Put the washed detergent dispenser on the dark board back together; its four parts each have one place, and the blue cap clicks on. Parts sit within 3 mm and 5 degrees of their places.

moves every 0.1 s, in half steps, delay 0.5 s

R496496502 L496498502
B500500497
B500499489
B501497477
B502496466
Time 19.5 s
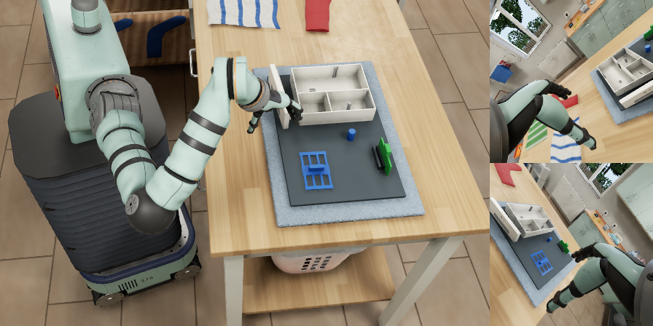C554 R517707425500600500593500538081t513490603i518589604m503590605e458709373 L501702538500600500407500463081t513510603i518411604m503410605e437671591

B502495457
B502494448
B502494440
B502493433
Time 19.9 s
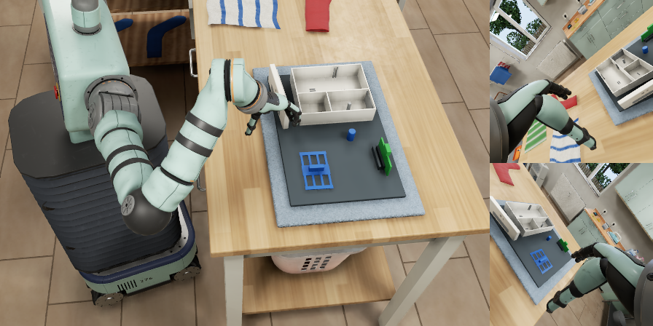C554 R515707423500600500594500535081t513490603i518589604m503590605e456709372 L502702535500600500406500465081t513510603i518411604m503410605e438671590

B502492428
B502492425
B503492424
B503492424
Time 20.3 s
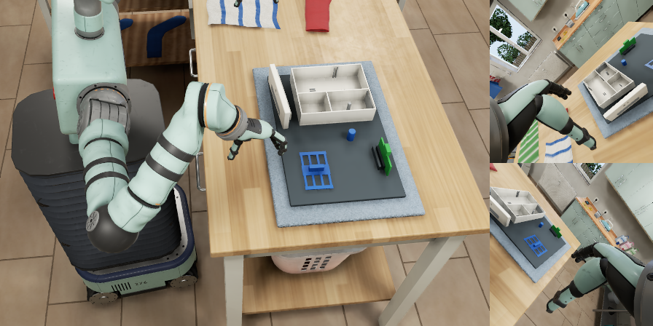C554 R506707403500600500598500521081t513490603i518589604m503590605e442709363 L509702517500600500402500479081t513510603i518411604m503410605e452671581

B502492426
B502492429
B503493435
B502494442
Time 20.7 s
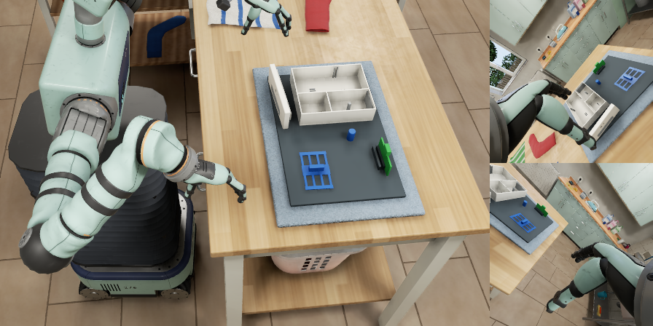C554 R485707377500600500600500499081t513490603i518589604m503590605e415709353 L513702487500600500400500501081t513510603i518411604m503410605e473671563

B502494449
B502495459
B501497469
B500498480
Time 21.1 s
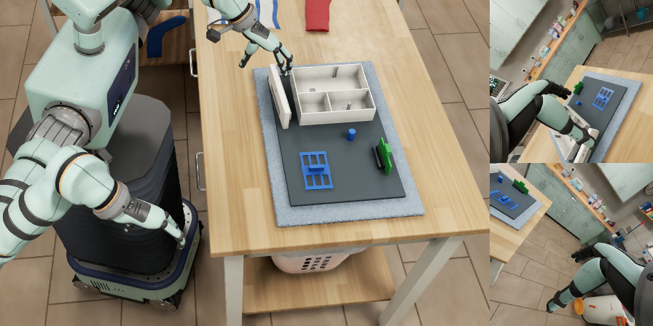C554 R459707357500600500597500476081t513490603i518589604m503590605e384709349 L512702457500600500403500524081t513510603i518411604m503410605e489671540

B500499491
hold
hold
hold
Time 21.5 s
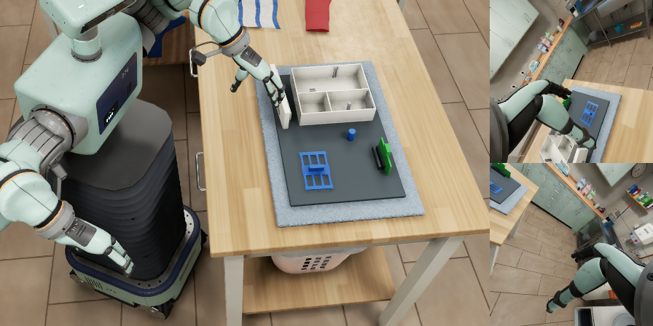C554 R441707346500600500593500462081t513490603i518589604m503590605e363709350 L507702438500600500407500538081t513510603i518411604m503410605e497671522

hold
hold
hold
hold
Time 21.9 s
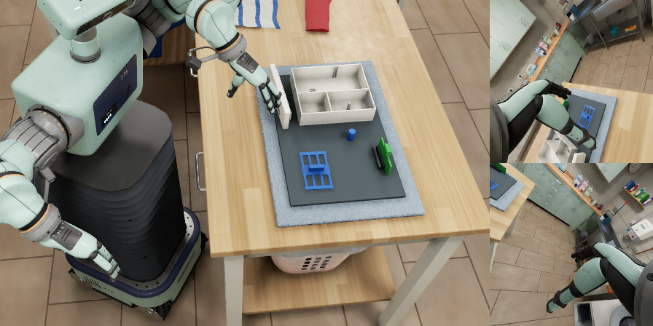C554 R437707345500600500592500460081t513490603i518589604m503590605e358709351 L506702436500600500408500540081t513510603i518411604m503410605e499671518

hold
L510506509t500496501i500504501m500504500
L522516517500498500500t500490501i500510501m500510500
L537526525500494500500t500489501i500513501m500512500
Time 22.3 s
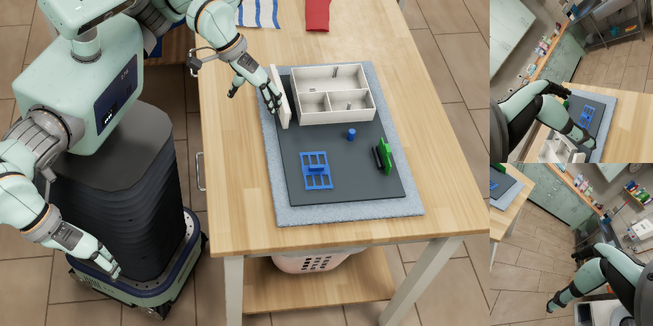C554 R437707345500600500592500460081t513490603i518589604m503590605e358709351 L506702435500600500408500540081t513510603i518411604m503410605e499671518

L550536531500494500500t500488500i500512500m500512500
L563546536500494500500t500489500i500511500m500512500
L570552542500492500500t500489500i500511500m500512500
L573554543499490498500t500488500i500510500m500512500
L572554541499490498500t500491499i500504499m500502499
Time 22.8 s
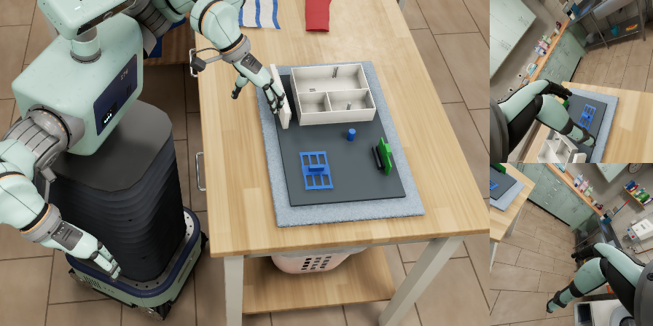C554 R437707345500600500592500460081t513490603i518589604m503590605e358709351 L508704437500600500408500539078t513506604i518416605m503415605e500672519

L570552542500492500500t500501500i500502500m500501500
L570552542500492500500t500498500i500502500m500503500
L572554541499492498500t501490499i500508499m500505500
L572554541499492498500t500499500i500502500m500501500
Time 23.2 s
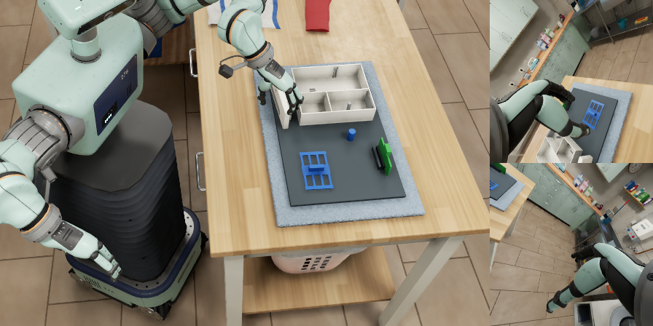C554 R437707345500600500592500460081t513490603i518589604m503590605e358709351 L522714444499600500406499534048t513492605i518432606m504430605e505681527

L571552543500490500500t500494499i500504499m500503499
L571552543500490500500t499503500i500497500m500500501
L570554542499492498500m500500501
L569554540501492497500i500497501
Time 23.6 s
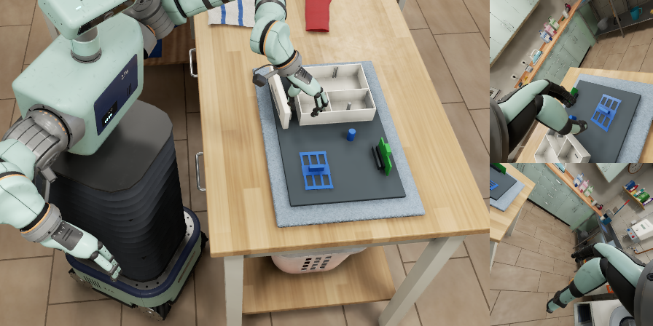C554 R437707345500600500592500460081t513490603i518589604m503590605e358709351 L538727453499600500404499528037t513486605i518437605m504436605e510690534

L569556538501492497500
L563558536499492498500m500500499
L548556530
L533548521499498498500
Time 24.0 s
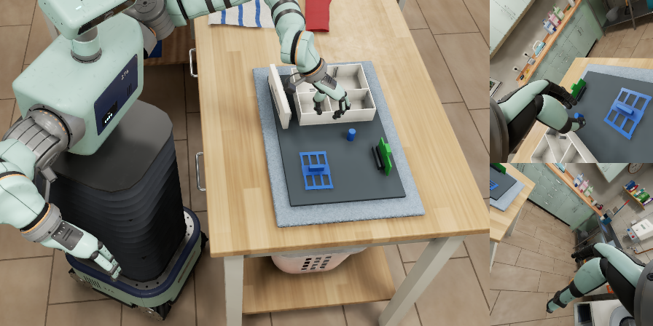C554 R437707345500600500592500460081t513490603i518589604m503590605e358709351 L555739461499600500402499521027t513480604i518441605m504439605e512700539

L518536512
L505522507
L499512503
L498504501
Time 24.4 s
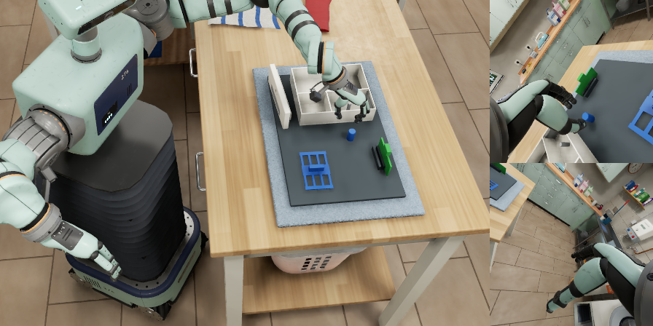C554 R437707345500600500592500460081t513490603i518589604m503590605e358709351 L571753469500600500401499515032t512483604i518438606m504438606e513708540

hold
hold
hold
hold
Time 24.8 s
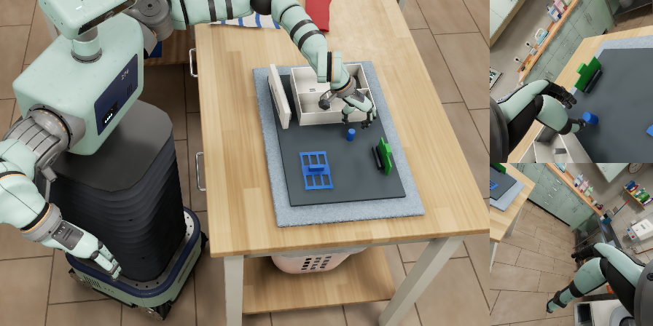C554 R437707345500600500592500460081t513490603i518589604m503590605e358709351 L576762472500600500401500514032t512483604i518438606m504438605e514714541

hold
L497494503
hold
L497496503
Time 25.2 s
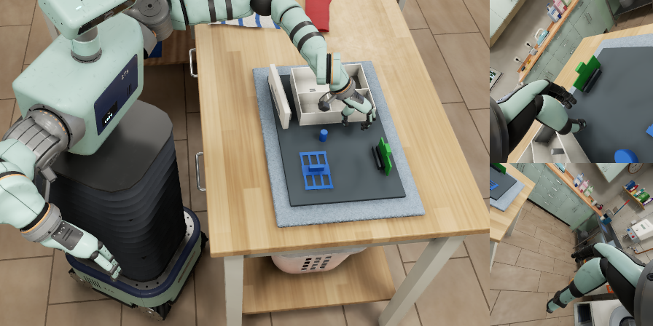C554 R437707345500600500592500460081t513490603i518589604m503590605e358709351 L576763472500600500401500514032t512483604i518438606m504438605e514714540

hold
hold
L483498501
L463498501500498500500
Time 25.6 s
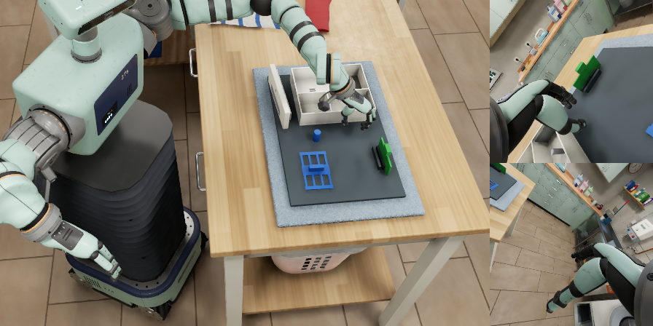C554 R437707345500600500592500460081t513490603i518589604m503590605e358709351 L576762472500600500401500514032t512483604i518438606m504438605e514714541

L441498499
L422500496
L418504496
L427510497501498502500
L451518497
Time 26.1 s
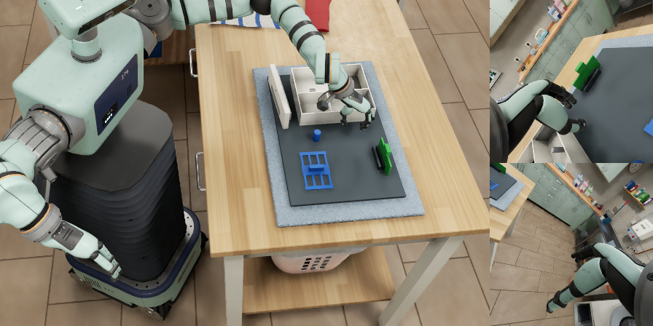C554 R437707345500600500592500460081t513490603i518589604m503590605e358709351 L574762472500600500401500514032t512483604i518438606m504438605e514714541

L476524500
L491526499
L496522502
L499510503
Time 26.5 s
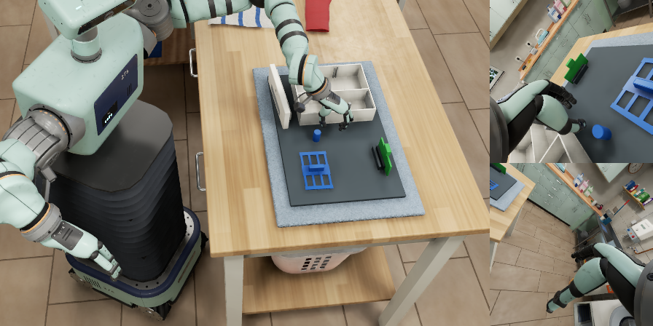C554 R437707345500600500592500460081t513490603i518589604m503590605e358709351 L559763471501600500401501513032t512483604i518438606m504438605e512712546

L497502503
hold
Lt500498500i500504499m500502500
Lt500496500i500506499m500504500
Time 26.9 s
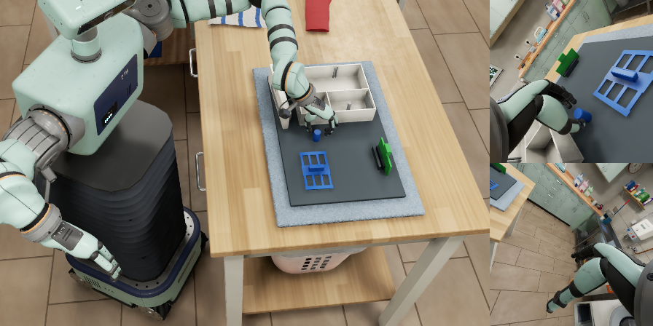C554 R437707345500600500592500460081t513490603i518589604m503590605e358709351 L552769471500600500401500513032t512483604i518438606m504438605e512713547

Lt500496500i500505500m500504500
Lt500496500i500504500m500504500
Lt500497500i500504500m500504500
Lt500497500i500504500m500504500
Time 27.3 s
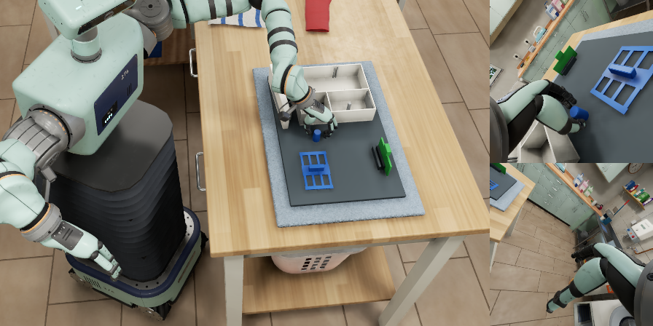C554 R437707345500600500592500460081t513490603i518589604m503590605e358709351 L552770471500600500401500513032t512483604i518438606m504438605e512714547

Lt500497500i500504500m500504500
Lt500496500i500504500m500504500
Lt500501500i500499500m500504500
Li500499500m500504500
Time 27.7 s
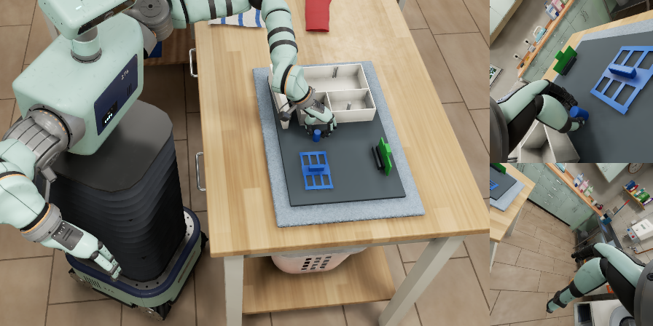C554 R437707345500600500592500460081t513490603i518589604m503590605e358709351 L552770471500600500401500513023t513479604i518444605m504443605e512714547

Lm500505500
Lt500497500i500502500m500499500
L499494503t500494499i500503499m500499500
L499484503
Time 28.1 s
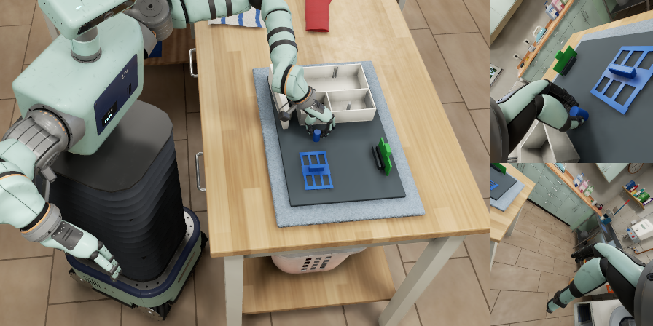C554 R437707345500600500592500460081t513490603i518589604m503590605e358709351 L552770471500600500401500513016t513476604i518448605m504447605e512714547

L501472502i500503499m500502499
L502458504
L506446508
L519440524
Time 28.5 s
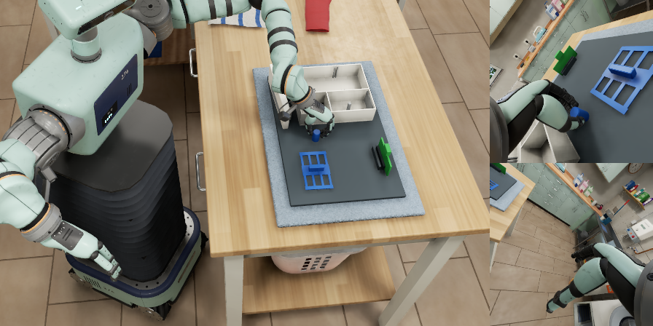C554 R437707345500600500592500460081t513490603i518589604m503590605e358709351 L552770471500600500401500513017t513478604i518447605m504451605e512714547

L535440541
L549456557
L561476570
L565496574
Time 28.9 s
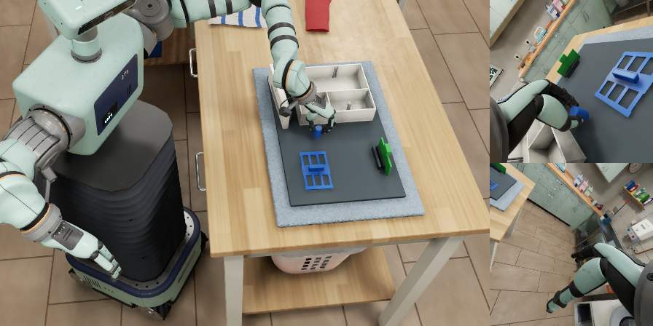C554 R437707345500600500592500460081t513490603i518589604m503590605e358709351 L552765471500600500401500513015t513476604i518448605m503449605e512712547

L561508572
L549516559
L536520543
L520522526e501508502
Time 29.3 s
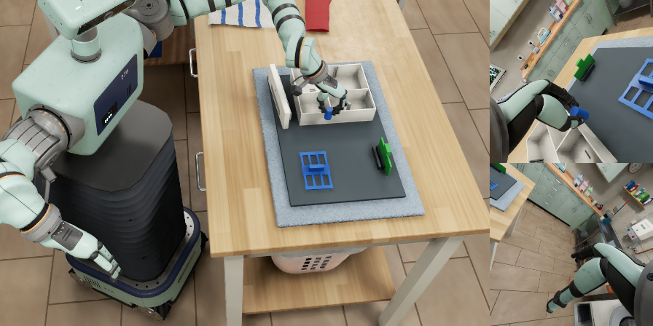C554 R437707345500600500592500460081t513490603i518589604m503590605e358709351 L560754479500600500401500513015t513476604i518448605m503449605e509707553

L507518510500502500500e500504500
L502510504
L498504501
hold
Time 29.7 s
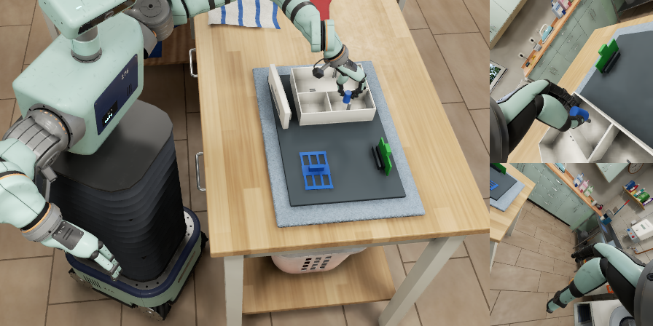C554 R437707346500600500592500460081t513490603i518589604m503590605e358709351 L573755494499600500401499513015t513476604i518448605m503449605e507710559

L498498501
hold
hold
L498498501501500497500t500494499m500503499
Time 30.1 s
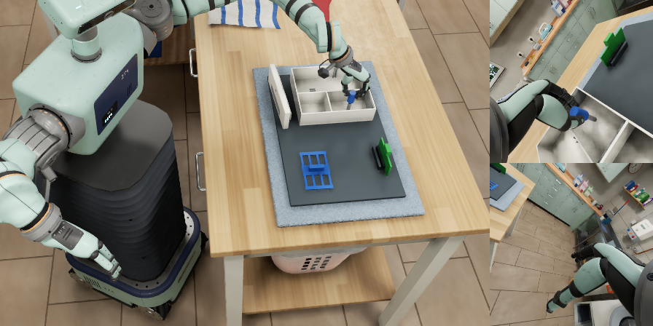C554 R437707345500600500592500460081t513490603i518589604m503590605e358709351 L576760497499600500401499514015t513476604i518448605m503449605e507711559

L498500501503500497500t501490498i499506499m500504499
L498504501504500498500t501489497i499507498m500504498
L498506501m500505498
L498508501502498499500i500508498
L498508501i500507498
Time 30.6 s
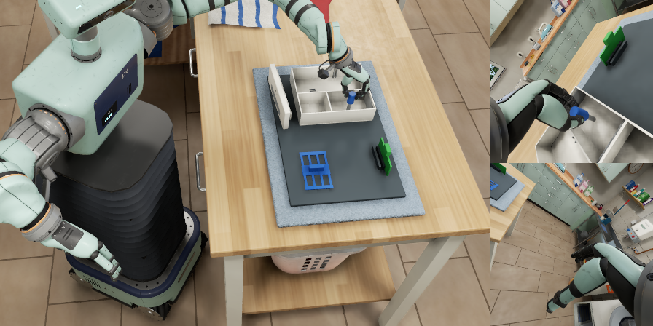C554 R437707345500600500592500460081t513490603i518589604m503590605e358709351 L576760497499600500401499514015t513476604i518448605m503449605e507711559

L496512502
L497518503
L499520503
L498518501
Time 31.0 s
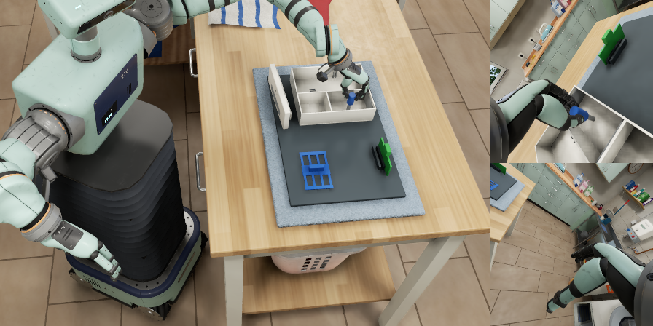C554 R437707345500600500592500460081t513490603i518589604m503590605e358709351 L576761497501600502401500514013t513475604i517449605m503450605e507712559

L498512501
L499506503t500492498i500505498m501503499
L499502503t500497500i500502500m500501500
Lt500501500i500499500m500499500
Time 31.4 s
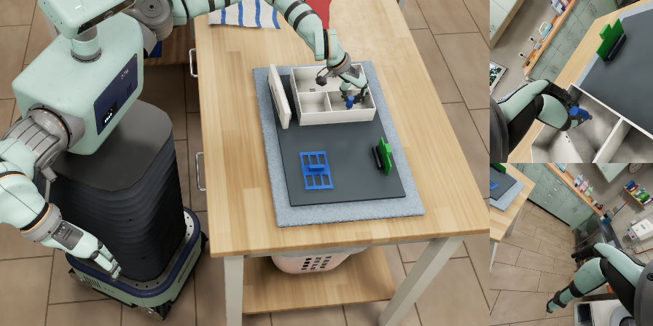C554 R437707345500600500592500460081t513490603i518589604m503590605e358709351 L576765497501600503401501513013t513475604i518449605m503450605e508713559

Lt500501500i500499500
Lt500502500i500498500m500498500
Lt500502500i500497500m500497500
Lt500503500i500497500m500497500
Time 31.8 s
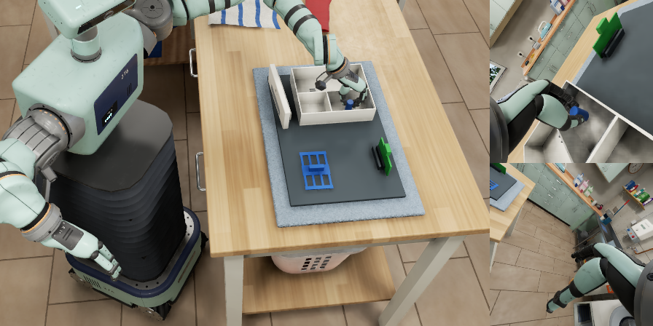C554 R437707345500600500592500460081t513490603i518589604m503590605e358709351 L576768497501600503401501513013t513475604i518449605m503450605e508715558

Lt500502500i500496500m500495500
Lt500499500
Lt500499500
hold
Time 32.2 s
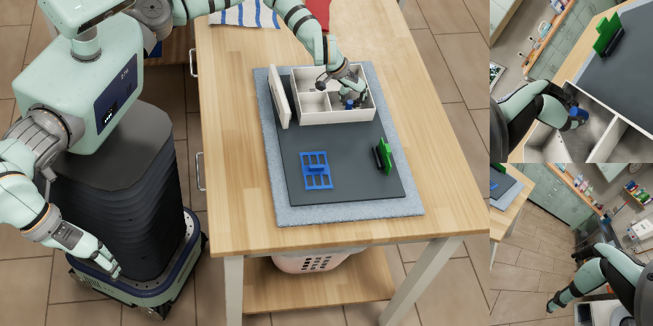C554 R437707345500600500592500460081t513490603i518589604m503590605e358709351 L576769497501600503401501513017t513478605i518447606m503448605e508715558

L498488501498500501500
L496480502496500502500t500497500i499503500m500503500
L496478502496500500500t500495499i499504499m500501499
L496480502t500497500i500503500m500502500
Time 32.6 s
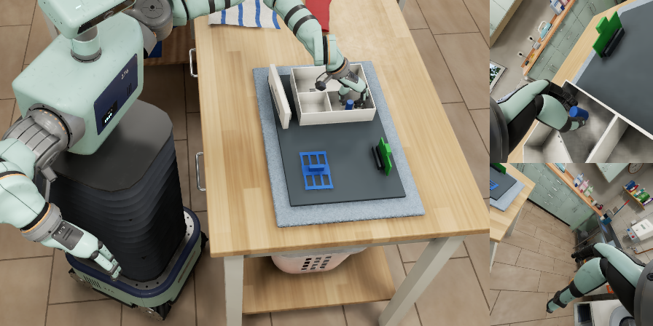C554 R437707345500600500592500460081t513490603i518589604m503590605e358709351 L576769497501600503401501513023t513479605i518443606m503444605e508715558

L496488502498500501500t500497499i500502499
L498494501t500494499i500504499m500502500
Lt500501500i500499500m500501500
Lt500501501i500501501m500502500
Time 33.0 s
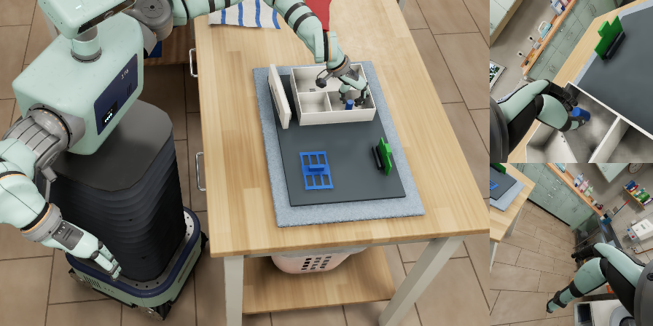C554 R437707345500600500592500460081t513490603i518589604m503590605e358709351 L576766497500600501401500513020t513477605i518444606m503444605e508714559

Lt500498501i500503501m500505500
hold
Lt500495500i500505500m500505500
Lt500496499i500503499m500501500
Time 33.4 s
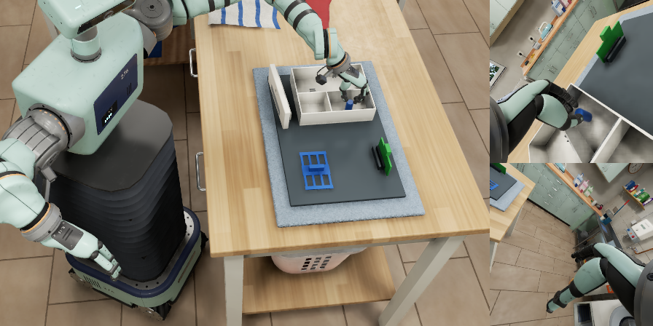C554 R437707345500600500592500460081t513490603i518589604m503590605e358709351 L576764497500600500401500513012t513472604i518448605m503446605e507713559

Lt500492498i500506498m501502499
Lt500499500i500502500m500501500
L498500501t500497499i500503499m500502499
L498502501t501494498i500504498m500503499
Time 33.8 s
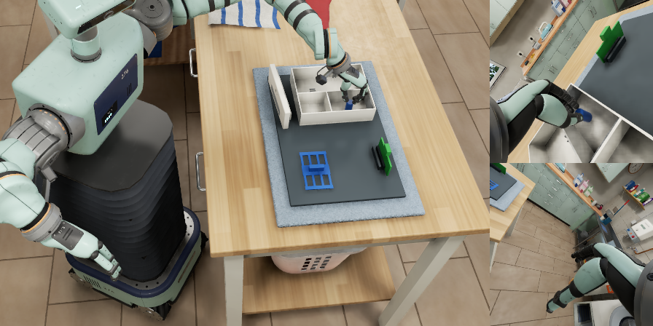C554 R437707345500600500592500460081t513490603i518589604m503590605e358709351 L576764497500600500401500513008t513471605i518450606m503450605e507713559

L499506503t500502501i500498501m500500501
L499510503i500497501m500499501
L499518503t499505502
L499526503
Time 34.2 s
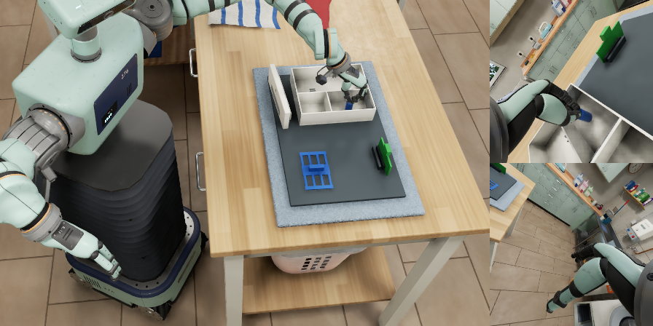C554 R437707345500600500592500460081t513490603i518589604m503590605e358709351 L576764497500600500401500513000t513466604i518455605m503453605e507713559

L499528503t500506502i500498501
L501532502i500498501m500499501
Lt500508502
L502532504
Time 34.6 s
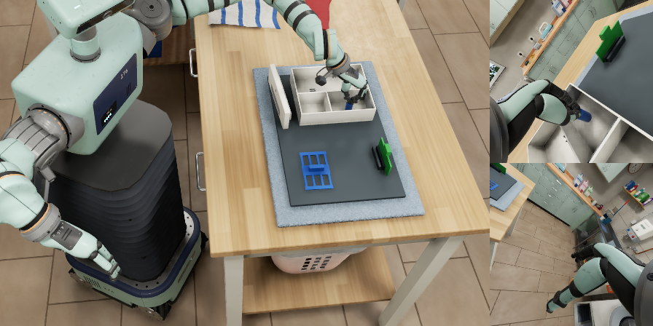C554 R437707345500600500592500460081t513490603i518589604m503590605e358709351 L576765497501600500401501513000t513465604i518455605m503454605e507714559

L502522504t500509502i501497501
L502512504t500510502
L501504502t500510502
L499496503t500513502i500493501m500495501
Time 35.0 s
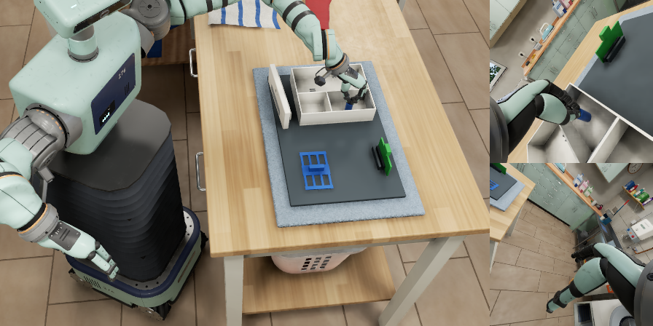C554 R436707345500600500592500460081t513490603i518589604m503590605e358709351 L576765496502600499401502513000t513464604i517454605m503453605e507714559

L497494503t500518501i500486501m500488501
L496492502t500510500i500490500m500485501
Lt500502499i500495499m500491500
L496496502t500497499m500498499
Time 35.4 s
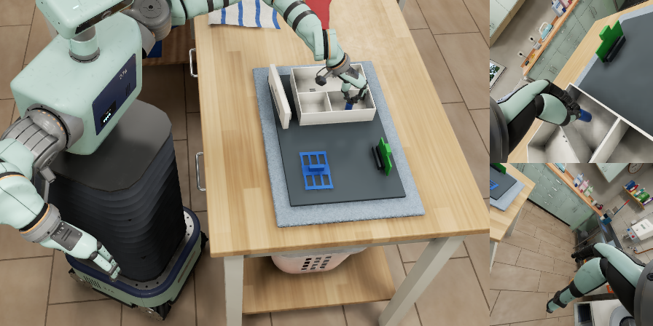C554 R437707345500600500592500460081t513490603i518589604m503590605e358709351 L576765497501600500401501513000t513466604i518455605m503454605e507714559

L499502503m500502500
L499504503t500498500m500502500
L498508501
L496512502t500498500i500501501m500503500
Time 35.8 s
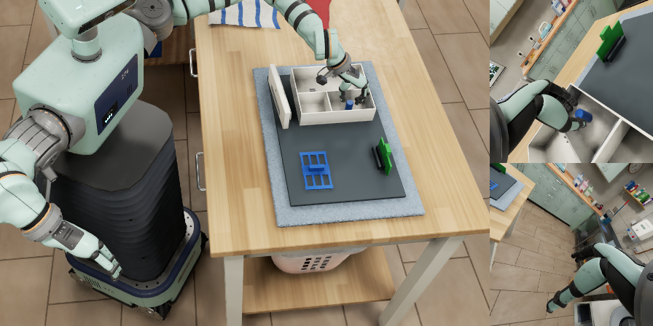C554 R437707345500600500592500460081t513490603i518589604m503590605e358709351 L576765497500600500401500513027t513482605i518443606m503442606e507714559

L497510503t500496500i500503501m500504500
L499506503i500504500
Lt500495499i500503499
L498500501t500499500i500502500
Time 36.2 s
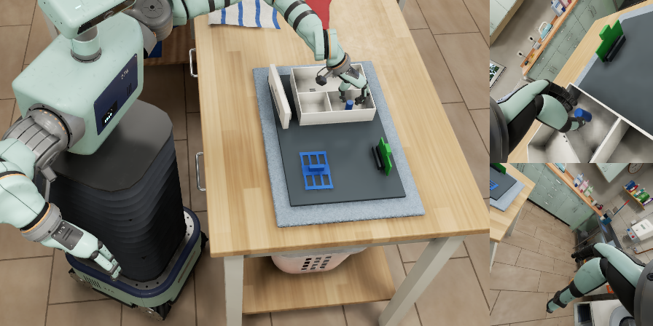C554 R437707345500600500592500460081t513490603i518589604m503590605e358709351 L576765497500600500401500513024t513479604i518443605m503443605e507714559

L498498501t500497499i500503499m500501499
L498494501t500495499i500505499m500502499
Lt500496499i500503499m500501500
L498494501t500495499i499504499m500501500
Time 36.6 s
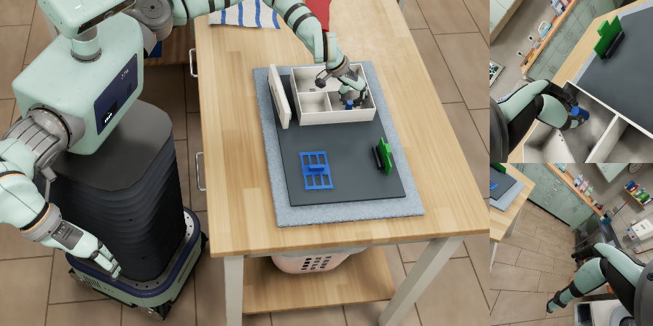C554 R437707345500600500592500460081t513490603i518589604m503590605e358709351 L576768497500600500401500513017t513476605i518446605m503446605e507715560

hold
Lt501494498m500502499
hold
Lt501495499
Lt500496499i500503499
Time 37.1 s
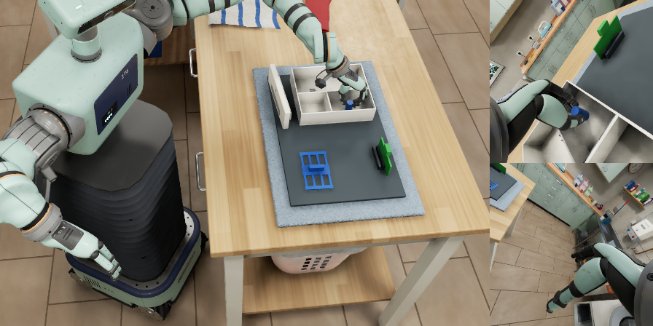C554 R437707345500600500592500460081t513490603i518589604m503590605e358709351 L576768497500600500401500513015t513475604i518447605m503447605e507715559

L498498501t500499500i500501500m500501500
L498500501t500501500i500499500m500499500
Lt500501500i500498500m500498500
Lt500502500i500498500m500497500
Lt500502500i500497500m500497500
L499496503t500505500i500495500m500494500
L499482503t500505500i500495500
L497466499500502500500
L491462489500510500500
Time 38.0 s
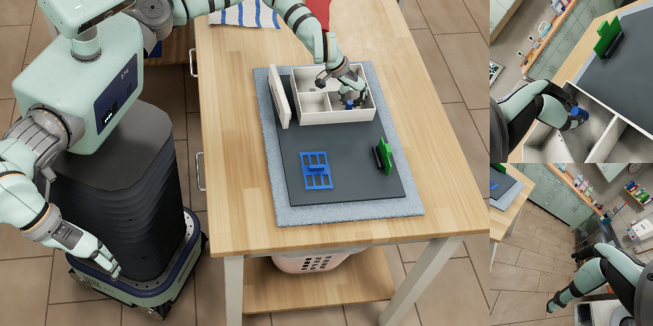C554 R437707345500600500592500460081t513490603i518589604m503590605e358709351 L576768497500600500401500513018t512476604i518445605m503446605e507715559

L486466478500518500500
L481476467500526500500
L478484459500532500500
L477490456500536500500e503498492
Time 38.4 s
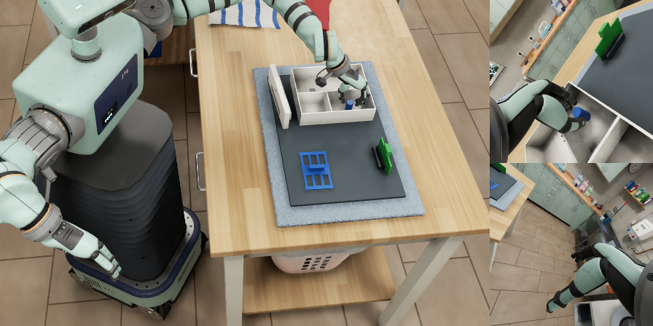C554 R437707345500600500592500460081t513490603i518589604m503590605e358709351 L576766497500600500401500513028t512481604i518440605m503440605e507714559

L474494455500538500500
L474494455500538500500
L474496455498536501500
L474500455498536501500
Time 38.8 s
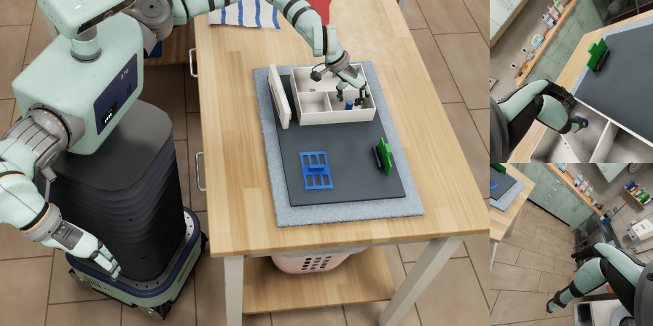C554 R437707345500600500592500460081t513490603i518589604m503590605e358709351 L573760491500600500404500529030t512482604i518439605m503440605e507712559

L476500454500538500500
L477498456500538500500
L477500456498538501500
L474500455498538501500
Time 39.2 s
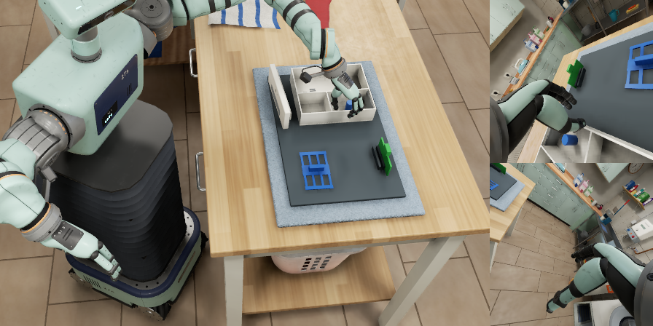C554 R437707345500600500592500460081t513490603i518589604m503590605e358709351 L567759480501600500416500555030t512482604i518439605m503440605e508713557

L474500455500536500500
L476500454500536500500
L477500456500538500500
L475502456500538500500
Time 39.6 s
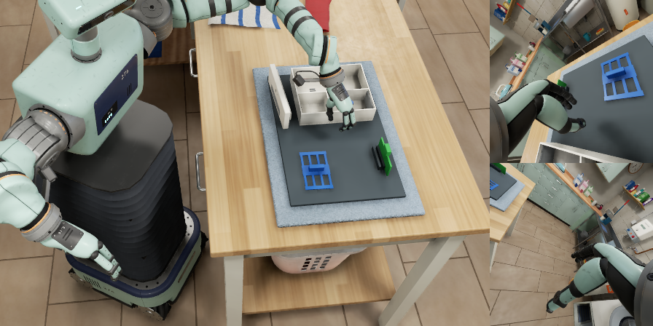C554 R437707345500600500592500460081t513490603i518589604m503590605e358709351 L562759469500600500436500577030t512482604i518439605m503440605e511715552

L475504456500536500500
L474508455498532501500
L477510456498524501500
L482514469499514498500
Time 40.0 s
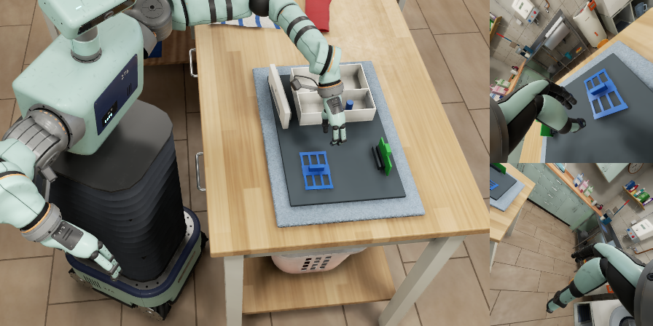C554 R437707345500600500592500460081t513490603i518589604m503590605e358709351 L557760459500600500461500592030t512482604i518439605m503440605e513719545

L488514483499506498500
L493510494500502500500
L498506501
hold
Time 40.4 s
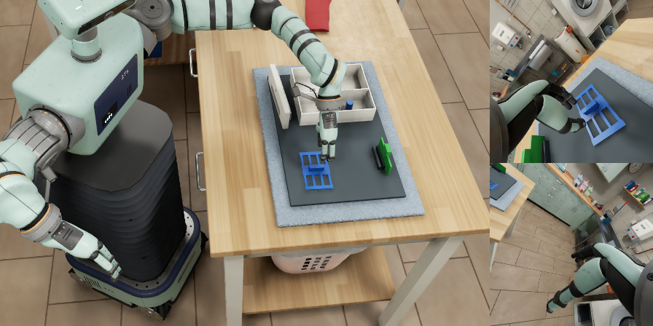C554 R437707345500600500592500460081t513490603i518589604m503590605e358709351 L551762448500600500486500599030t512482604i518439605m503440605e515722536

hold
hold
L498508505
L498518505
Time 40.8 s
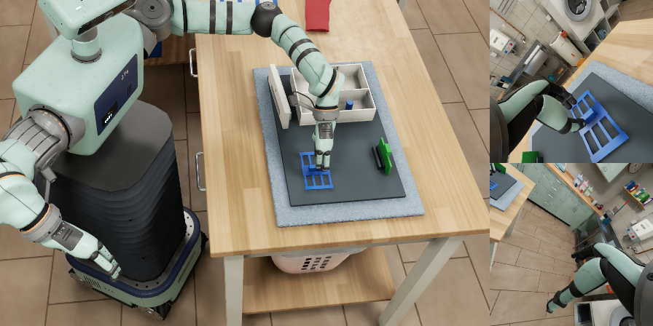C554 R437707345500600500592500460081t513490603i518589604m503590605e358709351 L549765444500600500491500600030t512482604i518439605m503440605e515725532

L499524503
L499526503
L500522504
L499516503
hold
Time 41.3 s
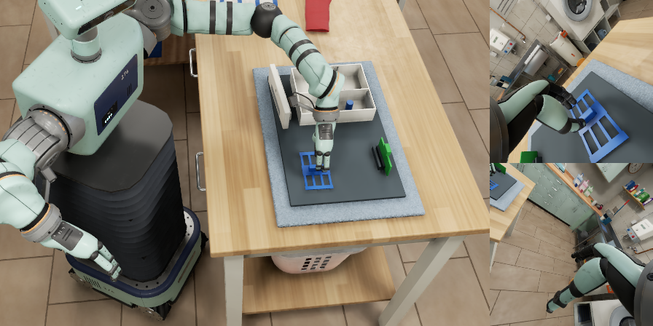C554 R437707345500600500592500460081t513490603i518589604m503590605e358709351 L550766444500600500491500600030t512482604i518439605m503440605e515726532

hold
Lt500497500i500503500m500502500
Lt500495500i500505500m500505500
L499498503i500505500
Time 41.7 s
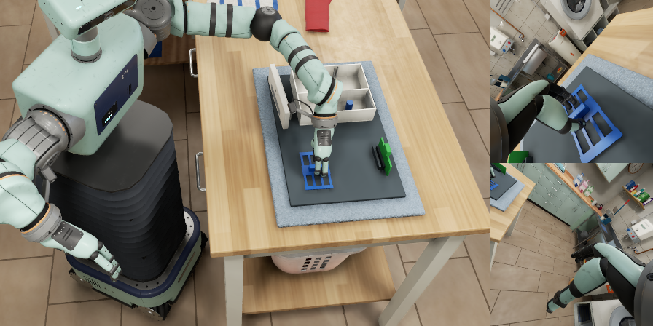C554 R437707345500600500592500460081t513490603i518589604m503590605e358709351 L550772444500600500491500600030t512482604i518439605m503440605e515729532

Lt500496500i500505500m500505500
Lt500496500i500505500m500505500
Li500505500m500505500
Lt500496500i500506500m500505500
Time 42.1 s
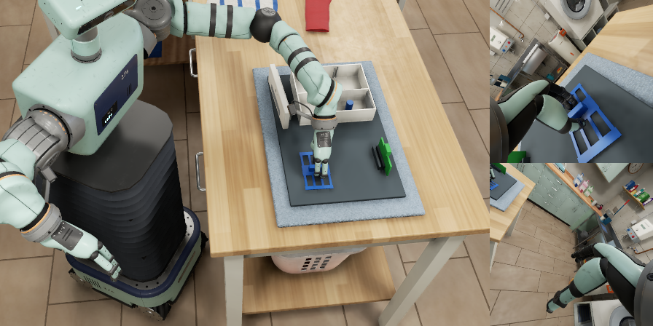C554 R437707345500600500592500460081t513490603i518589604m503590605e358709351 L550773444500600500491500600027t512480604i518441605m503441605e515730532

Lt500496500i500506500m500505500
Lt500496500i500506500m500505500
Lt500499500i500502499m500501500
L499496503t500498499i500502499
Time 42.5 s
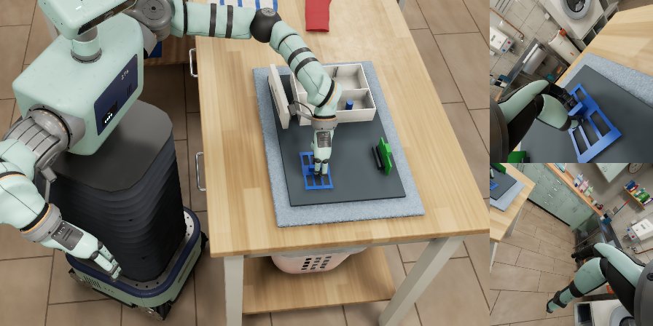C554 R437707345500600500592500460081t513490603i518589604m503590605e358709351 L550773444500600500490500600015t512475604i518447605m503447605e515730532

L499484503e502488499
L500470504e501482502
L501460508500492500500e501476506
L501458513500482500500
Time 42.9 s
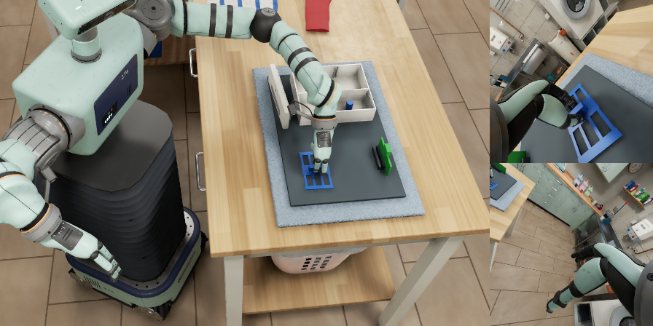C554 R437707345500600500592500460081t513490603i518589604m503590605e358709351 L550773444500600500490500600009t512474605i518452606m503452606e515730532

L506460519500474500500
L511462526498468501500
L514466533498464501500
L517474539500464500500
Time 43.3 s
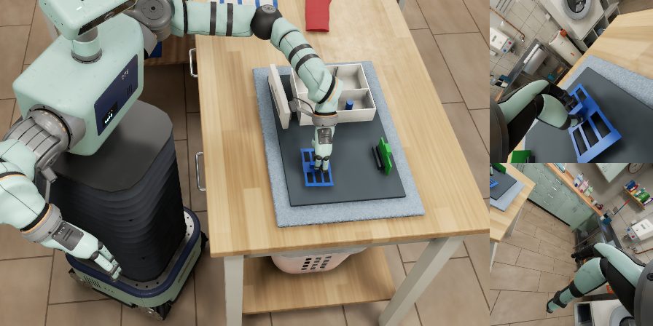C554 R437707345500600500592500460081t513490603i518589604m503590605e358709351 L550769445500600500489500599010t512474604i518452606m503451606e515727532

L517478540500464500500
L518480542500464500500
L519484544500464500500
L519488544500464500500
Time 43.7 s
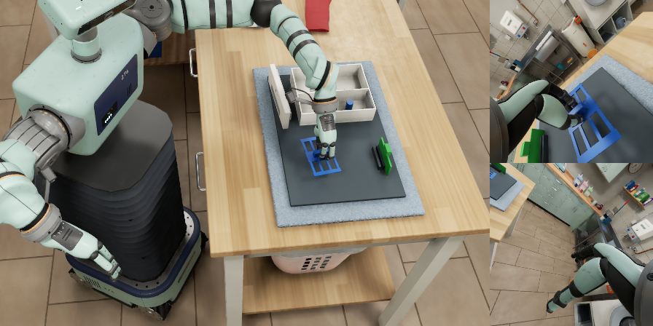C554 R437707345500600500592500460081t513490603i518589604m503590605e358709351 L552761449500600500468500595010t512474604i518452606m503451606e515721537

L521490543502464499500
L521490543502462499500
L519492544500462500500
L519492544500464500500
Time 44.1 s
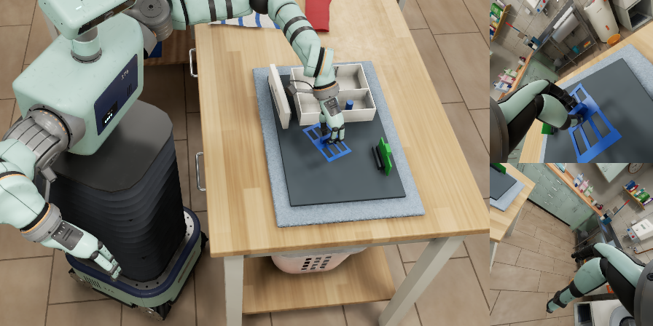C554 R437707345500600500592500460081t513490603i518589604m503590605e358709351 L556757458500600500443500582010t512474604i518452606m503451606e513715544

L519492544500464500500
L519492544500464500500
L519492544500464500500
L521492543502464499500
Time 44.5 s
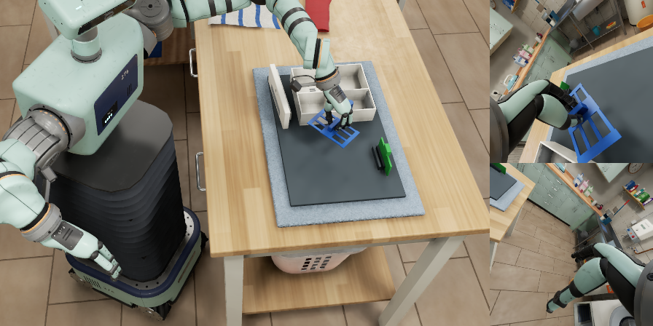C554 R437707345500600500592500460081t513490603i518589604m503590605e358709351 L561756467500600500422500562010t512474604i518452606m503451606e511712549

L521492543502464499500
L519494544500464500500
L520496546500464500500
L520498546500464500500
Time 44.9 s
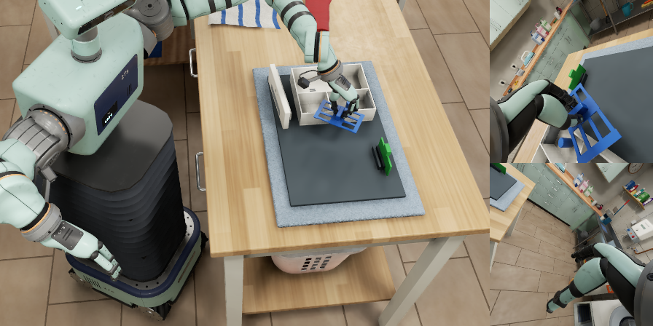C554 R437707345500600500592500460081t513490603i518589604m503590605e358709351 L566755477500600500408500538010t512474604i518452606m503451606e510709552

L520502546500468500500
L520508546502476499500
L514514533502488499500t501497499m500501499e499502503
L508516518499494498500e500500500
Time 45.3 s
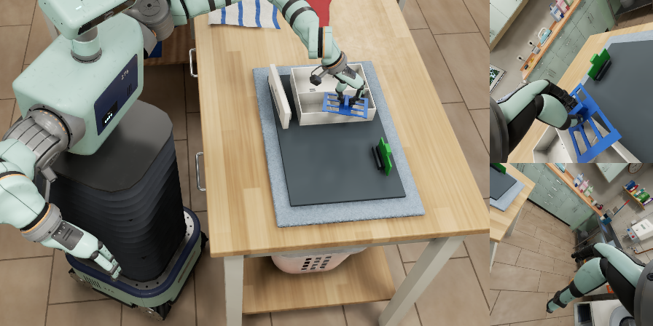C554 R437707345500600500592500460081t513490603i518589604m503590605e358709351 L571754486500600500401500511010t512474604i518452606m503451606e509708554

L501512508e503504497
L499506503
hold
L498498501
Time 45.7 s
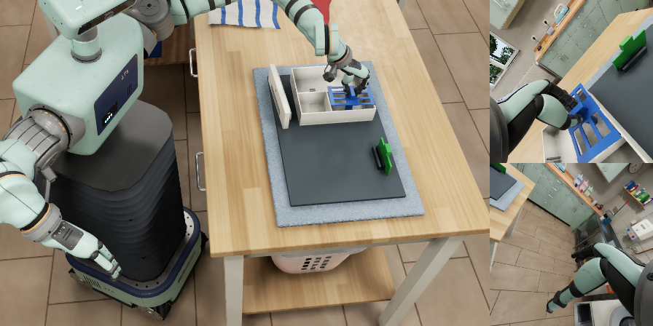C554 R437707345500600500592500460081t513490603i518589604m503590605e358709351 L576756496500600500401500490010t512474604i518452606m503451606e509707555

L496498502
L496498502
hold
hold
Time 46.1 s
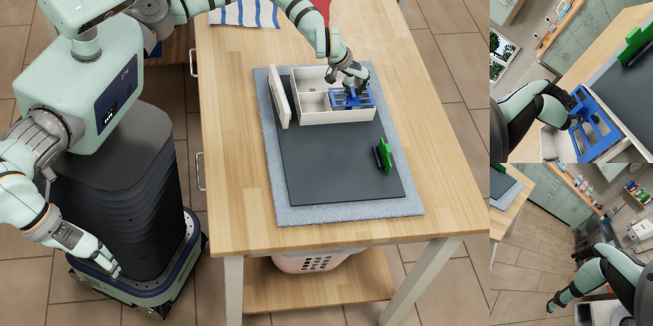C554 R437707345500600500592500460081t513490603i518589604m503590605e358709351 L577758497500600500401500488010t513474604i518452606m503451605e508708555

L499500503
L499502503499500498500
L498504501498500496500
L498502501
L499502503
L499502503
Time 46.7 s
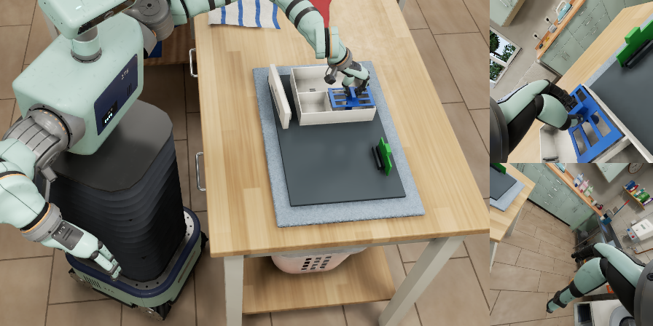C554 R437707345500600500592500460081t513490603i518589604m503590605e358709351 L576759497500600500401500488010t513474604i518452606m503451605e508708555

L498504501
L498504501
L496506502
L497506503
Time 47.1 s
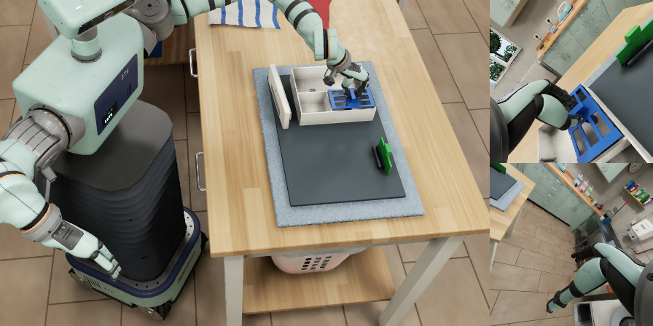C554 R437707345500600500592500460081t513490603i518589604m503590605e358709351 L577760497502600499401502488010t513474604i518452606m503451605e508708556

L499504503
L498504501
hold
hold
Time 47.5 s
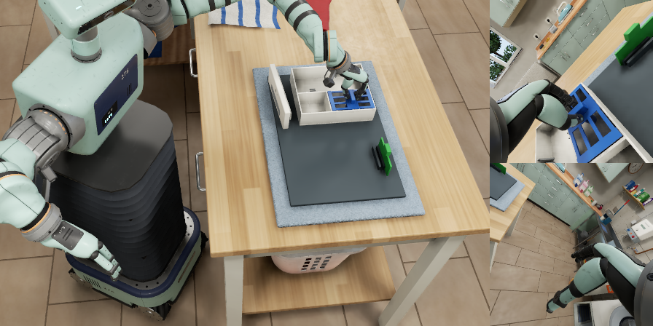C554 R437707345500600500592500460081t513490603i518589604m503590605e358709351 L577762497502600499401502488010t513474604i518452606m503451605e508709556

hold
Lt500499500i500501500
L499496503t500499500i500500501
Lt500501500i500499500m500499500
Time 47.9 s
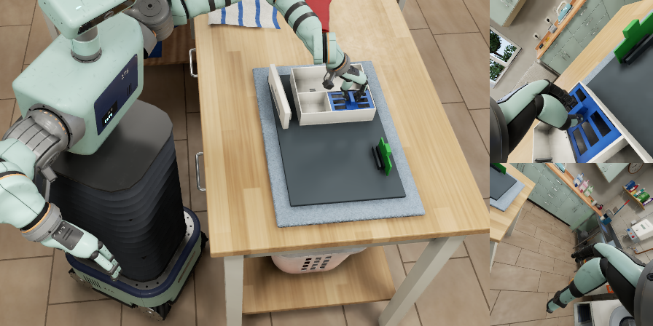C554 R437707345500600500592500460081t513490603i518589604m503590605e358709351 L576763497502600499401502488009t513473604i518452606m503451605e509710556

Lt500502500i500498499m500498500
Lt500503500i500497499m500497500
Lt500503500i500497500m500496500
Lt500505500i500491500m500493500
L498494501t500503500i500493500
L498482501
L499468498
L505460487496500500500
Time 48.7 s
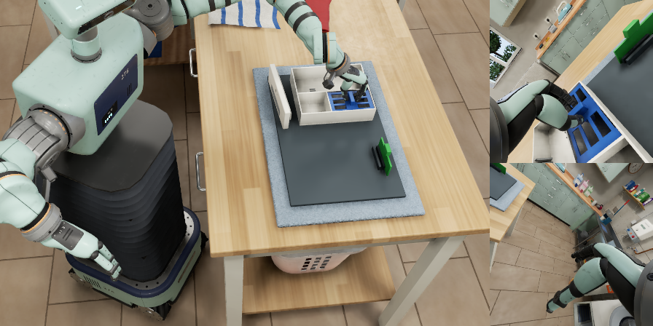C554 R437707345500600500592500460081t513490603i518589604m503590605e358709351 L577763497502600499401502488014t513476604i518450605m503449605e509710556

L514458468490500498500
L526466443484500498500
L534476422480500498500
L538484412477502497500
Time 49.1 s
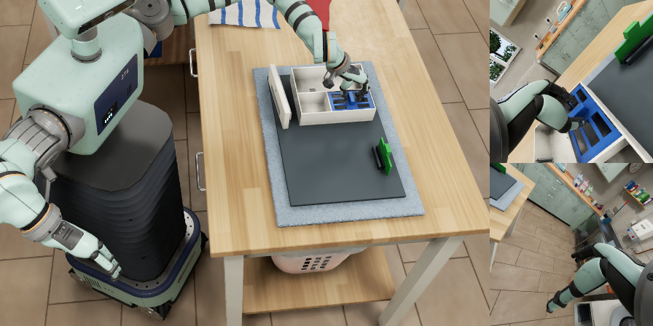C554 R437707345500600500592500460081t513490603i518589604m503590605e358709351 L577762497502600499401502488024t512479604i518442606m503443605e508709556

L539492409475502498500
L538496412475500498500
L537498414475500498500
L531504426479500496500
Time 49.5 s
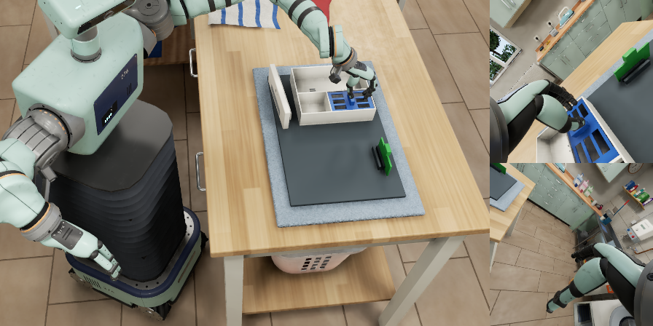C554 R437707346500600500592500460081t513490603i518589604m503590605e358709351 L580754489502600492401501488025t512480604i518442606m503442605e510708550

L525508441485500496500
L516514462492500497500
L507516482
L502510495497500499500
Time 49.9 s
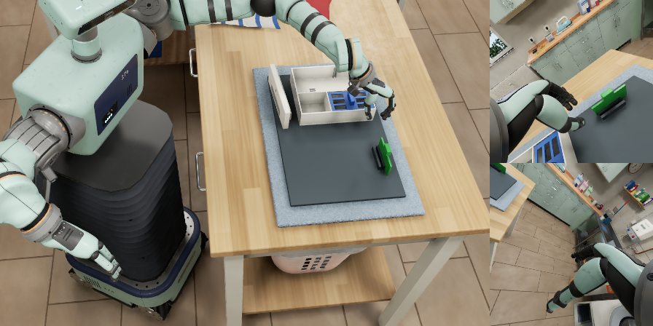C554 R437707345500600500592500460081t513490603i518589604m503590605e358709351 L589752469503597474401500488025t512480604i518442606m503442605e515712534

L499504503
hold
hold
hold
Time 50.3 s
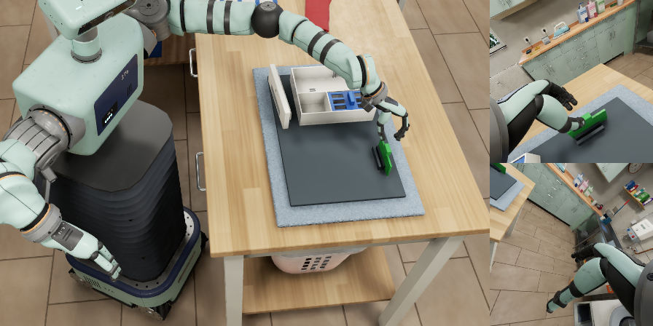C554 R437707345500600500592500460081t513490603i518589604m503590605e358709351 L595754454504593464401499489025t512480604i518442606m503442605e515716520

L497508503
L497518503
L497522503
L497524503
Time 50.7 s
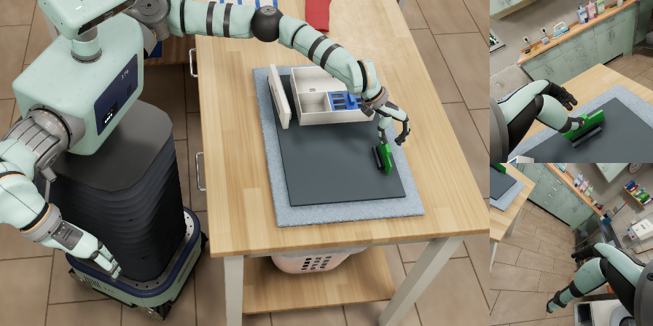C554 R437707345500600500592500460081t513490603i518589604m503590605e358709351 L596756453504593463401500489025t512480604i518442606m503442605e515717519

L497522503
L497516503
L499508503
hold
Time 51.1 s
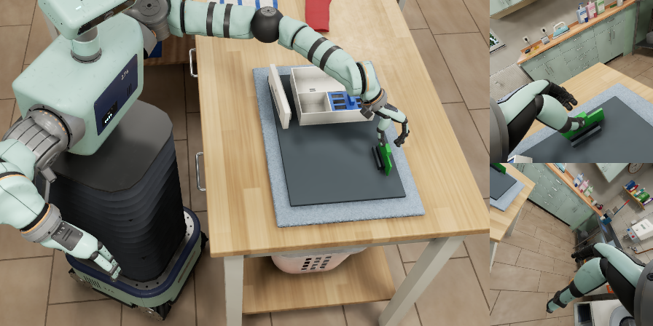C554 R437707345500600500592500460081t513490603i518589604m503590605e358709351 L595758453504593463401500489025t512480604i518442606m503442605e515719519

hold
Lt500497500i500504500m500502500
L497496503t500495500i500506500m500504500
Lt500495500i500506500m500504500
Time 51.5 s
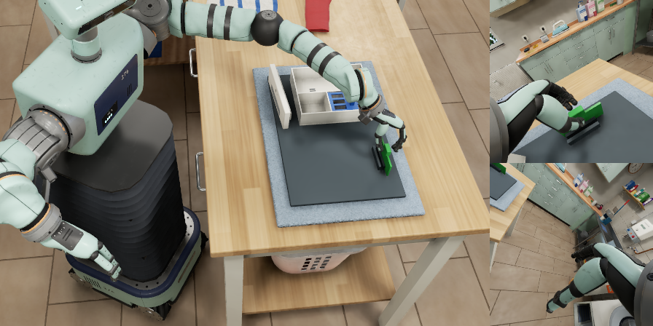C554 R437707345500600500592500460081t513490603i518589604m503590605e358709351 L595763454504593463401500489025t512480604i518442606m503442605e515721519

Lt500496500i500506500m500505500
Lt500496500i500506500m500505500
Lt500496500i500506499m500505500
Lt500496500i500507499m500505500
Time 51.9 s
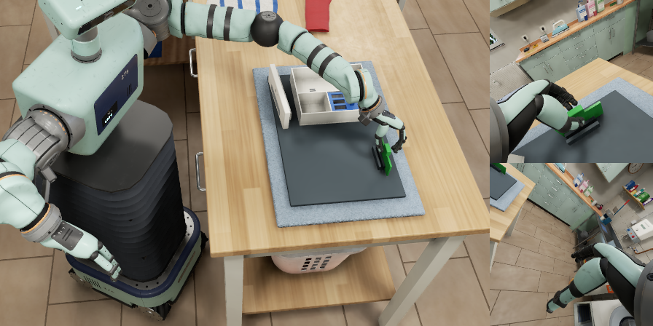C554 R437707345500600500592500460081t513490603i518589604m503590605e358709351 L596764453504593463401500489022t513478604i518444606m503443605e515722519

Lt500501500i500501499m500505500
Lt500497499i499502499m501500500
hold
L497496503
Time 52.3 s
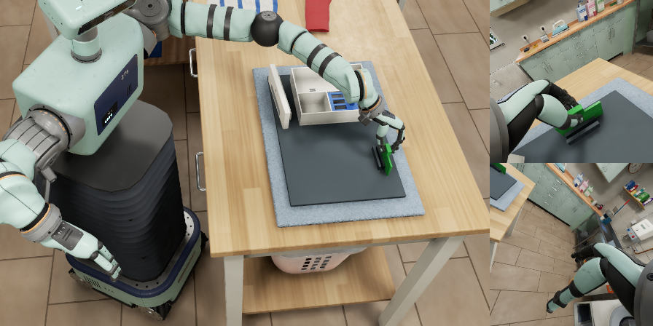C554 R437707345500600500592500460081t513490603i518589604m503590605e358709351 L596764453504593463401500489011t513473604i518451606m503449605e515721519

L497488503
L497480503m499501499
L497476503e500484496
L497472503
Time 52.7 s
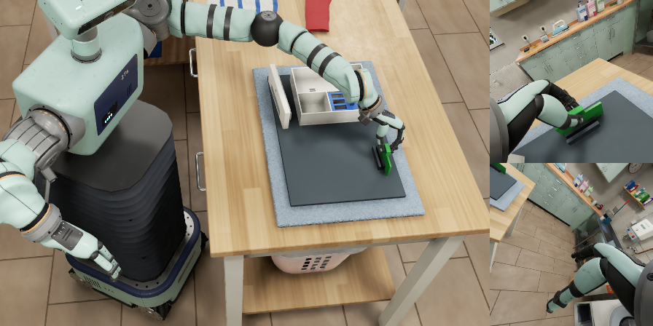C554 R437707345500600500592500460081t513490603i518589604m503590605e358709351 L596764454504593463401500489010t513474605i518452605m504452606e515721519

L495462509
L491452519
L481448543
L474452566500500500500
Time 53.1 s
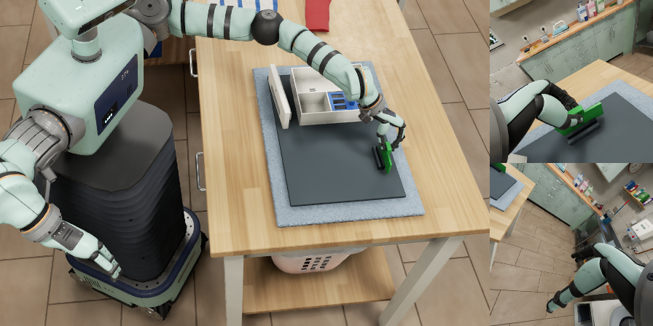C554 R437707345500600500592500460081t513490603i518589604m503590605e358709351 L595761454504593463401500489010t512474605i517452605m503451605e515721519

L468462583
L465472591
L464478594
L464482594
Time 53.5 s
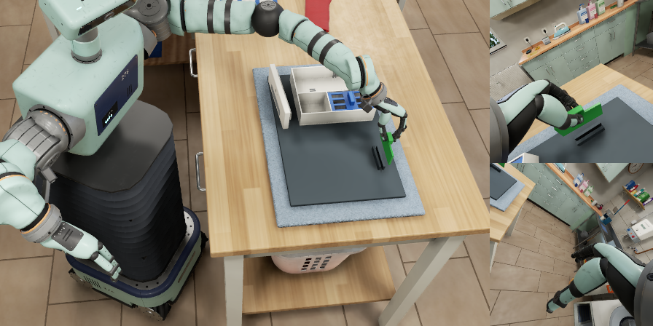C554 R437707345500600500592500460081t513490603i518589604m503590605e358709351 L594753456504593463401500489010t512474605i517452605m503451605e515716522

L464484594
L462484595
L462484595
L464488594
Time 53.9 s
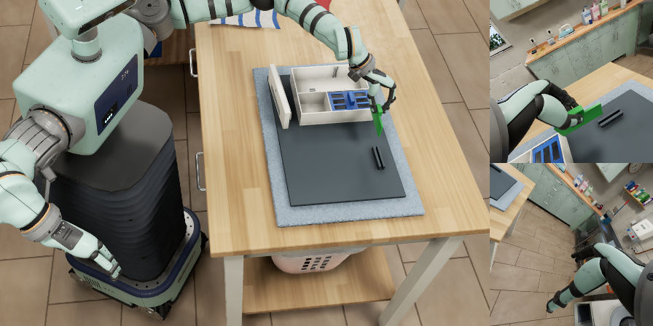C554 R437707345500600500592500460081t513490603i518589604m503590605e358709351 L588745474505593463401501488010t512474605i517452605m503451605e513711542

L465494591
L465502587
L472516571
L480526550
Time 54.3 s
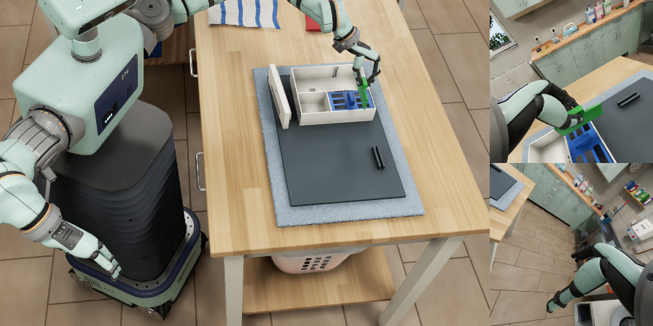C554 R437707345500600500592500460081t513490603i518589604m503590605e358709351 L580742495505593463401501488010t512474605i517452605m503451605e505708562

L490526526
L496520511
L498512501
L498506501
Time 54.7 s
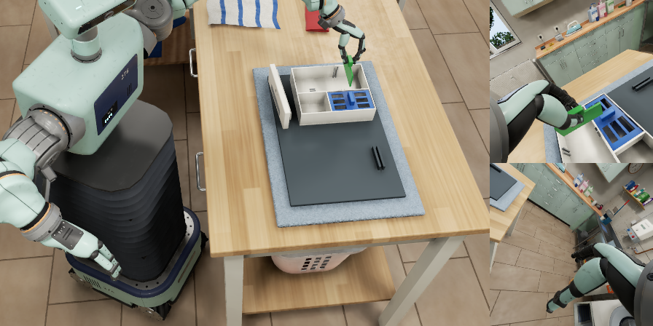C554 R437707346500600500592500460081t513490603i518589604m503590605e358709351 L573742514505593463401500488010t512474605i517452605m503451605e493704577

hold
L498498501
hold
hold
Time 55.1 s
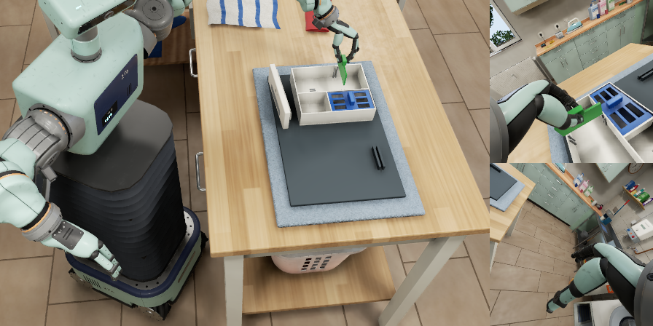C554 R437707346500600500592500460081t513490603i518589604m503590605e358709351 L571748519504593463401500489010t512474605i517452605m503451605e488704581

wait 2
L498498501498498501500
L498502501496496502500
L500504500496498502500
L500502500496498502500
L498502501
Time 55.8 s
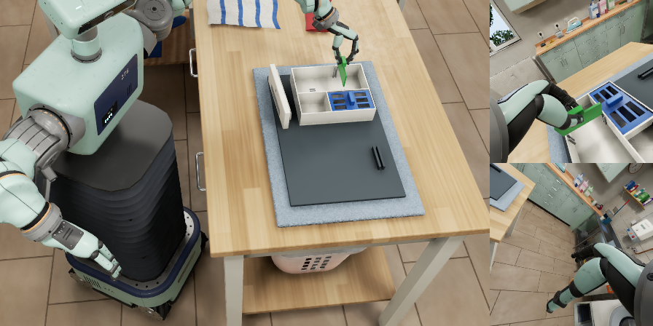C554 R437707346500600500592500460081t513490603i518589604m503590605e358709351 L571749519504593463401500489010t512474605i517452605m503451605e489704581

L498504501
L498506501
L496510502
L496514502
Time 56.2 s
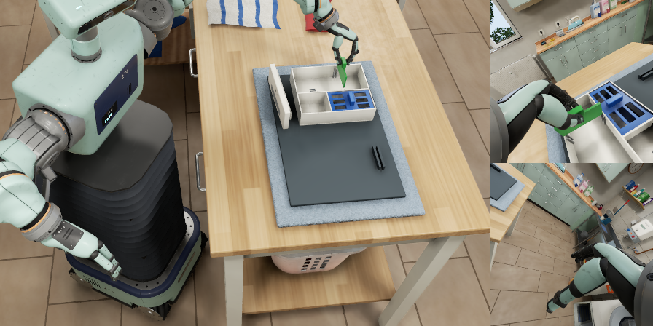C554 R437707346500600500592500460081t513490603i518589604m503590605e358709351 L571750519504592461401499487010t512474605i517452605m503451605e489705581

L498518501e505500496
L498524501
L498528501
L498528501
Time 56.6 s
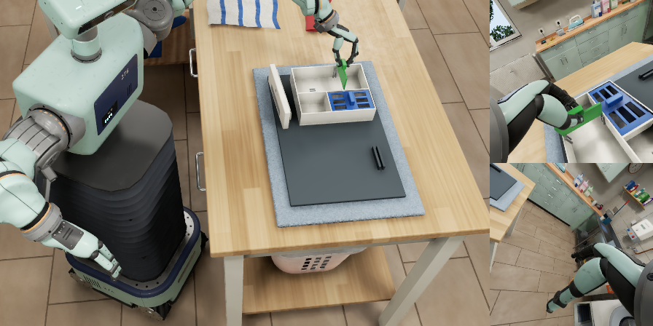C554 R437707346500600500592500460081t513490603i518589604m503590605e358709351 L571751519504592460401498486010t512474605i517452605m503451605e489705581

L499524503
L498516501
L498508501
L498504501
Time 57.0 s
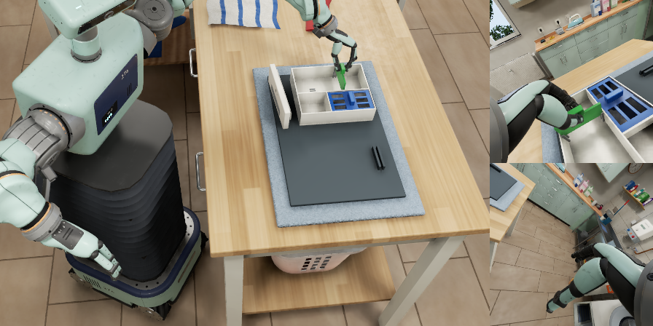C554 R437707346500600500592500460081t513490603i518589604m503590605e358709351 L571756519504592460401498486010t512474605i517452605m503451605e489706581

hold
hold
L498498501
hold
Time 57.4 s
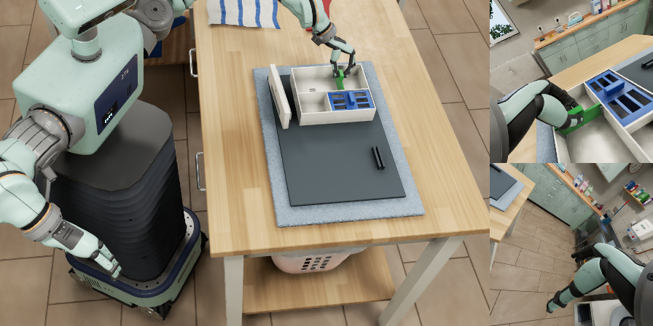C554 R437707346500600500592500460081t513490603i518589604m503590605e358709351 L571762519504592460401498486010t512474605i517452605m503451605e490707581

hold
Lt500498500i500501500m500500501
L498496501t499500500i500501500m500501500
Lt500501500i500499500m500499500
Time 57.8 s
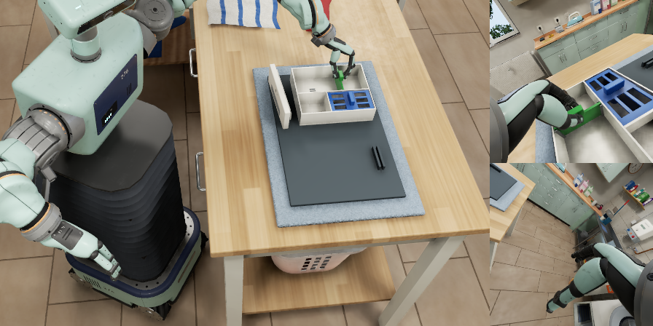C554 R437707346500600500592500460081t513490603i518589604m503590605e358709351 L571763519504592460401498486010t512474605i517452605m503451605e490708581

Lt500502500i500498500m500498500
Lt500502500i500497500m500497500
Lt500503500i500497500m500497500
Lt501508500i500490500m500491500
L498494501t501505500
L498482501
L496468502
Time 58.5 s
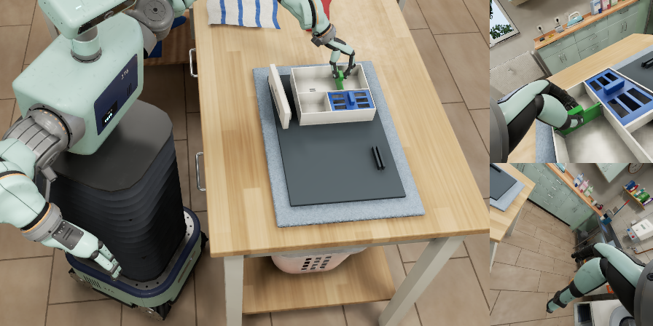C554 R437707346500600500592500460081t513490603i518589604m503590605e358709351 L571763519504592460401498486013t512475605i517451606m503450605e490708581

L493462499
L485462496503500501500
L467468488512500502500
L447474479521498504500
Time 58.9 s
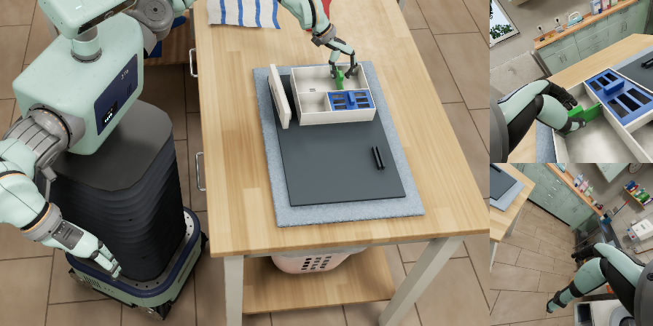C554 R437707346500600500592500460081t513490603i518589604m503590605e358709351 L571762519504592460401498486027t513481605i517442606m503441605e490708581

L434480472528496505500
L425482467533496505500
L420486467535498505500
L419490468535498507500
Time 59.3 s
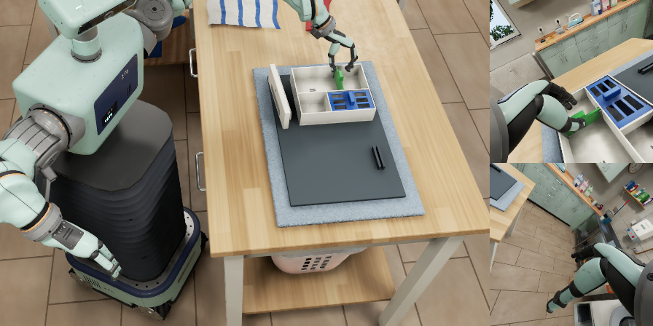C554 R437707346500600500592500460081t513490603i518589604m503590605e358709351 L569755518503593462401498486029t513482605i517440606m503440605e489705581

L419492468535496507500
L420492467535496507500
L426494469531496506500e540480441
L434498474526498504500
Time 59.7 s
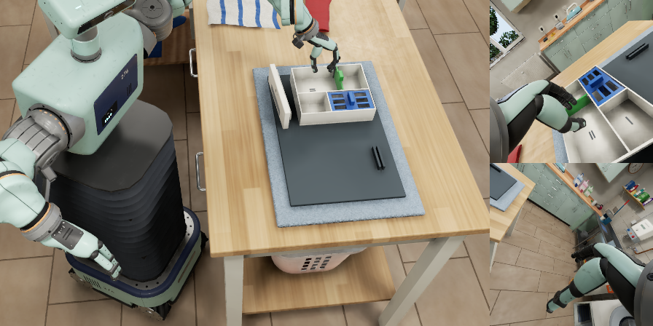C554 R437707346500600500592500460081t513490603i518589604m503590605e358709351 L554751512501599484401498483029t513482605i517440606m503440605e490703580

L451502482517500504500
L465506489508500503500
L481512495
L494516501
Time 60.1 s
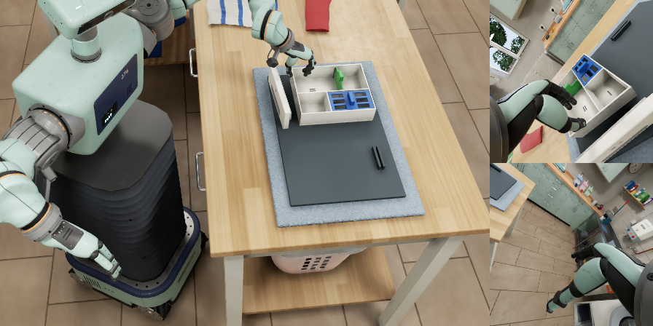C554 R437707345500600500592500460081t513490603i518589604m503590605e358709351 L536750506498599510402500480029t513482605i517440606m503440605e497701572

L499512503
L499506503
hold
hold
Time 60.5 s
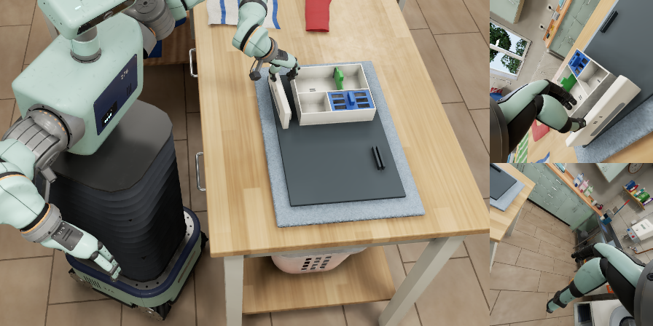C554 R437707345500600500592500460081t513490603i518589604m503590605e358709351 L527751502496598520402501480029t513482605i517440606m503440605e501697564

hold
L499508503
L499518503
L501522502
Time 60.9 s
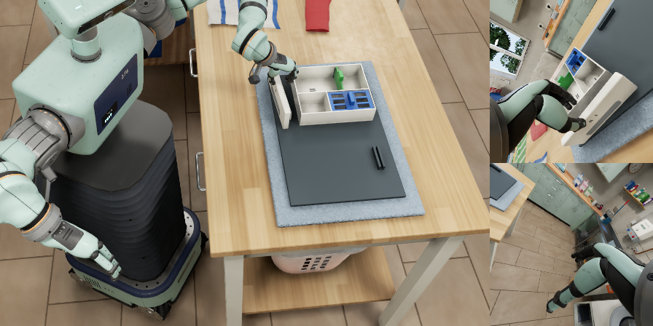C554 R437707345500600500592500460081t513490603i518589604m503590605e358709351 L526754503496598520402500480029t513482605i517440606m503440605e502698563

L499524503
L499522503
L499516503
hold
L498500501
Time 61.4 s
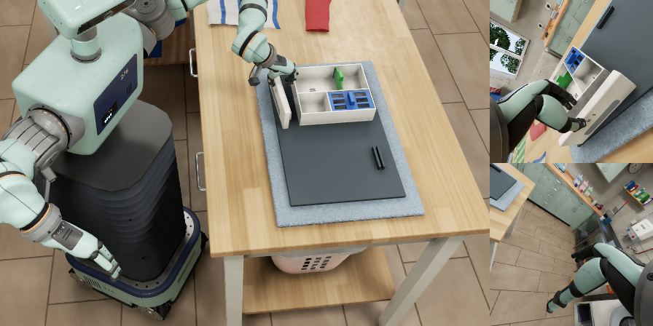C554 R437707345500600500592500460081t513490603i518589604m503590605e358709351 L526756503496598520402500480029t513482605i517440606m503440605e502699563

Lt500495500i500504500m501503500
Lt500493500i500506500m501505500
Li500506500m500505500
Lt500494500i500506500m500505500
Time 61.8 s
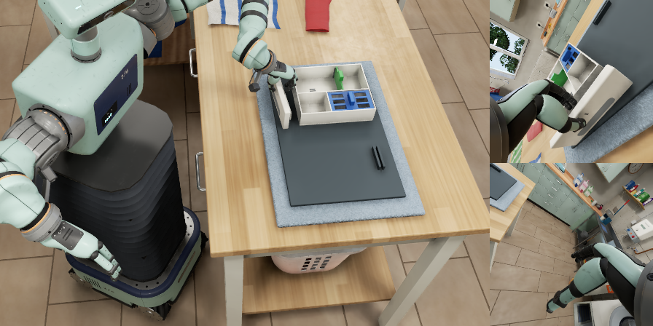C554 R437707345500600500592500460081t513490603i518589604m503590605e358709351 L527761503496598520402500480029t513482605i517440606m503440605e503702563

Lt500494500i500507500m500505500
Lt500500499i500507500m500505500
Lt500501499i500502499m500505500
Lt500493498i500505498m500501499
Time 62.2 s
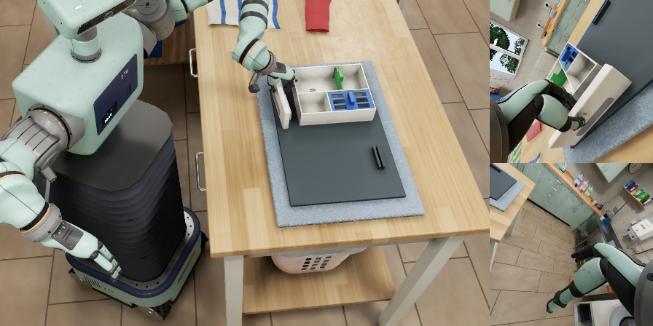C554 R437707345500600500592500460081t513490603i518589604m503590605e358709351 L527762503496598520402500480022t513478605i517443606m504443605e504702562

L499496503
L499486503
L499474503t501493499
L502462504500504500500
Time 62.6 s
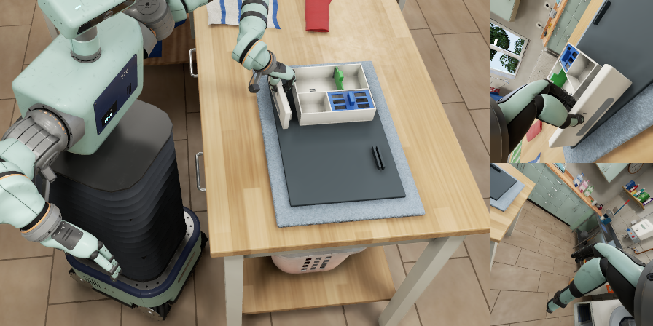C554 R437707345500600500592500460081t513490603i518589604m503590605e358709351 L527761503496598520402500480014t513475605i517448607m504448606e504702562

L508456503500508500500
L518454505500508500500
L525462509500508500500
L523482508499508498500
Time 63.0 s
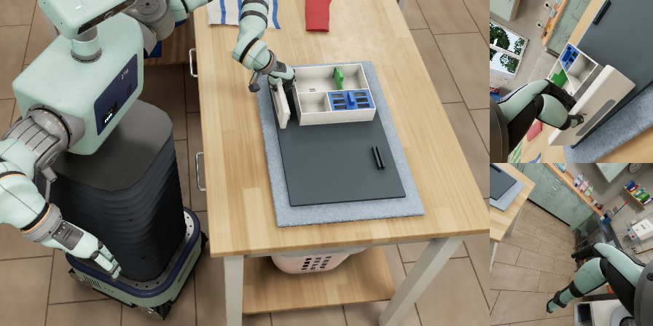C554 R437707345500600500592500460081t513490603i518589604m503590605e358709351 L527761503496598520402500480013t512474605i518449606m504448605e503702563

L518502505
L509512505500502500500
L502512504
L498508501
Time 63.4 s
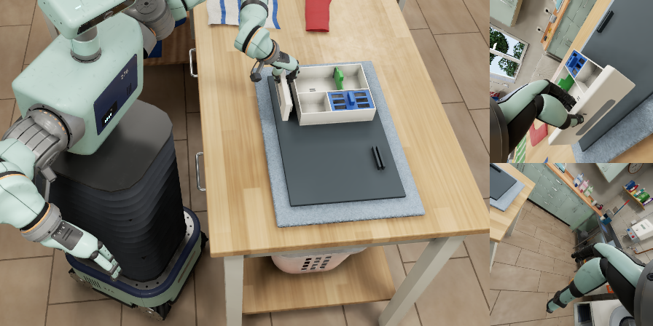C554 R437707345500600500592500460081t513490603i518589604m503590605e358709351 L529752503497598521401500484013t512474605i518448606m504448605e501699565

L498504501
L498502501
hold
L499500503
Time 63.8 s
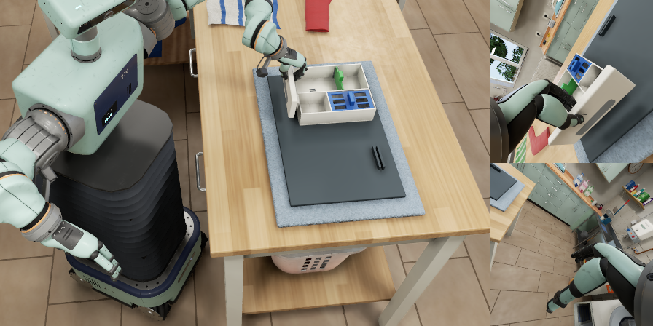C554 R437707345500600500592500460081t513490603i518589604m503590605e358709351 L533751504498598520401500488013t512474605i518448606m504448605e500700567

hold
hold
hold
Lt503494499
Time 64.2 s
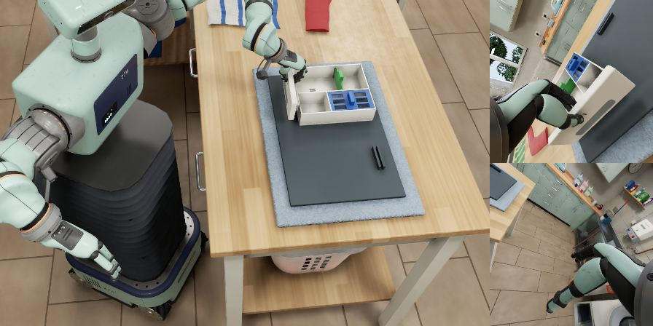C554 R437707345500600500592500460081t513490603i518589604m503590605e358709351 L533753504498598520401500488013t512474605i518448606m504448605e501701567

hold
L498498501
hold
hold
hold
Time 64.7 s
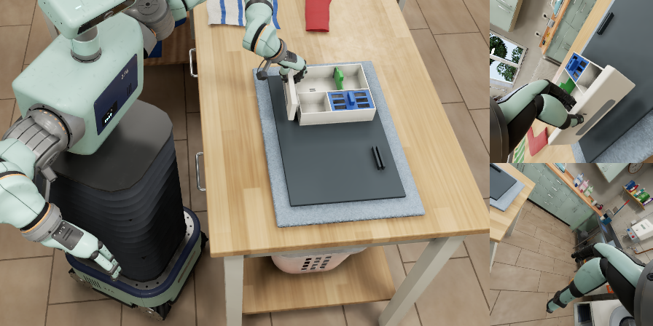C554 R437707345500600500592500460081t513490603i518589604m503590605e358709351 L533754504498598520401500488013t512474605i518448606m504448605e501701567

L501496502501500497500
L503496503502500495500
L505498502499500494500
L508500503500500496500t500494498
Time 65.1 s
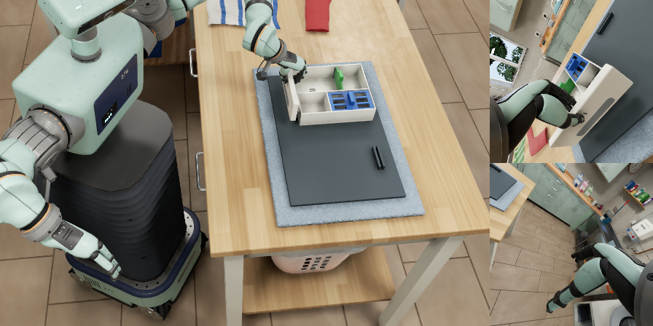C554 R437707345500600500592500460081t513490603i518589604m503590605e358709351 L533754504498598520401500488014t514474605i518448606m504448605e501701566

L506500504
L503500503
L503500501
L501502502499500498500
L499504503
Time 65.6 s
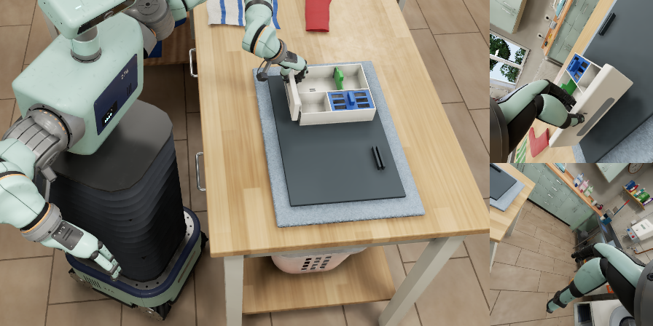C554 R437707345500600500592500460081t513490603i518589604m503590605e358709351 L535754504501598521401503488014t514474605i518448606m504448605e501701566

L499506503
L498510501
L498514501
L498518501
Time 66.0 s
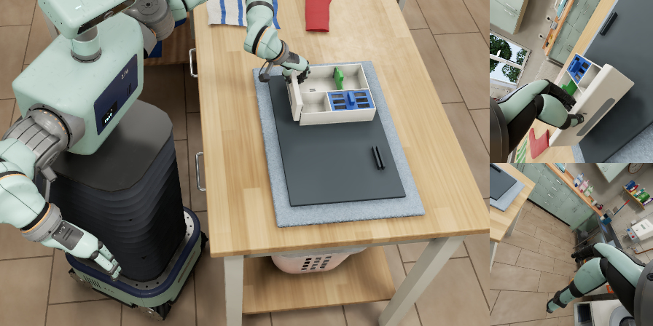C554 R437707345500600500592500460081t513490603i518589604m503590605e358709351 L536755504501598521401504488013t513474605i518448606m504448605e501702566

L498520501
L499520503
L499518503
L499514503
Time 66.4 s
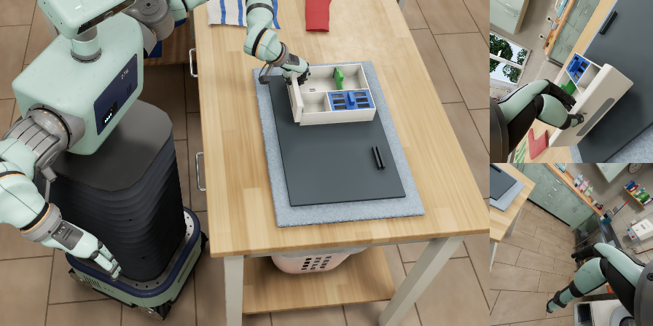C554 R437707345500600500592500460081t513490603i518589604m503590605e358709351 L536756505502598521401505488013t513474605i518448606m504448605e501703566

L497510503
L497508503
L499506503
hold
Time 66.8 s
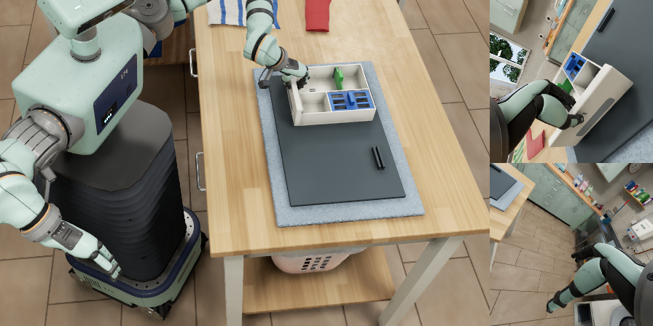C554 R437707345500600500592500460081t513490603i518589604m503590605e358709351 L536760504502598521401505488013t513474605i518448606m504448605e502704566

hold
hold
L499502503t501497500i500503500
L499500503t500501500i500501500m500501500
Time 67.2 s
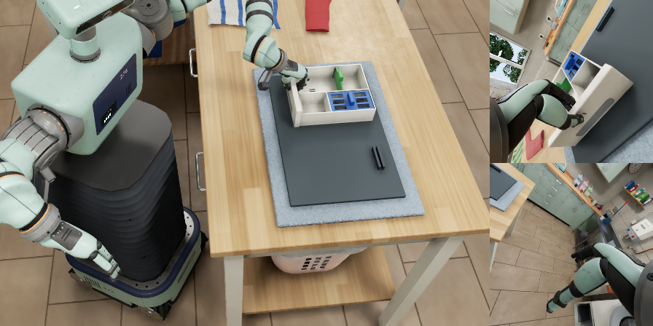C554 R437707345500600500592500460081t513490603i518589604m503590605e358709351 L536761504503598521401506488013t513474605i517448606m504448605e502705566

L499500503i500499500m500499500
L497500503t500501500i500498500m500498500
Lt500502500i500496500m500497500
Lt500503500i500496500m500496500
Lt500508499i500488499m500492500
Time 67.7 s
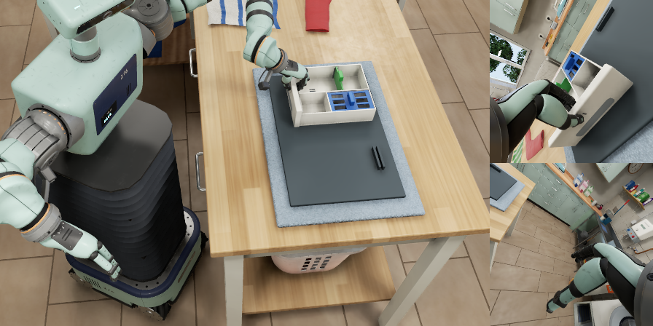C554 R437707345500600500592500460081t513490603i518589604m503590605e358709351 L536761504503598521401505488014t513475605i517448606m504448605e502705566

Lt500506499i500487499
hold
L499496503i500499500
L498484501
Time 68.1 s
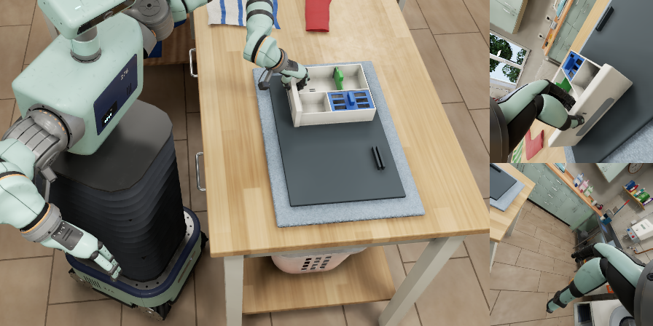C554 R437707345500600500592500460081t513490603i518589604m503590605e358709351 L536761504502598521401505488018t512477605i517447606m504446605e502705566

L498468501t501504500i500500501m500496500
L495450504t501509500i500493500m500491500
L491438510
L479428522
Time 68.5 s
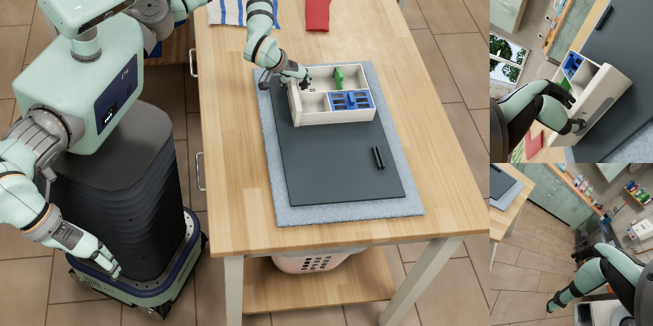C554 R437707345500600500592500460081t513490603i518589604m503590605e358709351 L536762505502598521401505488033t512483604i517435605m503439605e502705566

L469422533m500498500
L461428541
L458438544
L463456540
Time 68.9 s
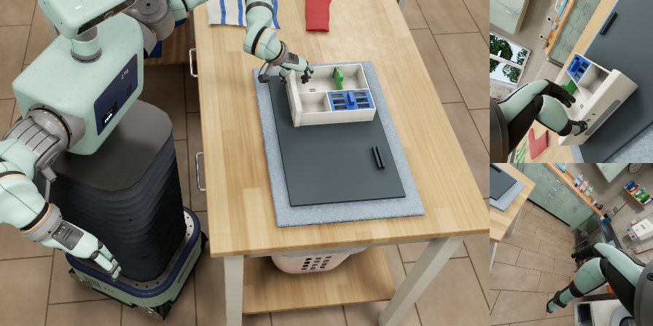C554 R437707345500600500592500460081t513490603i518589604m503590605e358709351 L536754505502598521401505488043t513488604i517432605m503433605e501702567

L471474534
L481490521
L490504511
L496508506
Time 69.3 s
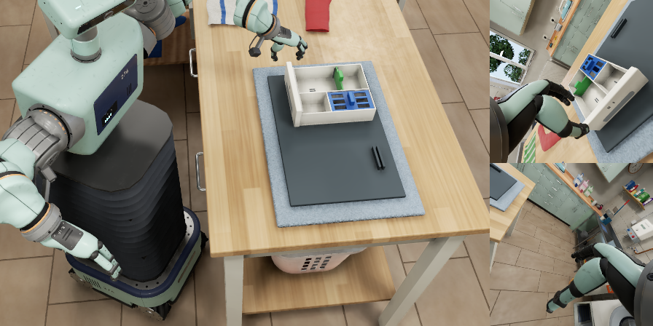C554 R437707345500600500592500460081t513490603i518589604m503590605e358709351 L529738512503598521401505488050t513492604i517429605m503430605e493695574

L499504503
hold
hold
hold
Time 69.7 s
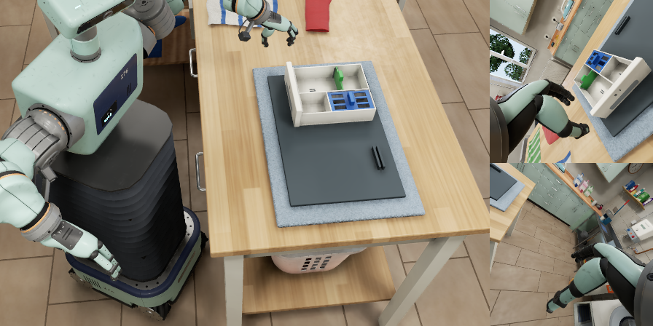C554 R437707346500600500592500460081t513490603i518589604m503590605e358709351 L523734518502598521401505488050t513492604i517429605m503430605e485693580

hold
hold
hold
hold
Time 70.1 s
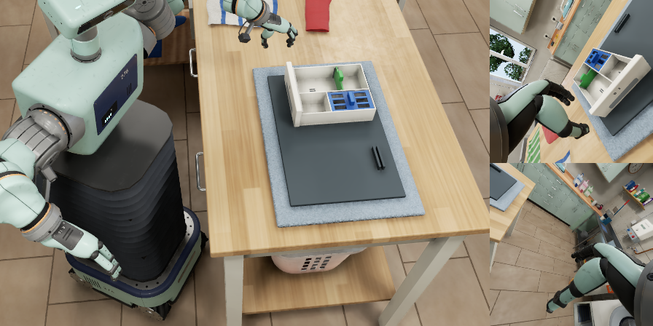C554 R437707345500600500592500460081t513490603i518589604m503590605e358709351 L523735518502598521401505488050t513492604i517429605m503430605e485694580

hold
hold
hold
hold
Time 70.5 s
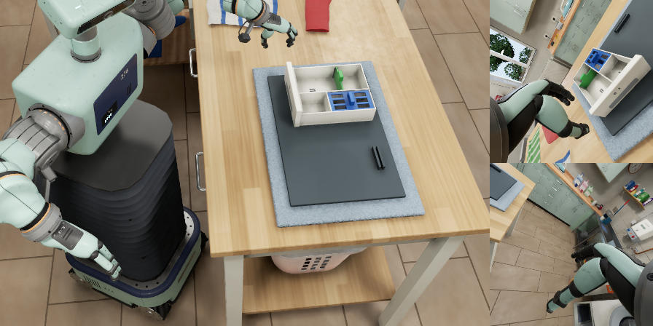C554 R437707345500600500592500460081t513490603i518589604m503590605e358709351 L523735518502598521401505488050t513492604i517429605m503430605e485694580

hold
hold
hold
hold
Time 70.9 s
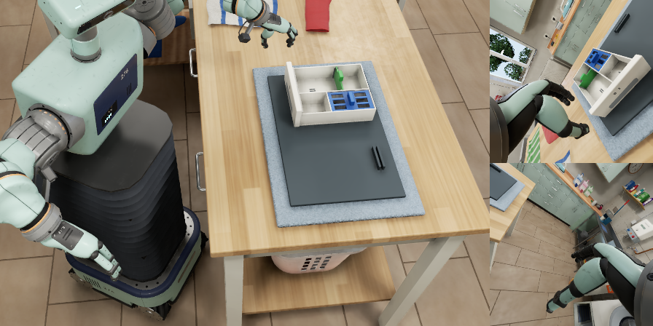C554 R437707345500600500592500460081t513490603i518589604m503590605e358709351 L523735518502598521401505488050t513492604i517429605m503430605e485694580

done
